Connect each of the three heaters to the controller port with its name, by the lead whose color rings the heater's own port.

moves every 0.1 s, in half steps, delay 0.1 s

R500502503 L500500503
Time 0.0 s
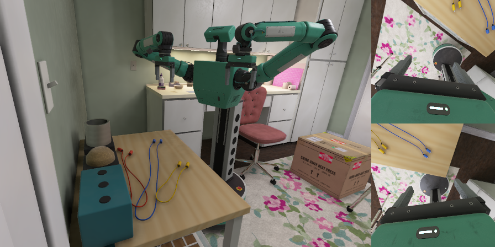C518 R469531532500600499426500567110e420491612 L558528474500600500426500567110e648469496

B501502499
B503508496
B505516492
B508524489
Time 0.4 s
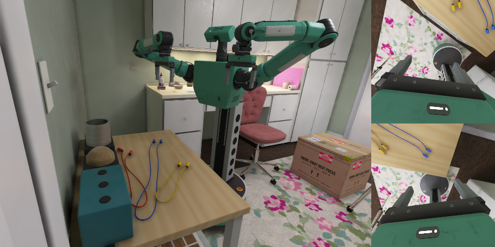C518 R469531532500600499427500568110e421491611 L558527473500600500427500568110e649469494

B511532485
L504504498 B514539482
B516545479
B517550476
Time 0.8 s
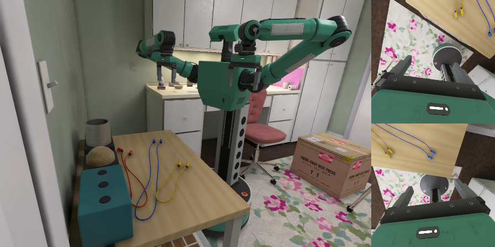C518 R473531520500600499431500572110e430491602 L558527456500600500431500572110e650469471

B519555474
B521559472
B522561471
B523563469
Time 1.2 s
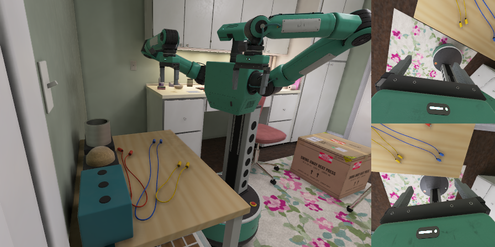C518 R478531504500600499437500578110e442491589 L558528433500600500437500578110e650469440

B523564469
B523564470
B523563470
B522561471
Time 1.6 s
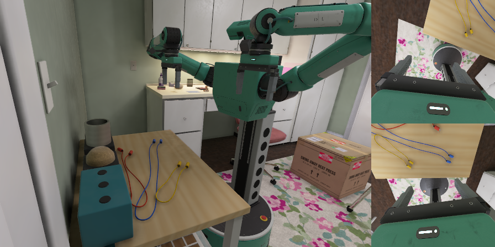C518 R482531485500600500445500583110e454491574 L554528407500600500445500583110e647469406

B521559472
B519554474
B517549477
B515543480
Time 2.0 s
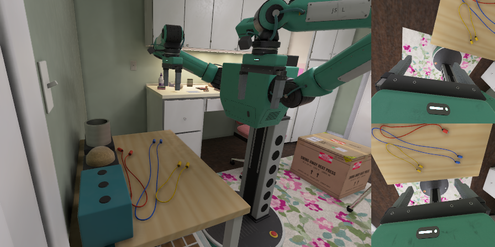C518 R483532469500600500452500588110e463491560 L549528385500600500452500588110e641469377

B513537482
B511530485
B508523489
B505516493
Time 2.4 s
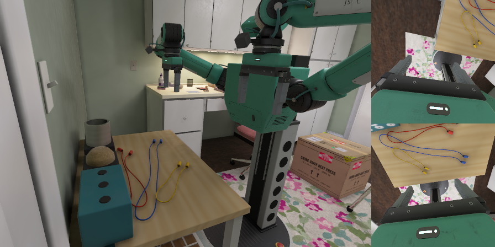C518 R483531461500600500456500590110e466491553 L545528374500600500456500590110e638469363

B502507497
hold
hold
hold
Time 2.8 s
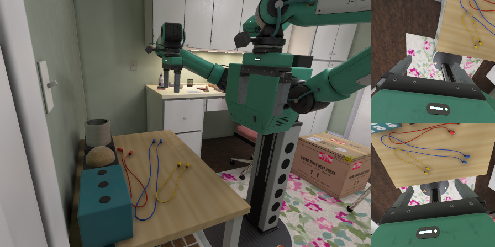C518 R484531460500600499457500590110e468491551 L545527372500600500457500590110e637469358

hold
hold
hold
hold
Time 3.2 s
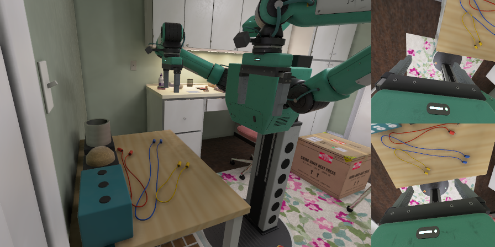C518 R484531459500600500456500590110e468491550 L545528371500600500457500590110e637469358

R494512505499508502460
R485524506498516503460
R475536509496526505460
R469544511496534505460
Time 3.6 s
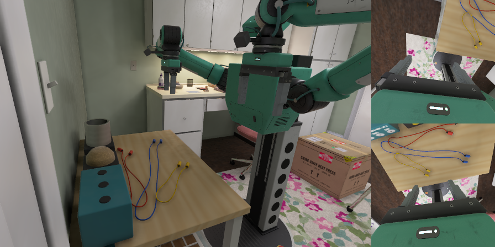C518 R480536460497600498468501595060e467493552 L545528371500600500457500590110e637469358

R466546512496536505476
R467548513497536508500
R467548513497534508500
R467548513497534508500e499508512
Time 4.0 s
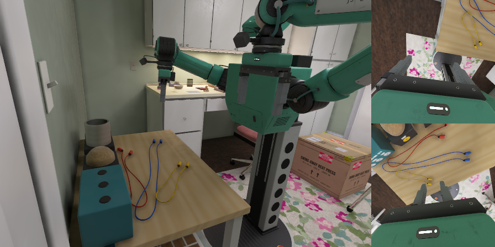C518 R473545461493600497491502600036e466496555 L545528372500600500457500590110e637469358

R466548512497536508500e500506507
R466546512500536507500e498508503
R466548512500536507500e496510502
R466548512500536507500
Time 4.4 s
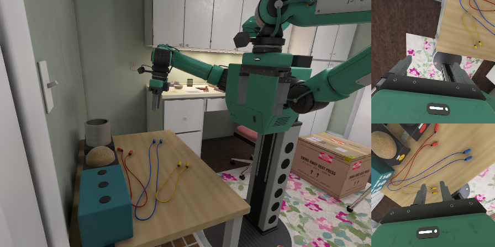C518 R464557464486599499522504597036e465499557 L545527372500600500457500590110e637469358

R466548514500536507500
R466548514500534507500
R467548513501534508500
R467548513501536508500
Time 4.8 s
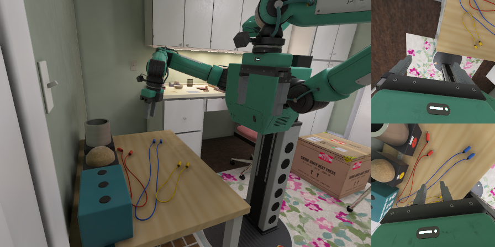C518 R457566466482598503545505589036e464502557 L545528372500600500457500590110e637469358

R467548513501536508500
R468548516502534507500
R468548516502534507500
R466546514504536508500
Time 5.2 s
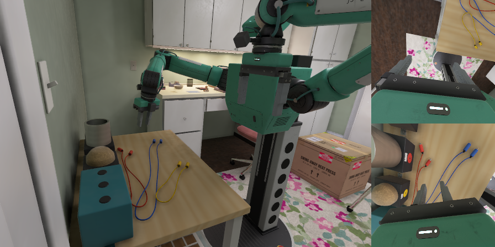C518 R449578469478597511570507571036e463507555 L545528372500600500457500590110e637469358

R469548514505536506500e497508475
R469548514505536506500e497510475
R469546514505536506500
R469548514504534505500
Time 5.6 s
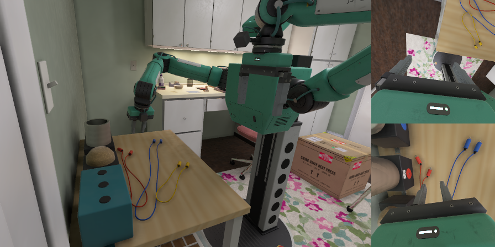C518 R442587471478596520585508552036e462510551 L545528372500600500457500590110e637469358

R469550514504534505500
R472550514506536505500
R475550513505534504500
R480552510503530502500
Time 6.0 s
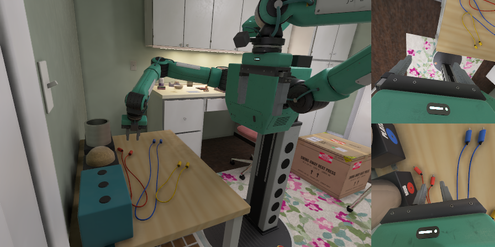C518 R435598474482594529596510528036e461516546 L545528372500600500457500590110e637469358

R490542507503522502500
R496528505502512501500
R500514503
R502504501499502502500
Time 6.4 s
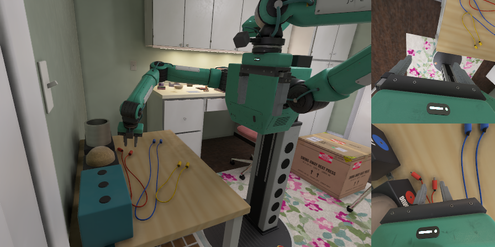C518 R433606475486593533599510514036e460522542 L545528372500600500457500590110e637469358

hold
hold
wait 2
R502502504
hold
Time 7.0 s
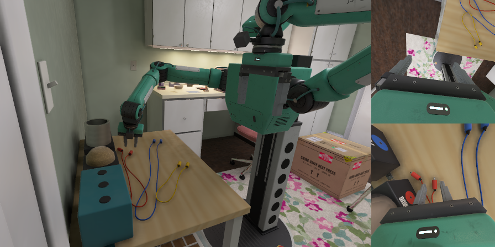C518 R433606475486593533599511513036e460522542 L545528372500600500457500590110e637469358

hold
hold
R500512500500496497493
R500524500500492493500
R500532500500490493500
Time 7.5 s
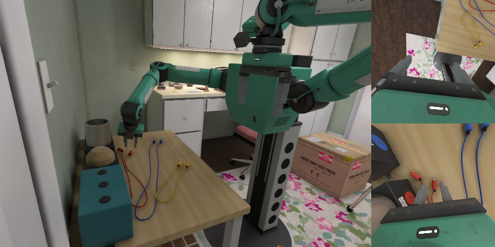C518 R433608475486594533598509515029e460524541 L545528372500600500457500590110e637469358

R498534499501492496500
R499530502500496497500
R500524503500498497500
R500518503
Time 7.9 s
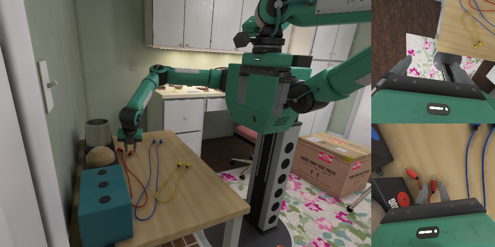C518 R433614475488594533598505520029e460527540 L545528372500600500457500590110e637469358

R502510501
R502506501
hold
R500502503500500500471
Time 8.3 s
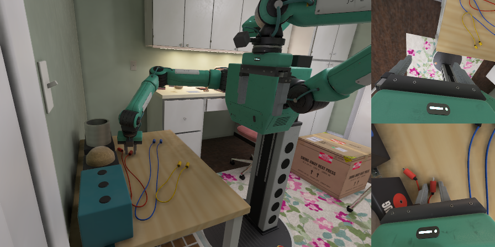C518 R432616475489594533598505520029e460529540 L545528372500600500457500590110e637469358

R500500503
hold
hold
hold
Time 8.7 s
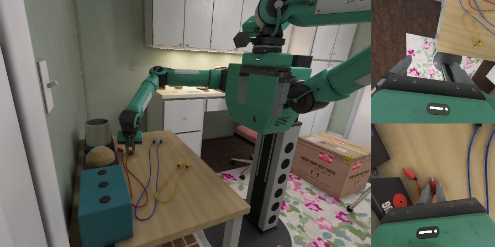C518 R432617475489594533598505520015e460529540 L545528372500600500457500590110e637469358

hold
R502486497499494502500
R505472491499488502500
R510460475500478500500
R516458459501468498500
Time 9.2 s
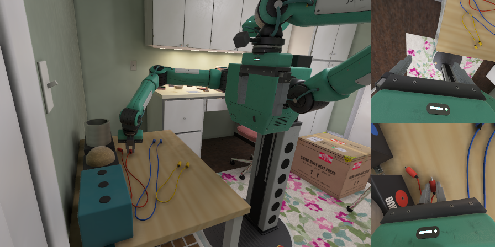C518 R433612473486594531596505527015e460525539 L545528372500600500457500590110e637469358

R523472444501464498500
R524488435500464500500e508482450
R527500432500464500500
R528502431498462499500
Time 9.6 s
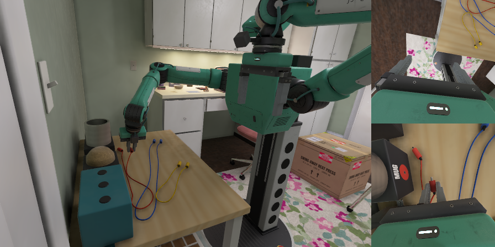C518 R438607460478594527585505552015e462522529 L545528371500600500457500590110e637469358

R528502434498462499500
R528500434500462500500
R528502434501464498500
R528502431500464497500
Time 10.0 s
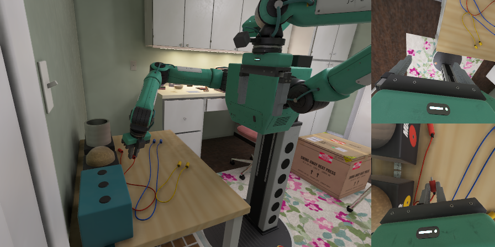C518 R444607444472594521567504575015e464523518 L545528372500600500457500590110e637469358

R528500431498462499500
R528500431499462502500
R530500432500464500500
R530500432500464500500
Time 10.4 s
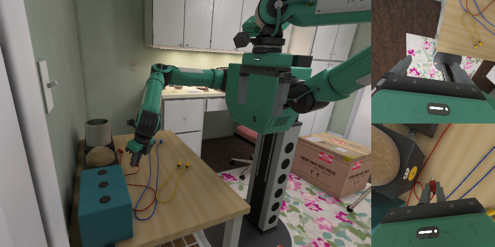C518 R449607430468594513546503589015e467524510 L545528371500600500457500590110e637469358

R528502431500462500500
R530502432500462500500
R531500430500462500500
R531500430500464500500
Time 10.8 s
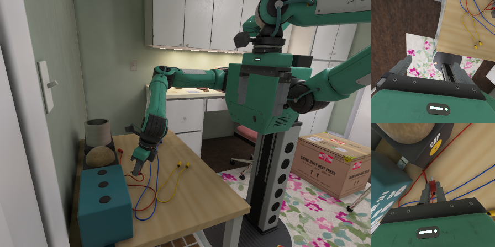C518 R456607414466594505518502598015e472526500 L545528371500600500457500590110e637469358

R530500432500464500500
R530500432500462500500
R530502432500462500500
R526502434498464499500
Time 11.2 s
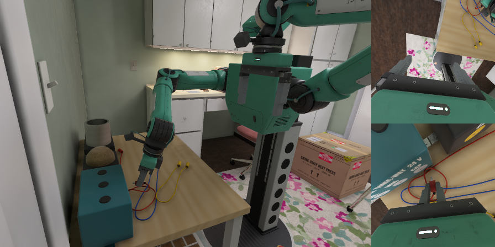C518 R462607398466594496490501599015e478528490 L545528371500600500457500590110e637469358

R518504441497466500500
R508506453499468502500
R502506471500476500500
R494506488500486500500
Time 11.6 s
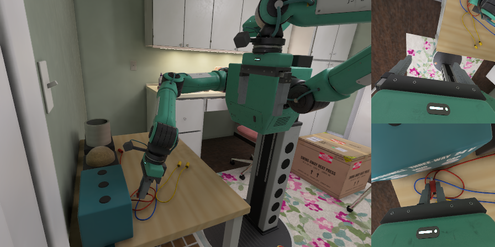C518 R466608384468594487464501593015e484532482 L545528371500600500457500590110e637469358

R495504496499492502500
hold
hold
hold
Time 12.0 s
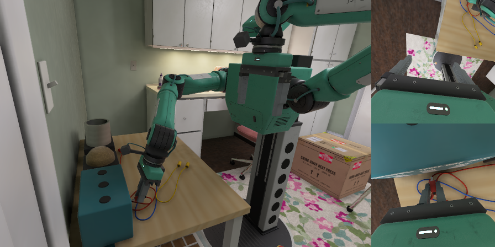C518 R465609382469594485457500590015e485533481 L545528372500600500457500590110e637469358

hold
R493498500
R485498493
R483500492
R485500493
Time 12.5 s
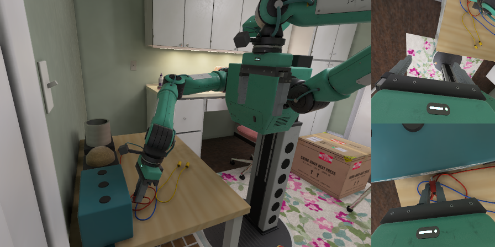C518 R464608381469594485457500590015e485534480 L545528372500600500457500590110e637469358

R486500495
R485500496500500500500
R481502495
R479502494
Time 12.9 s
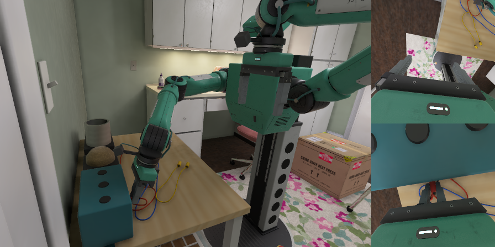C518 R461608380470594485457500590015e487535478 L545527372500600500457500590110e637469358

R481502495
R479502494
hold
hold
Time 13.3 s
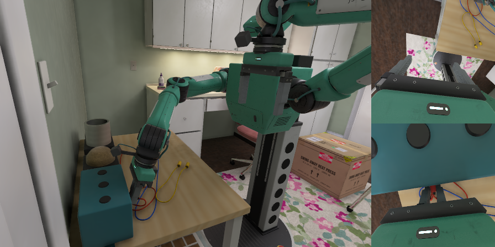C518 R460608379471595486457500590015e489537477 L545527372500600500457500590110e637469358

R492502501
R501502506
R504502505
hold
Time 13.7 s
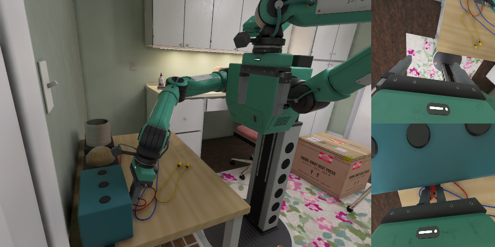C518 R460608379469594485457500590015e487535478 L544528371500600500457500590110e636469358

hold
hold
hold
hold
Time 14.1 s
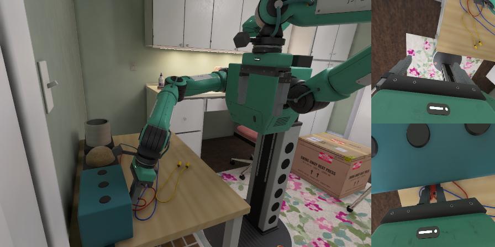C518 R460608379469594485457500590015e487535478 L545528371500600500457500590110e637469358

R502502504500500500515
R502498504
R505486506500502500500
R513474513500506500500
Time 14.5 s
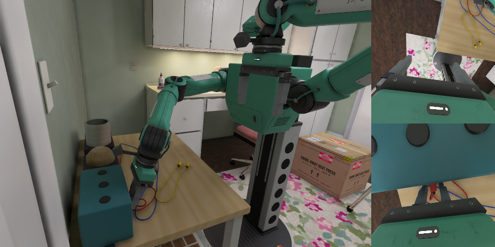C518 R461607380469594485457500591030e487534479 L545528372500600500457500590110e637469358

R522460524498510499500
R524452541498512499500
R507468573498518499500
R490490598496524499500
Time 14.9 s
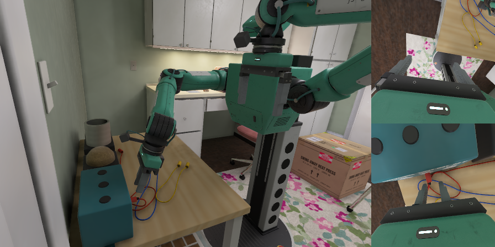C518 R464599389468594487467502594030e480526487 L545528371500600500457500590110e637469358

R482500609494526498500
R480502611494524498500e453466587
R476502610494526501500e460472585
R473504608494528501500e465480584
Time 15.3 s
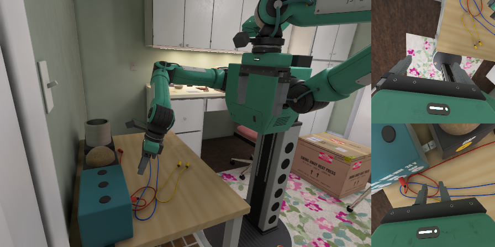C518 R460598410466593488483506598030e471520502 L545528372500600500457500590110e637469358

R464504606496528499500
R456504603496526499500
R449504599494528501500
R444504596496528502500
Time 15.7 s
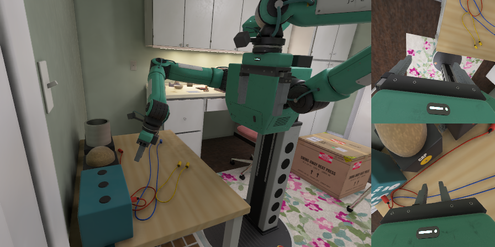C518 R452599432464593491504511599030e464517522 L545528372500600500457500590110e637469358

R439504592496528502500
R439502589495528504500
R436502590495530504500
R437504588495528504500e499494567
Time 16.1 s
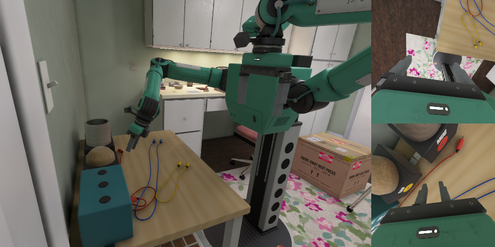C518 R438599452460592496525515596030e461517540 L545528371500600500457500590110e637469358

R435504588495528504500
R436504587496530505500
R443512580498530503500
R454522566498528503500
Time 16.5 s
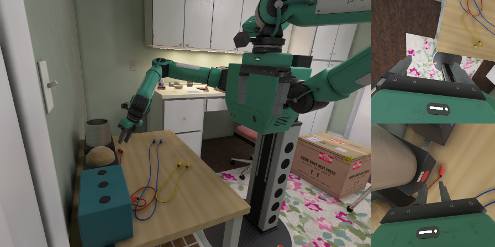C518 R423600472458591502546520587030e461517555 L545528372500600500457500590110e637469358

R472526539499520502500
R491524515500512500500
R500514503
R502506501500502503500
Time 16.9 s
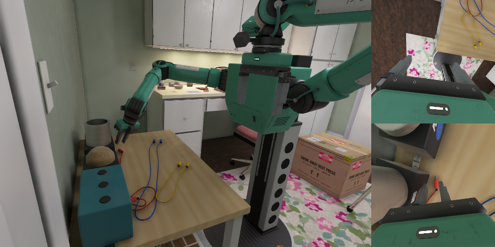C518 R418605479458590507557521580030e461521560 L545528372500600500457500590110e637469358

hold
R502500501500500500500
R502500501
R502502501500500500495
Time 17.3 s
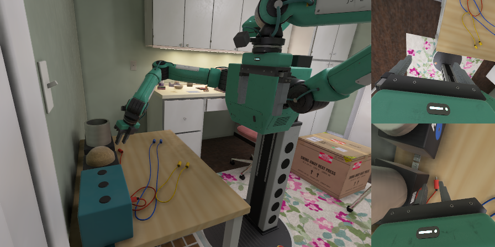C518 R418605479457590507557521580030e461521559 L545528372500600500457500590110e637469358

R502512501502504501500
R502522501502508504500
R502530501504510505500
R502532501504510505500
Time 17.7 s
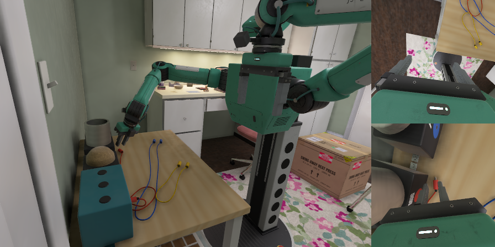C518 R418608479456589510560521577025e461522557 L545528372500600500457500590110e637469358

R500530503502506504500e499504479
R500526503502502501500e499502484
R502516501502502501500e499506492
R502510501
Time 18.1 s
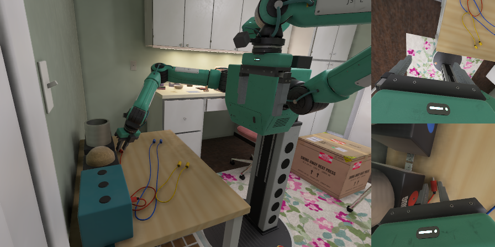C518 R418614479455588514563521575025e460525553 L545528372500600500457500590110e637470358

hold
hold
R500500503500500500475
hold
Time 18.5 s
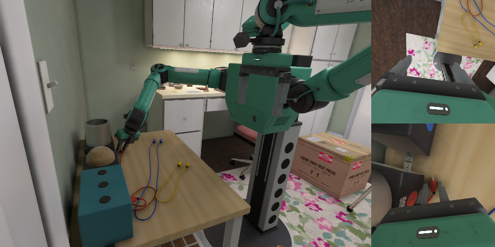C518 R418615479454588514563521575025e460526552 L545528372500600500457500590110e637469358

hold
hold
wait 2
R503486500498494499500
R502472497500488500500
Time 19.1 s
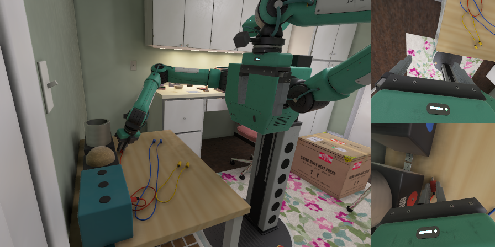C518 R418614479455588513562520576015e460525553 L545528372500600500457500590110e637469358

R505466494501478498500
R508470493502470497500
R509476492502466497500
R509486492505466496500
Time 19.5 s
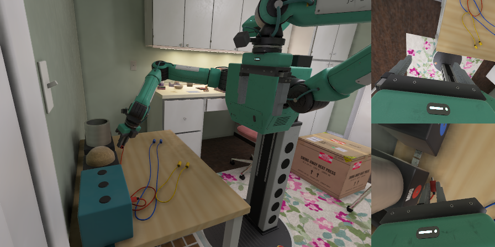C518 R419608477454589506548519586015e461521556 L545528372500600500457500590110e637469358

R509492492507466498500
R508494493507466498500
R510498493505466496500
R510500493506466499500
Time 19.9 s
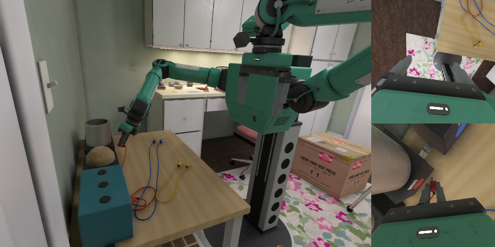C518 R421606475456590498520512597015e461519560 L545528372500600500457500590110e637469358

R510500493506466499500e502488504
R509502492507466498500e502488501
R508502493507466500500e502490501
R508502493506466502500
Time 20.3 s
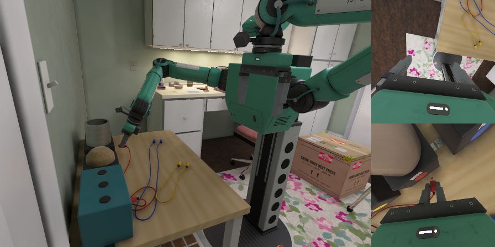C518 R423606473457590492497508600015e461518560 L545528372500600500457500590110e637469358

R509502492507466500500
R508504493507466500500
R505504494504468501500
R505506494503472502500
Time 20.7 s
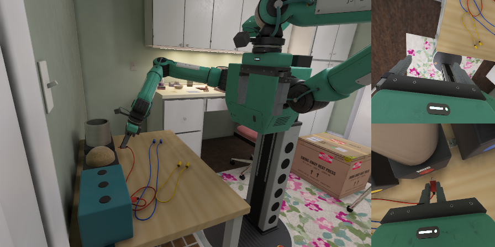C518 R424606471459590486471502596015e462517561 L545528372500600500457500590110e637469358

R501506496502478501500
R498506499500486500500
R498504499500494500500
hold
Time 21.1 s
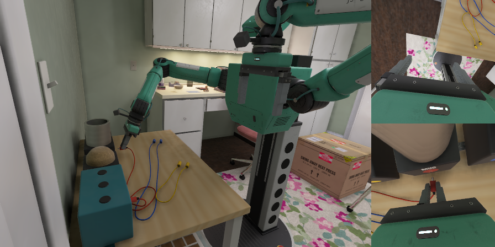C518 R424607470461590481457501590015e462517562 L545528372500600500457500590110e637469358

hold
hold
R493500500
R484500495
R482500494
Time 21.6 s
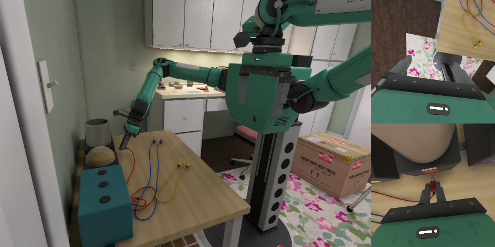C518 R423607470461590481457500590015e462517562 L545528372500600500457500590110e637469358

R482500494
R484500495
R484500495
R481502495
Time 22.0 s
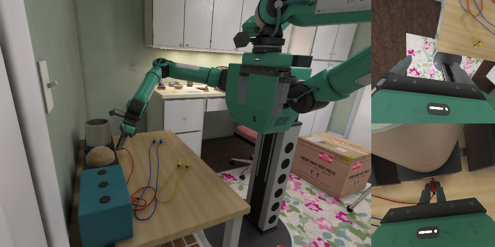C518 R420607468462590481457501590015e461518560 L545528372500600500457500590110e637469358

R482502497
R482502497
R481502495
R481502495
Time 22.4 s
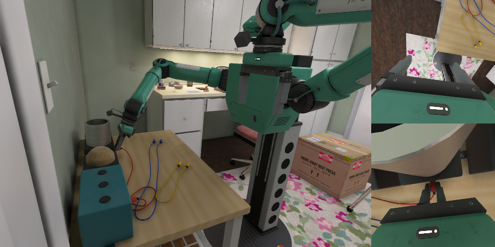C518 R418607467463591482457501590015e461519558 L545527372500600500457500590110e637469358

hold
hold
hold
R493502500
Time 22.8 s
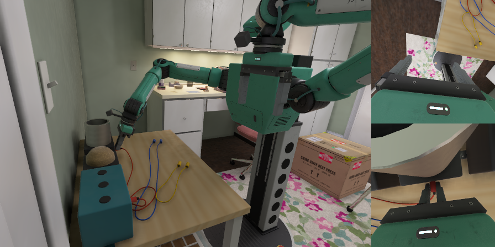C518 R418607467463591482457500590015e461519558 L545527372500600500457500590110e636469358

R502502504e502488507
R504502505
hold
hold
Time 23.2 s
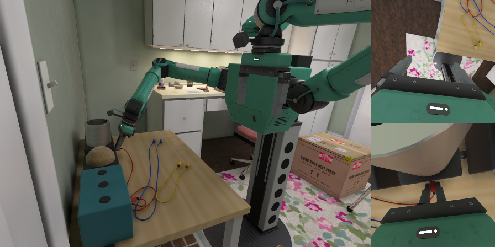C518 R418607467461590481457501590015e461518559 L545528371500600500457500590110e637469358

hold
hold
R500500503500500500513
R500498503
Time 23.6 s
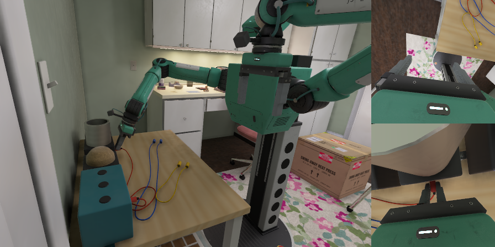C518 R418607467461590481457501590016e461518559 L545528371500600500457500590110e637469358

R505486504500502500500
R510472507500506500500
R519460517500516500500
R528458526501526498500
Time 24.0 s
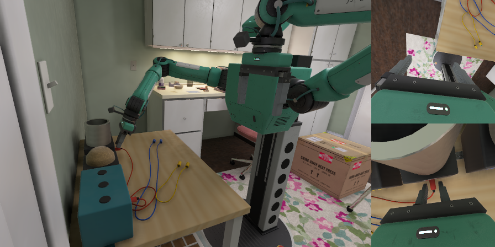C518 R419603469460590482461501592028e462516560 L545528372500600500457500590110e637469358

R527472531501532498500
R524490534501536498500
R523502535501538498500
R523504535501538498500
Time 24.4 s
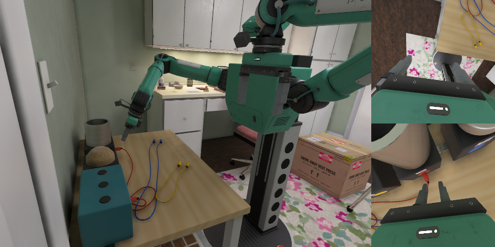C518 R426597476458591495489501599028e463511564 L545528372500600500457500590110e637469358

R525504537501538498500e502486497
R526504535501538498500e502486497
R524502534501538498500e502494501
R526504535500538497500
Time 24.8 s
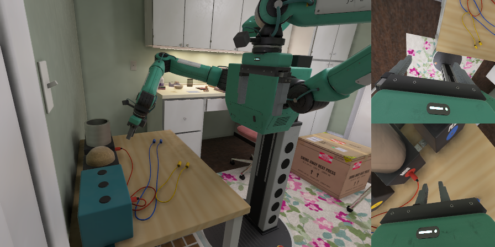C518 R431598484460591508518500598028e463510564 L545528372500600500457500590110e637469358

R526504535500538497500
R526504535500536497500
R526504532500536497500
R526504532501538498500
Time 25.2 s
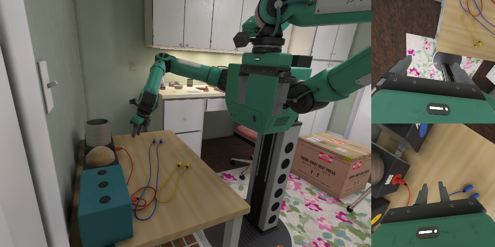C518 R436598491465592516542500591028e464510566 L545528372500600500457500590110e637469358

R526504535501538498500
R526504535498538499500
R527504534498538499500
R527504534498538499500e504492511
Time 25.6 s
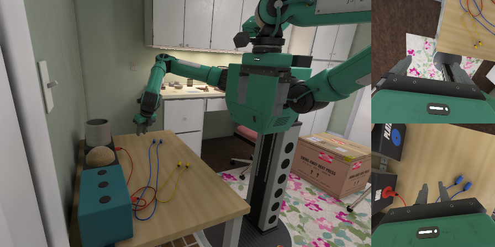C518 R441599498472593525567500574028e464511568 L545528372500600500457500590110e637469358

R527504534498538499500e505494514
R528502532498538499500
R528504532500538497500
R526506532500538497500
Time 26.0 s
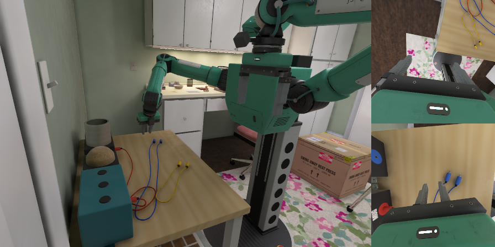C518 R447600505481593531586500551028e465511572 L545528372500600500457500590110e637469358

R524508531498538499500
R525510529500536500500
R525514527500536500500
R521520521498534499500
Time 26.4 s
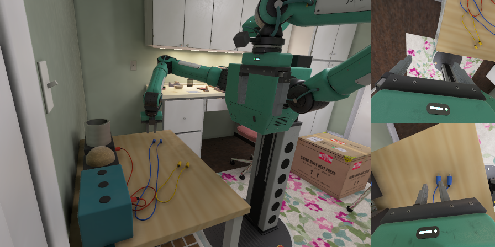C518 R453602512493594534598499521028e466514578 L545528372500600500457500590110e637469358

R513524513498522499500
R507522508500512500500
R503512502500506500500
hold
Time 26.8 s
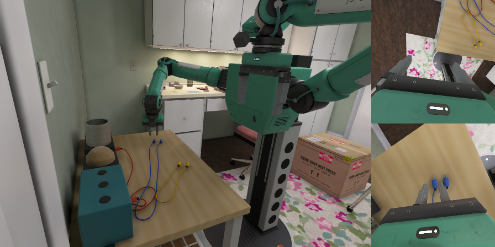C518 R455606514498594534600499509028e466517579 L545528372500600500457500590110e637469358

R502502501
hold
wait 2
R502512501500500503500
R503524500e496502489
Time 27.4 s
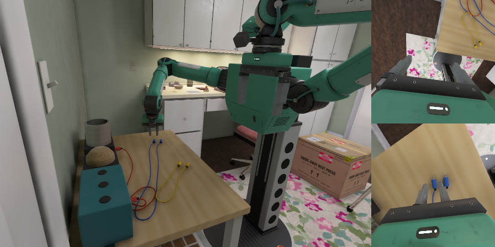C518 R455606514498594534600499509028e466517579 L545528372500600500457500590110e637469358

R504532501e496504489
R502534501
R502532501
R504526501
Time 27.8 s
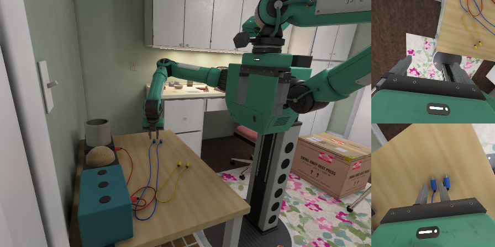C518 R455613514497594535600500509028e465520577 L545528372500600500457500590110e637469358

R503520502499500502500
R500512500
hold
R502502501
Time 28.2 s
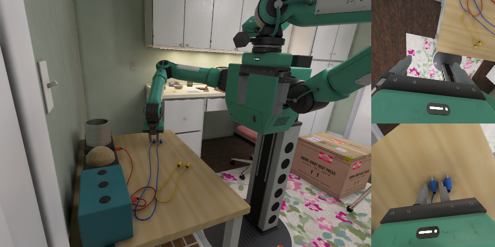C518 R455617514496594534600501509028e465521576 L545528372500600500457500590110e637469358

R502502501500500500472
hold
hold
hold
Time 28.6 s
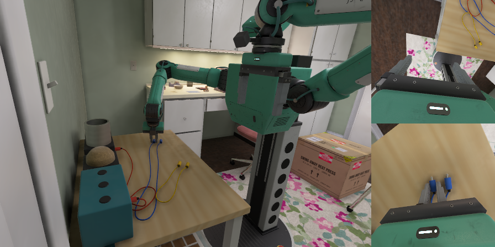C518 R455617514497594534600501509015e464521576 L545528372500600500457500590110e637469358

hold
hold
R496486502500496500500
R490472503500490500500
R482464501500478500500
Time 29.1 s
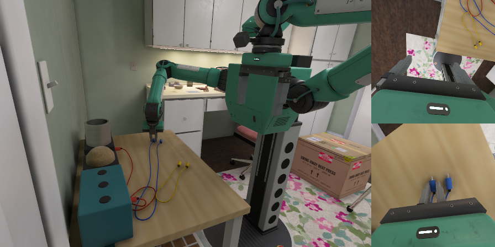C518 R454614514495594534599500512015e465520577 L545528372500600500457500590110e637469358

R473462499500468500500
R469470501500464500500
R468484503500464500500e505480509
R468494503500464500500e504488505
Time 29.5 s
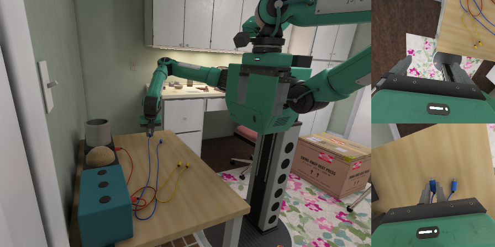C518 R448607514487594532593500538015e466516579 L545527372500600500457500590110e637469358

R467498500498462499500e504492508
R470502500498462499500e505500514
R469502501499464502500e506516522
R469502501499464502500e505516519
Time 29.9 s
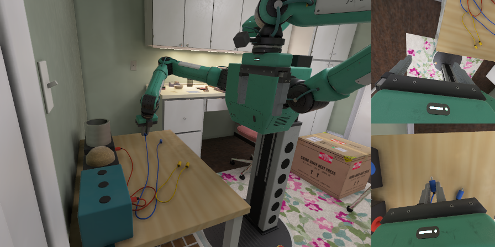C518 R441607514480594527580500560015e467515581 L545528372500600500457500590110e637469358

R469502501500464500500
R470500500500464500500
R470500500499464502500
R470502500499464502500
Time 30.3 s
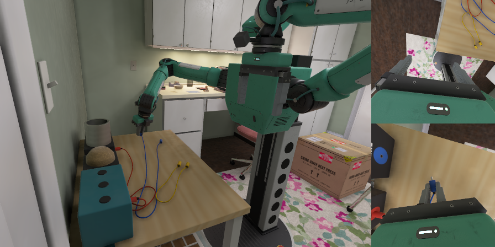C518 R433606514472594519557500582015e468518586 L545528372500600500457500590110e637469358

R470502500500462500500
R470502500500462500500
R470500500498464499500
R472500501498464499500
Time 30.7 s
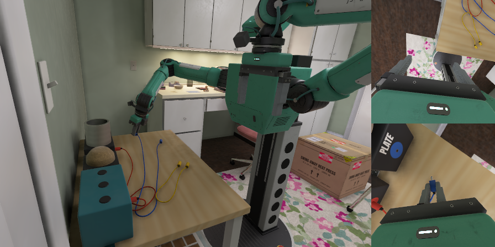C518 R426607513468594511532500595015e470518589 L545528372500600500457500590110e637469358

R470502500499464502500
R471502498499464502500
R471502498500462500500e504494505
R471502498500462500500
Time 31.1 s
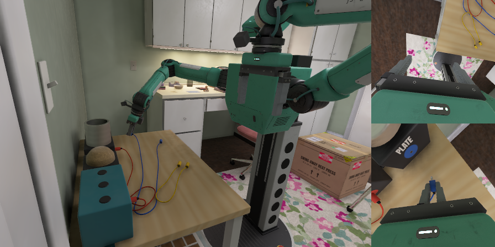C518 R420607513466594502507500600015e471519591 L545528372500600500457500590110e637469358

R471502498500464500500
R470502497500464500500
R468502496500464500500
R465504493499466502500
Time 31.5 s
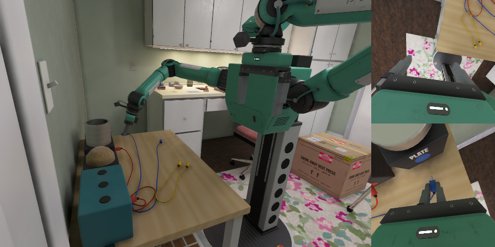C518 R413607512467594493479500598015e471519592 L545527372500600500457500590110e637469358

R465506490499468502500
R473506489500476500500
R483504492500486500500
R494502495
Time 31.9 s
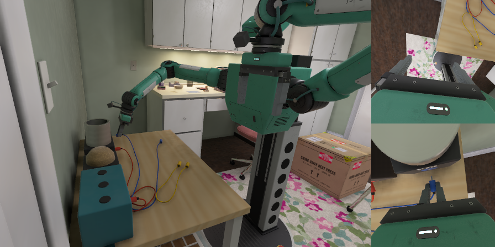C518 R405608510469594486459500591015e470521590 L545528372500600500457500590110e637469358

hold
R502500501
hold
R500502500
R494502498
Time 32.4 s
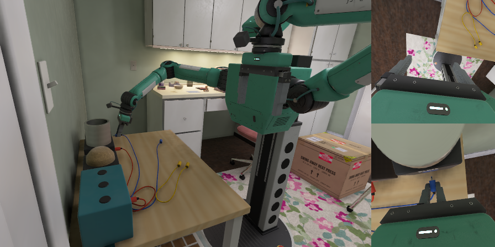C518 R405608510469594486458500591015e470521589 L545527372500600500457500590110e637469358

R486500495
R485500493
R485500493
R488500493
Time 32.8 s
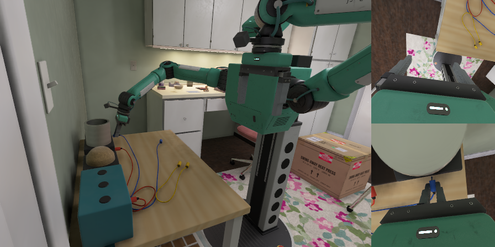C518 R402608509469594486458500591015e469522588 L545528372500600500457500590110e637469358

R486500495
R484504495
R482504494e493496482
R484504495e493494482
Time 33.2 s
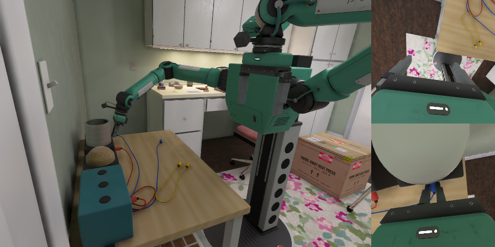C518 R400608507470594486457500590015e467522584 L545527372500600500457500590110e637469358

R482504494
hold
hold
R493504500
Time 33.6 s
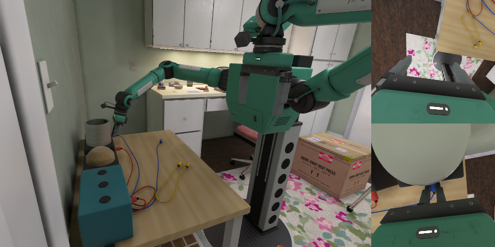C518 R400608507471595486457500590015e467522583 L545527372500600500457500590110e636469358

R504504505
hold
R505502504
R503502502
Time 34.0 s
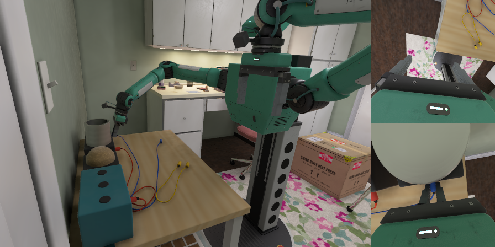C518 R400608507469594485458500591015e467521585 L545528372500600500456500590110e637469358

hold
hold
R502502501501500498521
R500500503
R503488502500502500500
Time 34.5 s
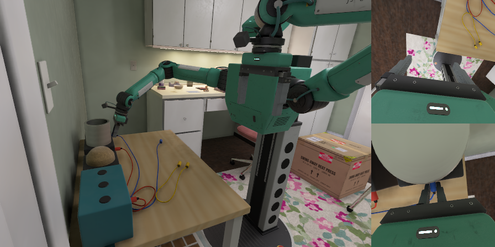C518 R400608507470594486458500591036e468522585 L545528372500600500457500590110e637469358

R511474506500506500500
R524460508500514500500
R534454508500522500500
R538468509500528500500
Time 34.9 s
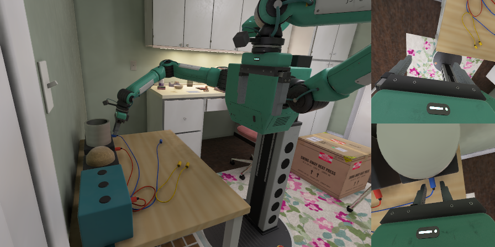C518 R403601509469594488465500594036e470517589 L545527372500600500457500590110e637469358

R542488507502532501500
R542500507502536501500
R541504506500536500500e501484496
R541504506500536500500
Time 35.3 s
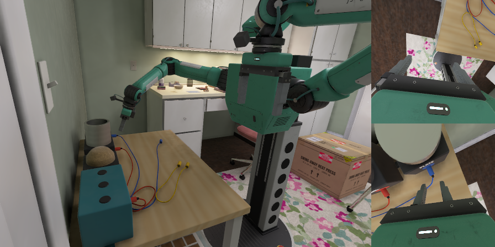C518 R411598510466594496486500599036e471516590 L545528372500600500457500590110e637469358

R542502504500536500500
R544502506500536500500
R544502506500536500500
R542502504500534500500
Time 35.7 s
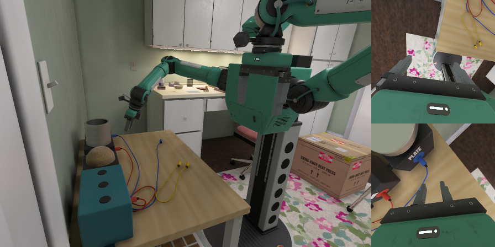C518 R420599511466594505514500599036e471514589 L545527372500600500457500590110e637469358

R543502503500534500500
R545504504501536498500
R544504506501536498500
R544502506500536500500e497488488
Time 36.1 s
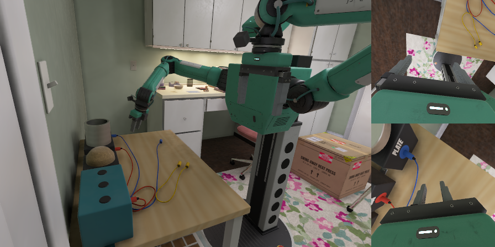C518 R430599512470594515544500590036e470514587 L545528372500600500457500590110e637469358

R545502507500536500500e497490488
R544502506500536500500
R545504504500536500500
R545504504500534500500
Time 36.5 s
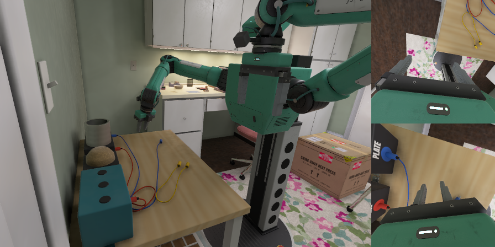C518 R440599513475594522567500574036e469513585 L545528372500600500457500590110e637469358

R544502506500534500500
R544502506501536498500
R545504504501536498500
R545504504500536500500
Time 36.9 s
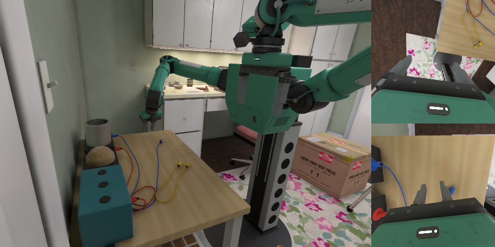C518 R448600514481594528583500556036e468514584 L545528372500600500457500590110e637469358

R545504504500536500500
R542506504502534501500e496498492
R540510503500534500500e497496490
R539516502500534500500
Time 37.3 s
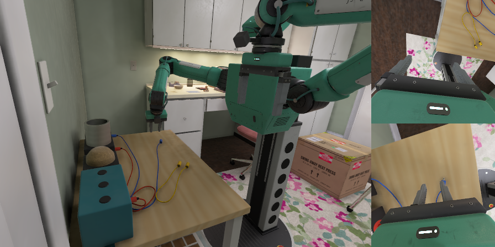C518 R458601515489594532595500532036e468514583 L545527372500600500457500590110e637469358

R533520503500530500500
R520520503500522500500
R510522503500514500500
R503514500500506500500
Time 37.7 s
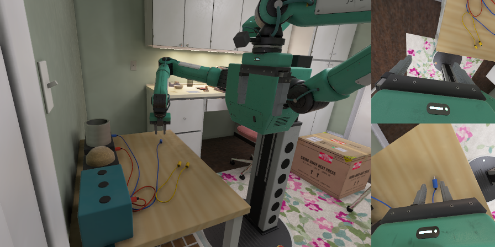C518 R465605515497594534600500509036e467517581 L545528372500600500457500590110e637469358

hold
R502502501
hold
hold
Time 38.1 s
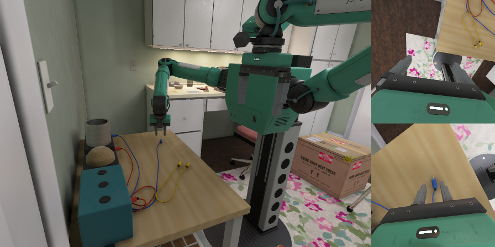C518 R465606515498594534600500507036e467517581 L545528372500600500457500590110e637469358

hold
R502512501
R502524501500498500500
R503532500
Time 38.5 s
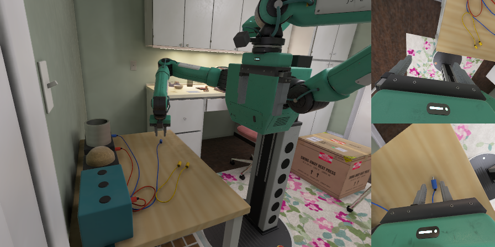C518 R465609515498594534600500508036e466519580 L545528372500600500457500590110e637469358

R503534500500498500500
R503532500
R502526501
R502518501
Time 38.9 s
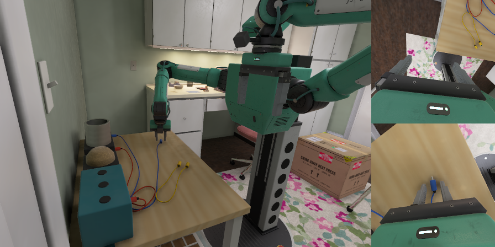C518 R465615514497594534600500508036e465522579 L545528372500600500457500590110e637469358

R502512501
hold
hold
R502502501500500500464
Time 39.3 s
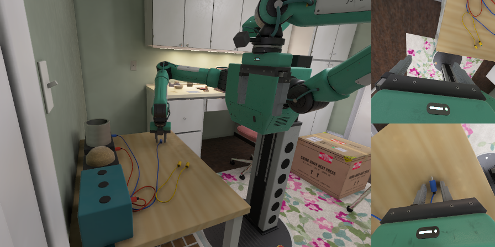C518 R465617514497594534600500509036e465523578 L545528372500600500457500590110e637469358

hold
hold
hold
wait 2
R501486498500496500500
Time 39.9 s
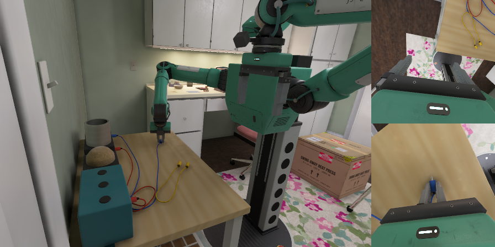C518 R465617514497594534600500509015e465523578 L545528372500600500457500590110e637469358

R499468494500492500500e503474500
R500450490499488502500e504464501
R502440481500484500500e502462497
R503446457500476500500e495466471
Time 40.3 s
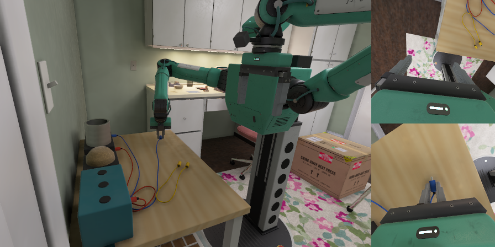C518 R465606512494594533598500518015e466517578 L545527372500600500457500590110e637469358

R502462431499470502500e488472440
R504482412499466504500
R506494401498464506500
R508502398496462505500
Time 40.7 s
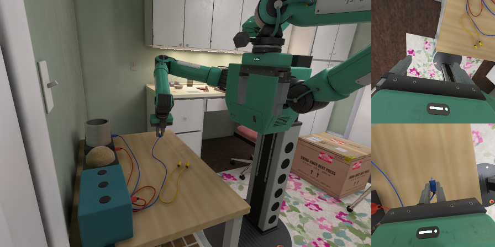C518 R466601496485594531592502539015e463513566 L545528372500600500457500590110e637469358

R509502396495462504500
R508502398496464502500e498494410
R506502396496464505500e503492411
R508502398495462504500e507498415
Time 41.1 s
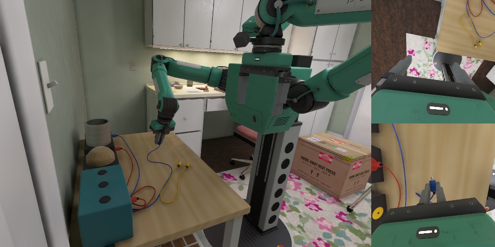C518 R467601470473594522575506566015e461513540 L545528372500600500457500590110e637469358

R509502396495462504500
R509500396495464504500
R509502396495464504500
R508502398493462502500
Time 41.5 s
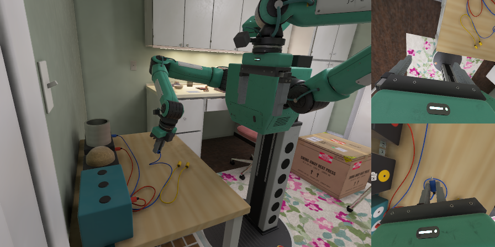C518 R469601446466594511553509584015e464515522 L545528371500600500457500590110e637469358

R509500396494462501500
R511502397494464501500
R511502397493464502500
R510500395493462502500
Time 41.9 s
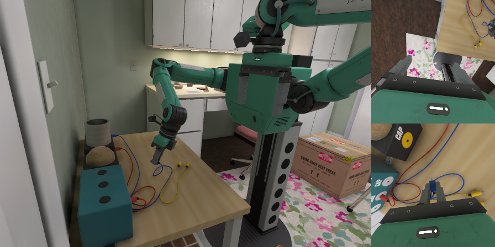C518 R472601422464593497527513595015e469518508 L545528371500600500457500590110e637469358

R511500397494462501500e528508441
R512502396494462501500
R512502396494464501500
R511500397493464500500
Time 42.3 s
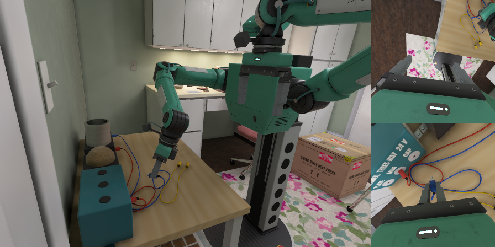C518 R474601401466593486502515599015e474521497 L545528371500600500457500590110e637469358

R510500395493462500500
R508504398493462500500
R505510405493464500500
R492522425494468501500
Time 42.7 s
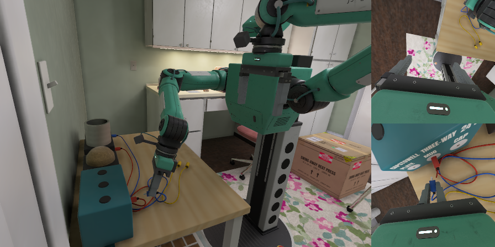C518 R476601377473592474474519595015e482528484 L545528371500600500457500590110e637469358

R482532448496474499500
R480530474498484499500
R483520492499492502500
R492510501
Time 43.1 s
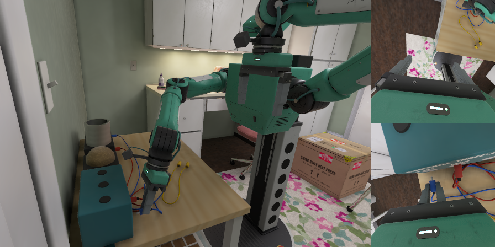C518 R473607367478592468459521589015e489537476 L545528371500600500457500590110e637469358

hold
hold
hold
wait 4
R494500498
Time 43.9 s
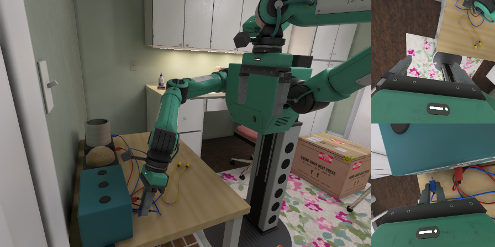C518 R472608367477592468458521588015e490538476 L545528371500600500457500590110e637469358

R488500493
R488500493
R488500493
R488500496
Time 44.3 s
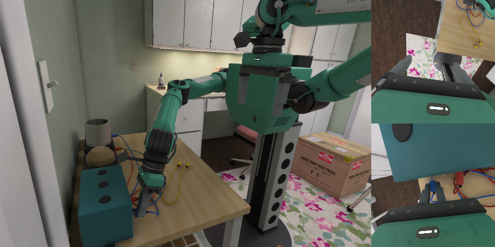C518 R470608365478592468458521588015e491539474 L545528371500600500457500590110e637469358

R485500496
R481502495
R479502494
R481502495499500502500
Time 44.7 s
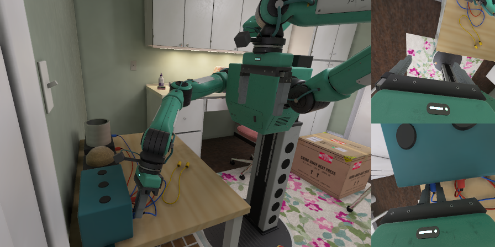C518 R468608364479592468458521588015e494540472 L545527372500600500457500590110e637469358

R481502495
hold
hold
R492502501
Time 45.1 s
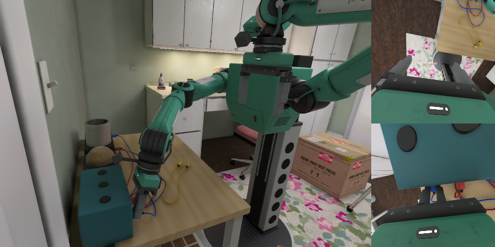C518 R468608364479593469458520588015e495541471 L545527372500600500457500590110e636469358

R501502506
R504502505
hold
hold
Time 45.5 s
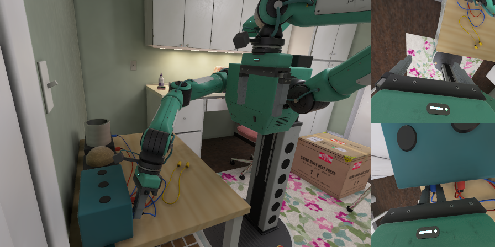C518 R468608364478592468458521588015e493540473 L544528371500600500457500590110e636469358

hold
hold
hold
R499500504500500500511
R499498504
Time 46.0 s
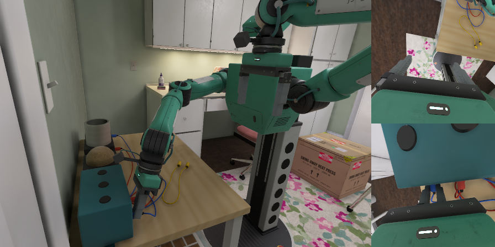C518 R468608364478592467458521588015e493540473 L545528371500600500457500590110e637469358

R502486507500502500500
R509470512500506500500
R513456525500514500500
R516452538501522498500
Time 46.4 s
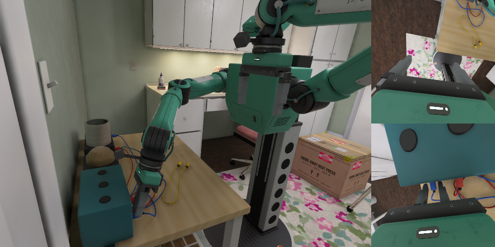C518 R468605365477592468460521589026e491537474 L545528371500600500457500590110e637469358

R516468548503530500500
R517488553504534501496
R515500557504536501500
R513502558504538501500
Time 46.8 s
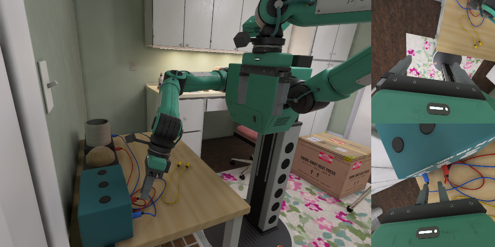C518 R472598375471592475479520596022e486528480 L545528372500600500457500590110e637469358

R513502558504538501500
R515502557506538499500
R515502557504538498500
R516502558503538500500
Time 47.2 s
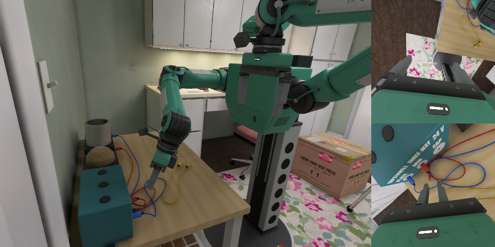C518 R475598388465593489512516598022e482523484 L545528372500600500457500590110e637469358

R516504558506538499500
R516504558506538499500
R516504558504538498500
R516502558504538498500
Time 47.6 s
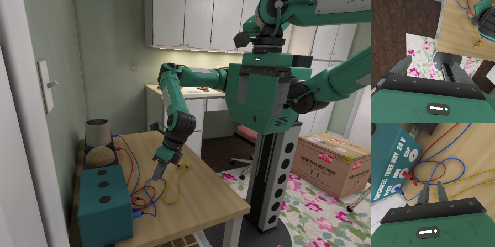C518 R479599401464593502540513591022e480521488 L545528371500600500457500590110e637469358

R516502558504538498500
R519502557504538498500
R519502557502538497500
R517502556502536497500
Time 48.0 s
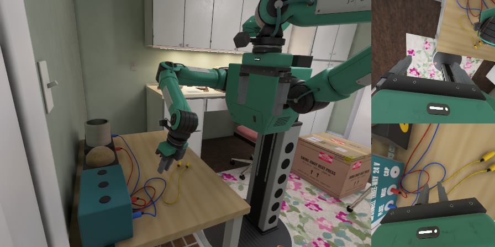C518 R482599413468594515565510575022e477520492 L545528372500600500457500590110e637469358

R517504556504538498500
R517504556504538498500e487492523
R520504556504538495500e486494525
R520502556502538497500
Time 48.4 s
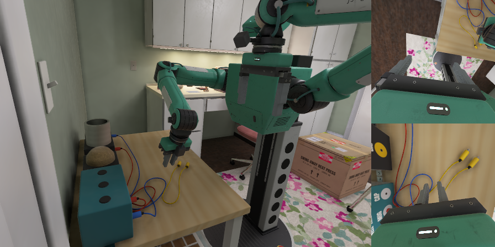C518 R486600425476594525584507554022e474519497 L545528371500600500457500590110e637469358

R520504556502538497500
R520504556501536496500
R521504554501536496500
R520502553501538496500
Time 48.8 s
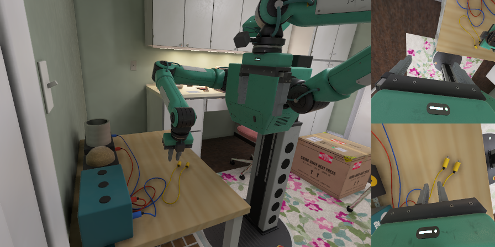C518 R491600437487594531596504528022e469520505 L545528371500600500457500590110e637469358

R518504552501538496500
R519508550502538497500
R519514545502536497500
R515522537500532497500
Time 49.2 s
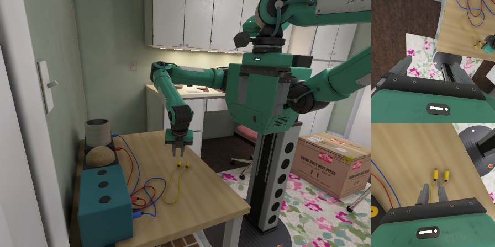C518 R494601447498594534600502502022e466521512 L545528372500600500457500590110e637469358

R510524523500522497500
R504522511501514498500
R502514504
hold
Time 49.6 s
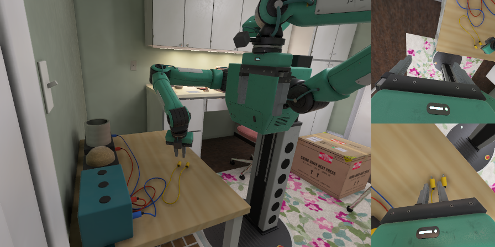C518 R496606452506594534599500483022e465525517 L545528372500600500457500590110e637469358

hold
hold
R499514504
R496526505499498502500
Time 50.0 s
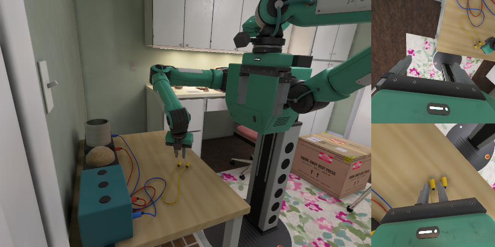C518 R496606452506594534599500483022e465525517 L545528372500600500457500590110e637469358

R496532505
R498532503498498499500
R498530503
R499526504500498500500
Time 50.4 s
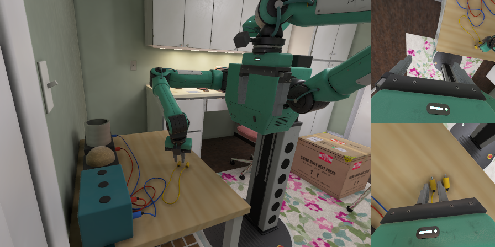C518 R495614452505594533599500484022e464530517 L545528371500600500457500590110e637469358

R500518503
R502512501
hold
hold
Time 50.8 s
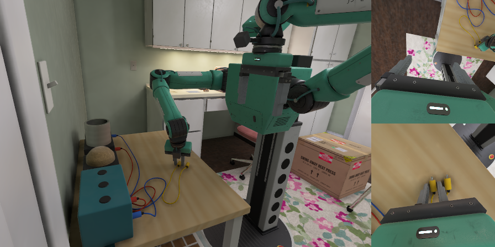C518 R495617452505594534599500485022e465531516 L545528371500600500457500590110e637469358

R500500503500500500478
hold
hold
hold
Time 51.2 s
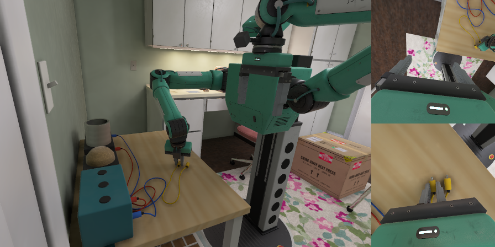C518 R495617453505594534599500485015e465531516 L545528371500600500457500590110e637469358

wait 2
R496488499500496500500
R490472497500488500500
R482464497499478502500e501464498
R475462496500470500500e502462497
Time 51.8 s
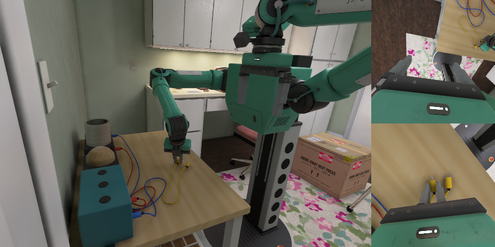C518 R493612452503594534600500492015e465529516 L545528371500600500457500590110e637469358

R470472492500466500500
R469484491500464500500
R470492492500464500500
R470498492500464500500
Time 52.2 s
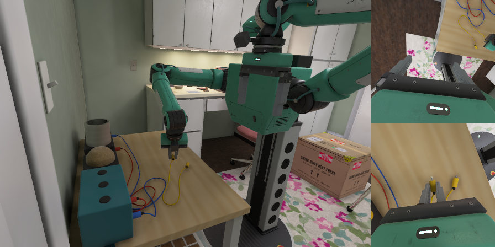C518 R487607450494594534598500518015e465524515 L545528371500600500457500590110e637469358

R472500491499464502500
R472502491497464500500
R472502491498464499500
R472502491500464500500
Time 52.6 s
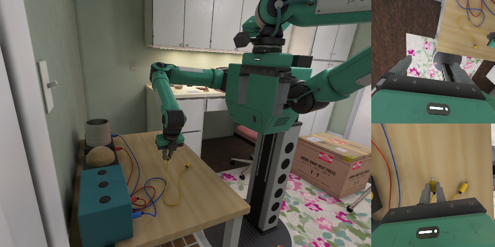C518 R480607447485594530589500545015e465522515 L545528371500600500457500590110e637469358

R472500491500464500500
R472500491500466500500
R472502491499466502500
R473502492497464500500
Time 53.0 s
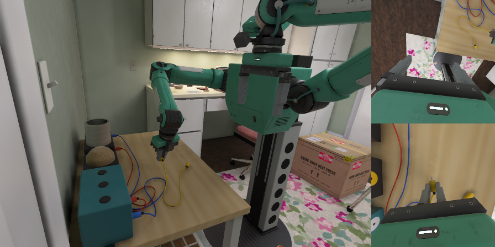C518 R473607444476594524571500570015e465521515 L545528371500600500457500590110e637469358

R473500492498464499500
R472500491500464500500
R473502489500464500500
R473502489500464500500
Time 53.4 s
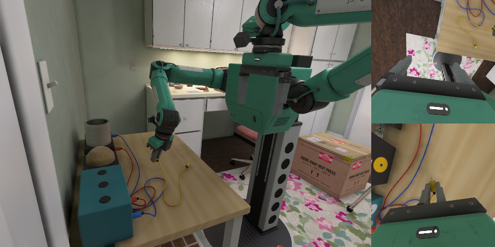C518 R466607442471594517549500587015e465521517 L545528372500600500457500590110e637469358

R473500489500464500500e498488509
R475500490498464499500e498488509
R475502490497464500500
R472502491499466502500
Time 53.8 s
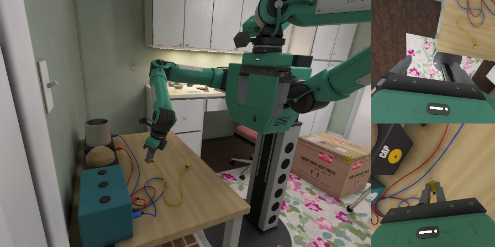C518 R460607439467594507523500597015e464519520 L545528372500600500457500590110e637469358

R473502489500464500500
R474502488500464500500
R473502489498464499500
R473502489498464499500
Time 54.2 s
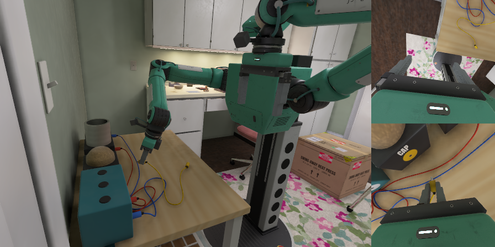C518 R454607436466594498495500600015e463520523 L545528371500600500457500590110e637469358

R471502488500464500500
R470502487499466502500
R468504486499466502500
R468506486500468500500
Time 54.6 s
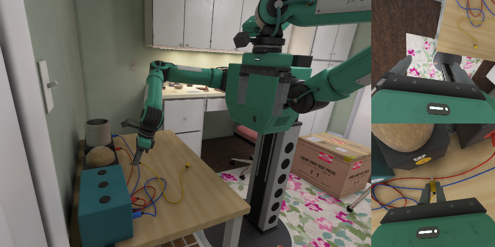C518 R447607433468594489468500595015e463521525 L545528371500600500457500590110e637469358

R474506488498478499500
R482506494498488499500
R491504498
hold
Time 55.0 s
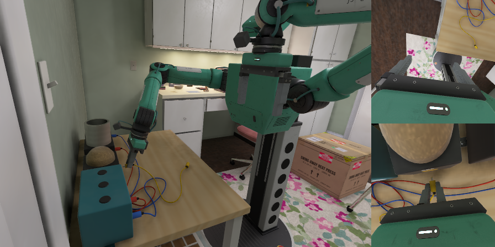C518 R443608431470594486458500591015e462523525 L545528371500600500457500590110e637469358

hold
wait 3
R503502502
hold
R502500501
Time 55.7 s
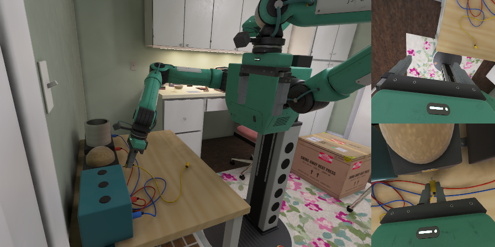C518 R443608430470594486458500591015e462523525 L545528372500600500457500590110e637469358

hold
hold
R493500500
R484500495
R482500494
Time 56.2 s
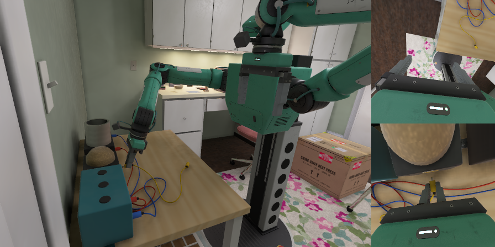C518 R442608430470594486458500591015e462523525 L545528372500600500457500590110e637469358

R484500495
R484500495
R486500495
R480502493
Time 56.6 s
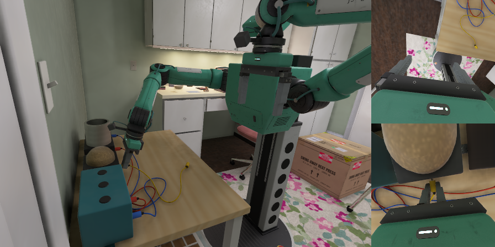C518 R438608428470594486458500591015e463524524 L545527372500600500457500590110e637469358

R482504494
R484504495
R481502495
R479502494
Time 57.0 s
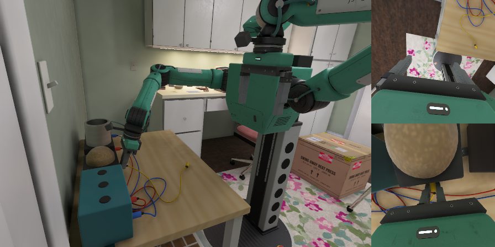C518 R437608428472595486457500590015e463525522 L545527372500600500457500590110e637469358

hold
hold
R493502500
R502502504
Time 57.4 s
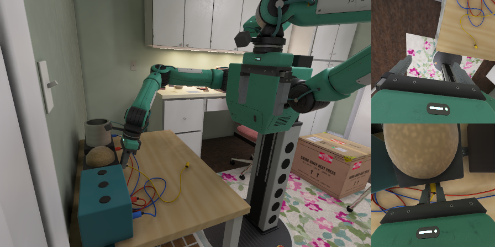C518 R437608428472595486457500590015e463525522 L545528372500600500457500590110e636469358

R505502506
hold
hold
hold
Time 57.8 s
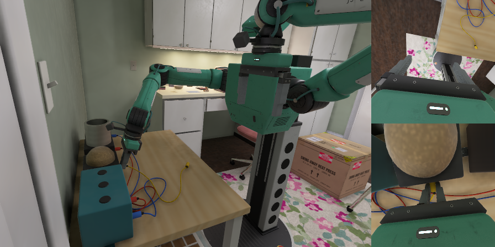C518 R437608428470594485457501591015e463525523 L545528371500600500457500590110e637469358

hold
R505502504
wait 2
R502502504500500500521
R502500504
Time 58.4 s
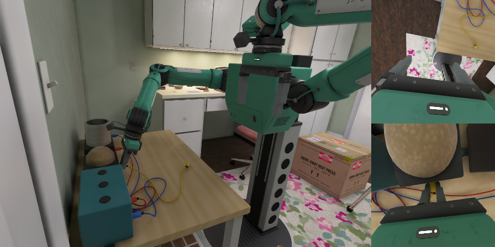C518 R437608428469594485458501591015e463525523 L545528371500600500457500590110e637469358

R505488506501502498500
R511472506501506498500
R521460511502514501500
R532456517502522501500e504458501
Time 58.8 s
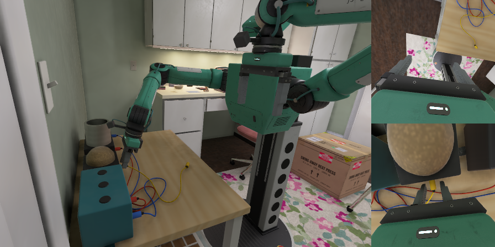C518 R438605428470594486459500591036e463523524 L545528372500600500457500590110e637469358

R538470519500530500500e505464496
R539488518500536500500
R538500516500538500500
R538504516500536500500
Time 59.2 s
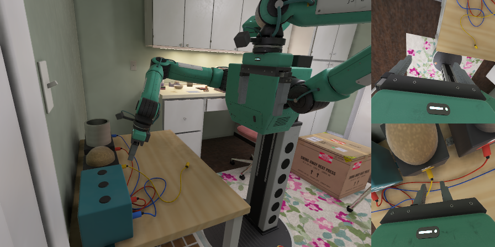C518 R447598432467594495484500599036e464515523 L545528372500600500457500590110e637469358

R538502516500536500500
R539502518500536500500
R539502518500536500500
R541502516502536501500
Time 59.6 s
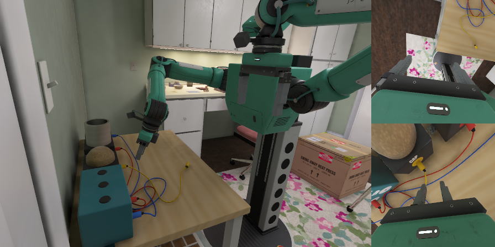C518 R454599435466594503509500600036e465515521 L545528371500600500457500590110e637469358

R541502516502538501500
R541502516500538500500
R541502516500536500500
R539502518500536500500
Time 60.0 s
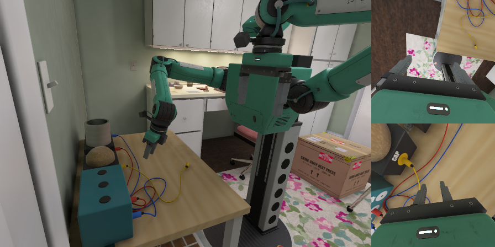C518 R463599438468594513537500593036e466515517 L545528371500600500457500590110e637469358

R541504519500536500500
R541504516500536500500
R541502516500536500500e505494486
R541502516501536498500
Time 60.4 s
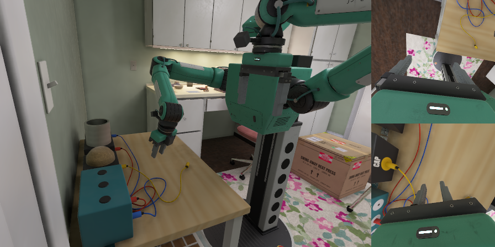C518 R472599441473594521561500579036e466515515 L545528372500600500457500590110e637469358

R542502517501536498500
R542504517500538500500
R542504514500538500500
R542502514500536500500
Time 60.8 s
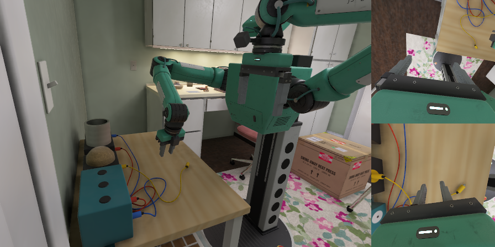C518 R481600445480594528581500558036e467515513 L545528371500600500457500590110e637469358

R542502514500536500500
R542504514500536500500
R542504514500536500500
R542504514500536500500
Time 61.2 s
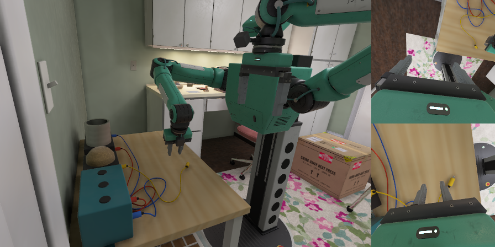C518 R491600447489594532594500533036e467517512 L545528371500600500457500590110e637469358

R542506514500536500500
R539508515500536500500
R536514512501536498500e500502500
R530520510501532498500e500504500
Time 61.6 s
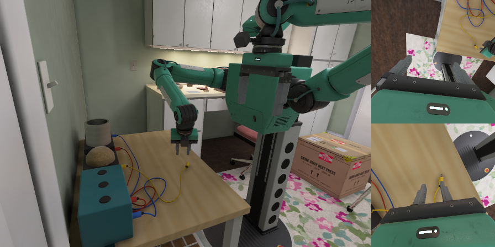C518 R501602450499594534600500502036e467519512 L545528372500600500457500590110e637469358

R518522506500522500500e499508502
R509522505500514500500e498512503
R503514502
R500506503
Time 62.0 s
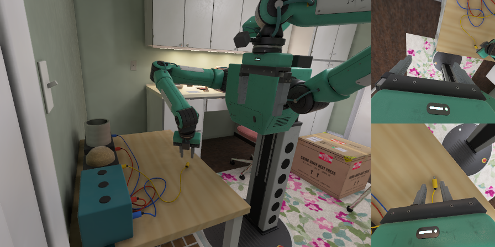C518 R504606451505594534599499487036e467521512 L545528371500600500457500590110e637469358

hold
hold
R502512501499502502500
R502524501499504502500
R504530501500504500500
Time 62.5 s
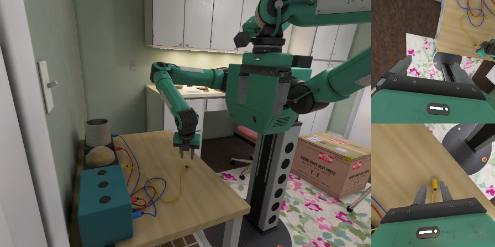C518 R504607451505594534599500486036e467522512 L545528372500600500457500590110e637469358

R504534501500504500500
R502532501
R502526501499502502500
R502518501
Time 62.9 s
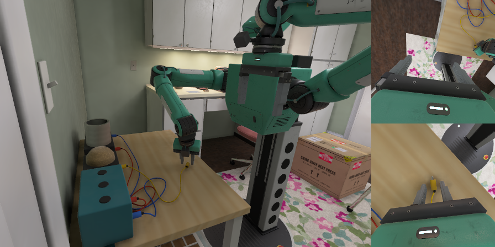C518 R504614451506594534599500484036e467526510 L545528371500600500457500590110e637470358

R500512503
hold
hold
R502500501500500500464
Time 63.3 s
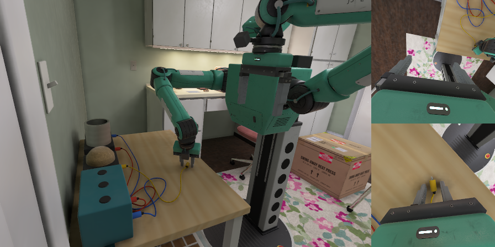C518 R505617451505594533599500483036e467528510 L545528371500600500457500590110e637470358

hold
hold
R500502503
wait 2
R497488500500494500500
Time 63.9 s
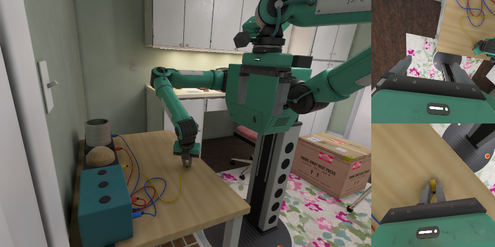C518 R505617451506594534599500483015e467528510 L545528371500600500457500590110e637470358

R494472495500488500500
R485460486500478500500
R480460480500470500500
R475470476500466500500
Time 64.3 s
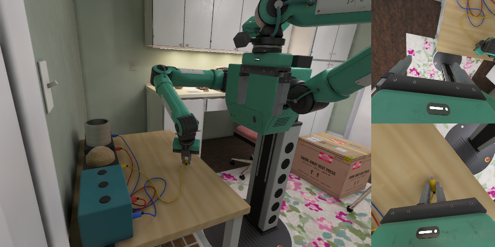C518 R503611449502594534600500493015e467524509 L545528372500600500457500590110e637470358

R475484473500464500500
R475494473500464500500
R474500472497464500500
R474502472497464500500
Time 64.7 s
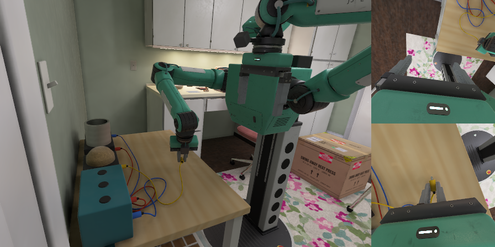C518 R496606442492594534597500523015e470522504 L545528371500600500457500590110e637469358

R474502472500464500500
R475502473500464500500
R476502472500462500500
R475500471499462502500e509488485
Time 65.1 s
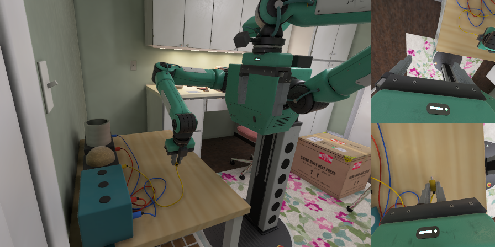C518 R491606435483594530587500550015e472522500 L545528371500600500457500590110e637469358

R474500472497464500500e508488486
R475502471498464499500
R476502472500464500500
R476502472499464502500
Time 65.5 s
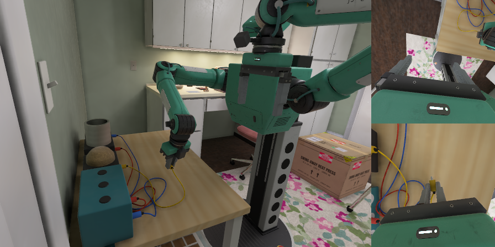C518 R485606429477594525572500570015e473521498 L545528372500600500457500590110e637469358

R476500472500464500500
R475500471500464500500
R475502471498464499500
R476502472497464500500
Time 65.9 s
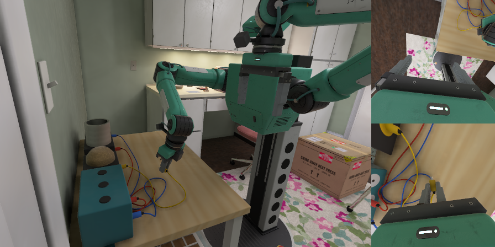C518 R479606421470594516546499589015e474521496 L545528371500600500457500590110e637469358

R478500470497464500500
R478500470500464500500
R478500470500464500500
R478502470500462500500
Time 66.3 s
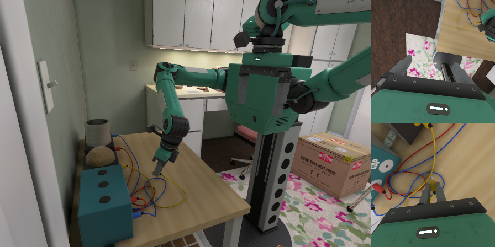C518 R474606414467594507520499598015e475522495 L545528372500600500457500590110e637469358

R478502470500464500500
R478502470497464500500
R476500469497464500500
R475502471500464500500
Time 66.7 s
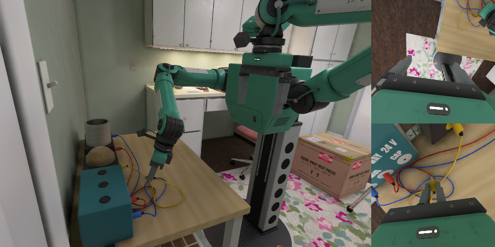C518 R469606408466594499495500600015e475523495 L545528371500600500457500590110e637469358

R474504472500464500500
R469504471500466500500
R468504473497468500500
R475506481497478500500
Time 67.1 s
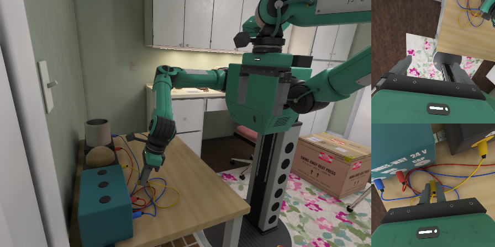C518 R462607401468594490468499595015e475525494 L545528371500600500457500590110e637469358

R482506491500488500500
R492502497500494500500
hold
hold
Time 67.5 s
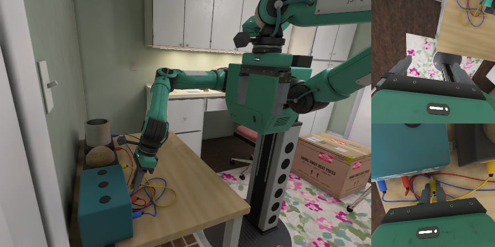C518 R458608397469594486457500590015e475528494 L545528371500600500457500590110e637469358

R494502498
R488502493
R486500492
R486500495
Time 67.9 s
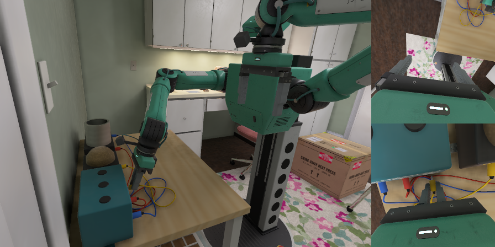C518 R456608396469594486457500590015e476529493 L545528372500600500457500590110e637469358

R485500496
R484502495
R479504494
R482504494
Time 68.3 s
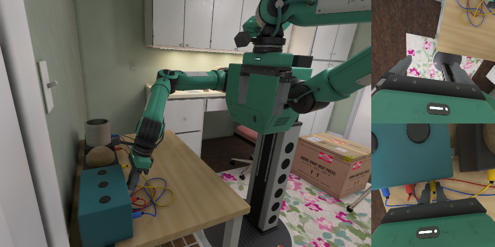C518 R454607395470594486457500590015e476530492 L545527372500600500457500590110e637469358

R482504494
R480504493
hold
hold
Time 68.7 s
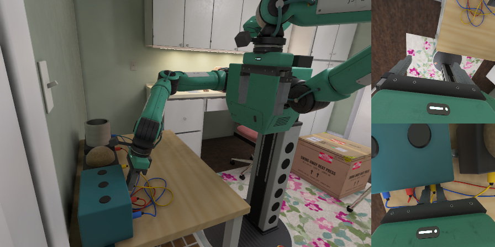C518 R453608395471595487457499590015e477531491 L545527372500600500457500590110e636469358

R491504498
R502504504
R504504505
hold
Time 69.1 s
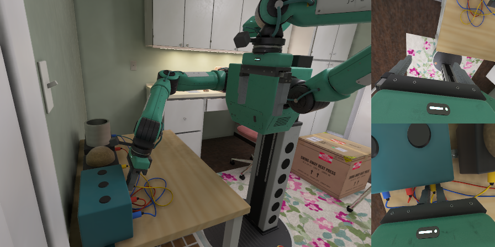C518 R453608395469594486457500590015e476530492 L545528371500600500457500590110e636469358

hold
hold
hold
hold
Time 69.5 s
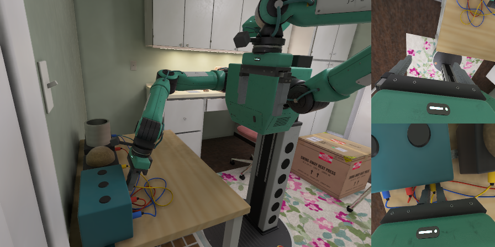C518 R453608395469594485457500590015e476530492 L545528371500600500457500590110e637469358

R502502504500500500519
R500500503
R505488504
R511472506
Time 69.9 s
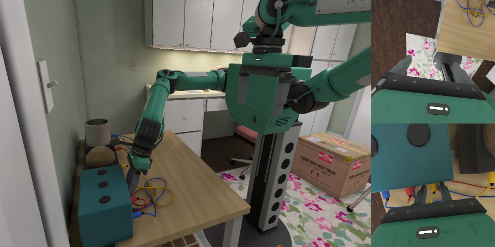C518 R453607395469594485457500590034e476530492 L545528371500600500457500590110e637469358

R519454512
R529442518
R545434524
R556432528
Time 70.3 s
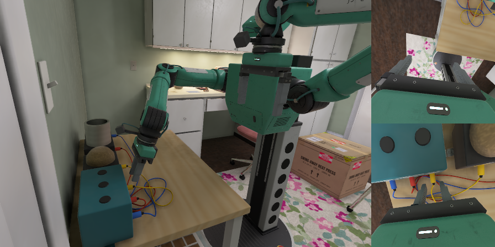C518 R459596397469594485457500590034e475523495 L545528372500600500457500590110e637469358

R560434531e499436522
R558442529e501444518
R543458523
R526474515501500498500
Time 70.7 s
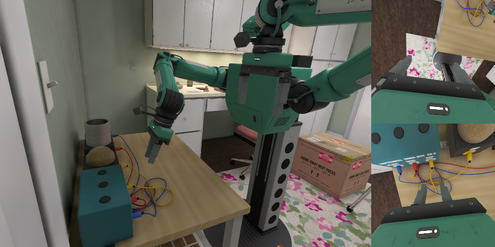C518 R471583403468594485457500590034e474510500 L545528372500600500457500590110e637469358

R512488507
hold
R500502503
hold
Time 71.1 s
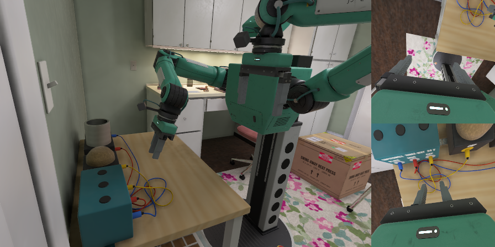C518 R473580404469594486457500590034e474507501 L545528371500600500457500590110e637469358

hold
hold
hold
hold
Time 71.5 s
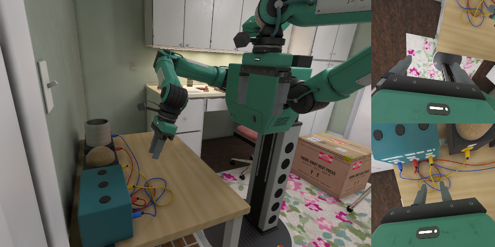C518 R473580404469594486457500590034e474507501 L545528372500600500457500590110e637469358

hold
hold
hold
hold
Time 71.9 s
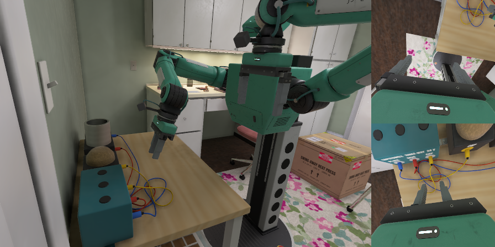C518 R473580404469594486457500590034e474507501 L545528371500600500457500590110e637469358

done
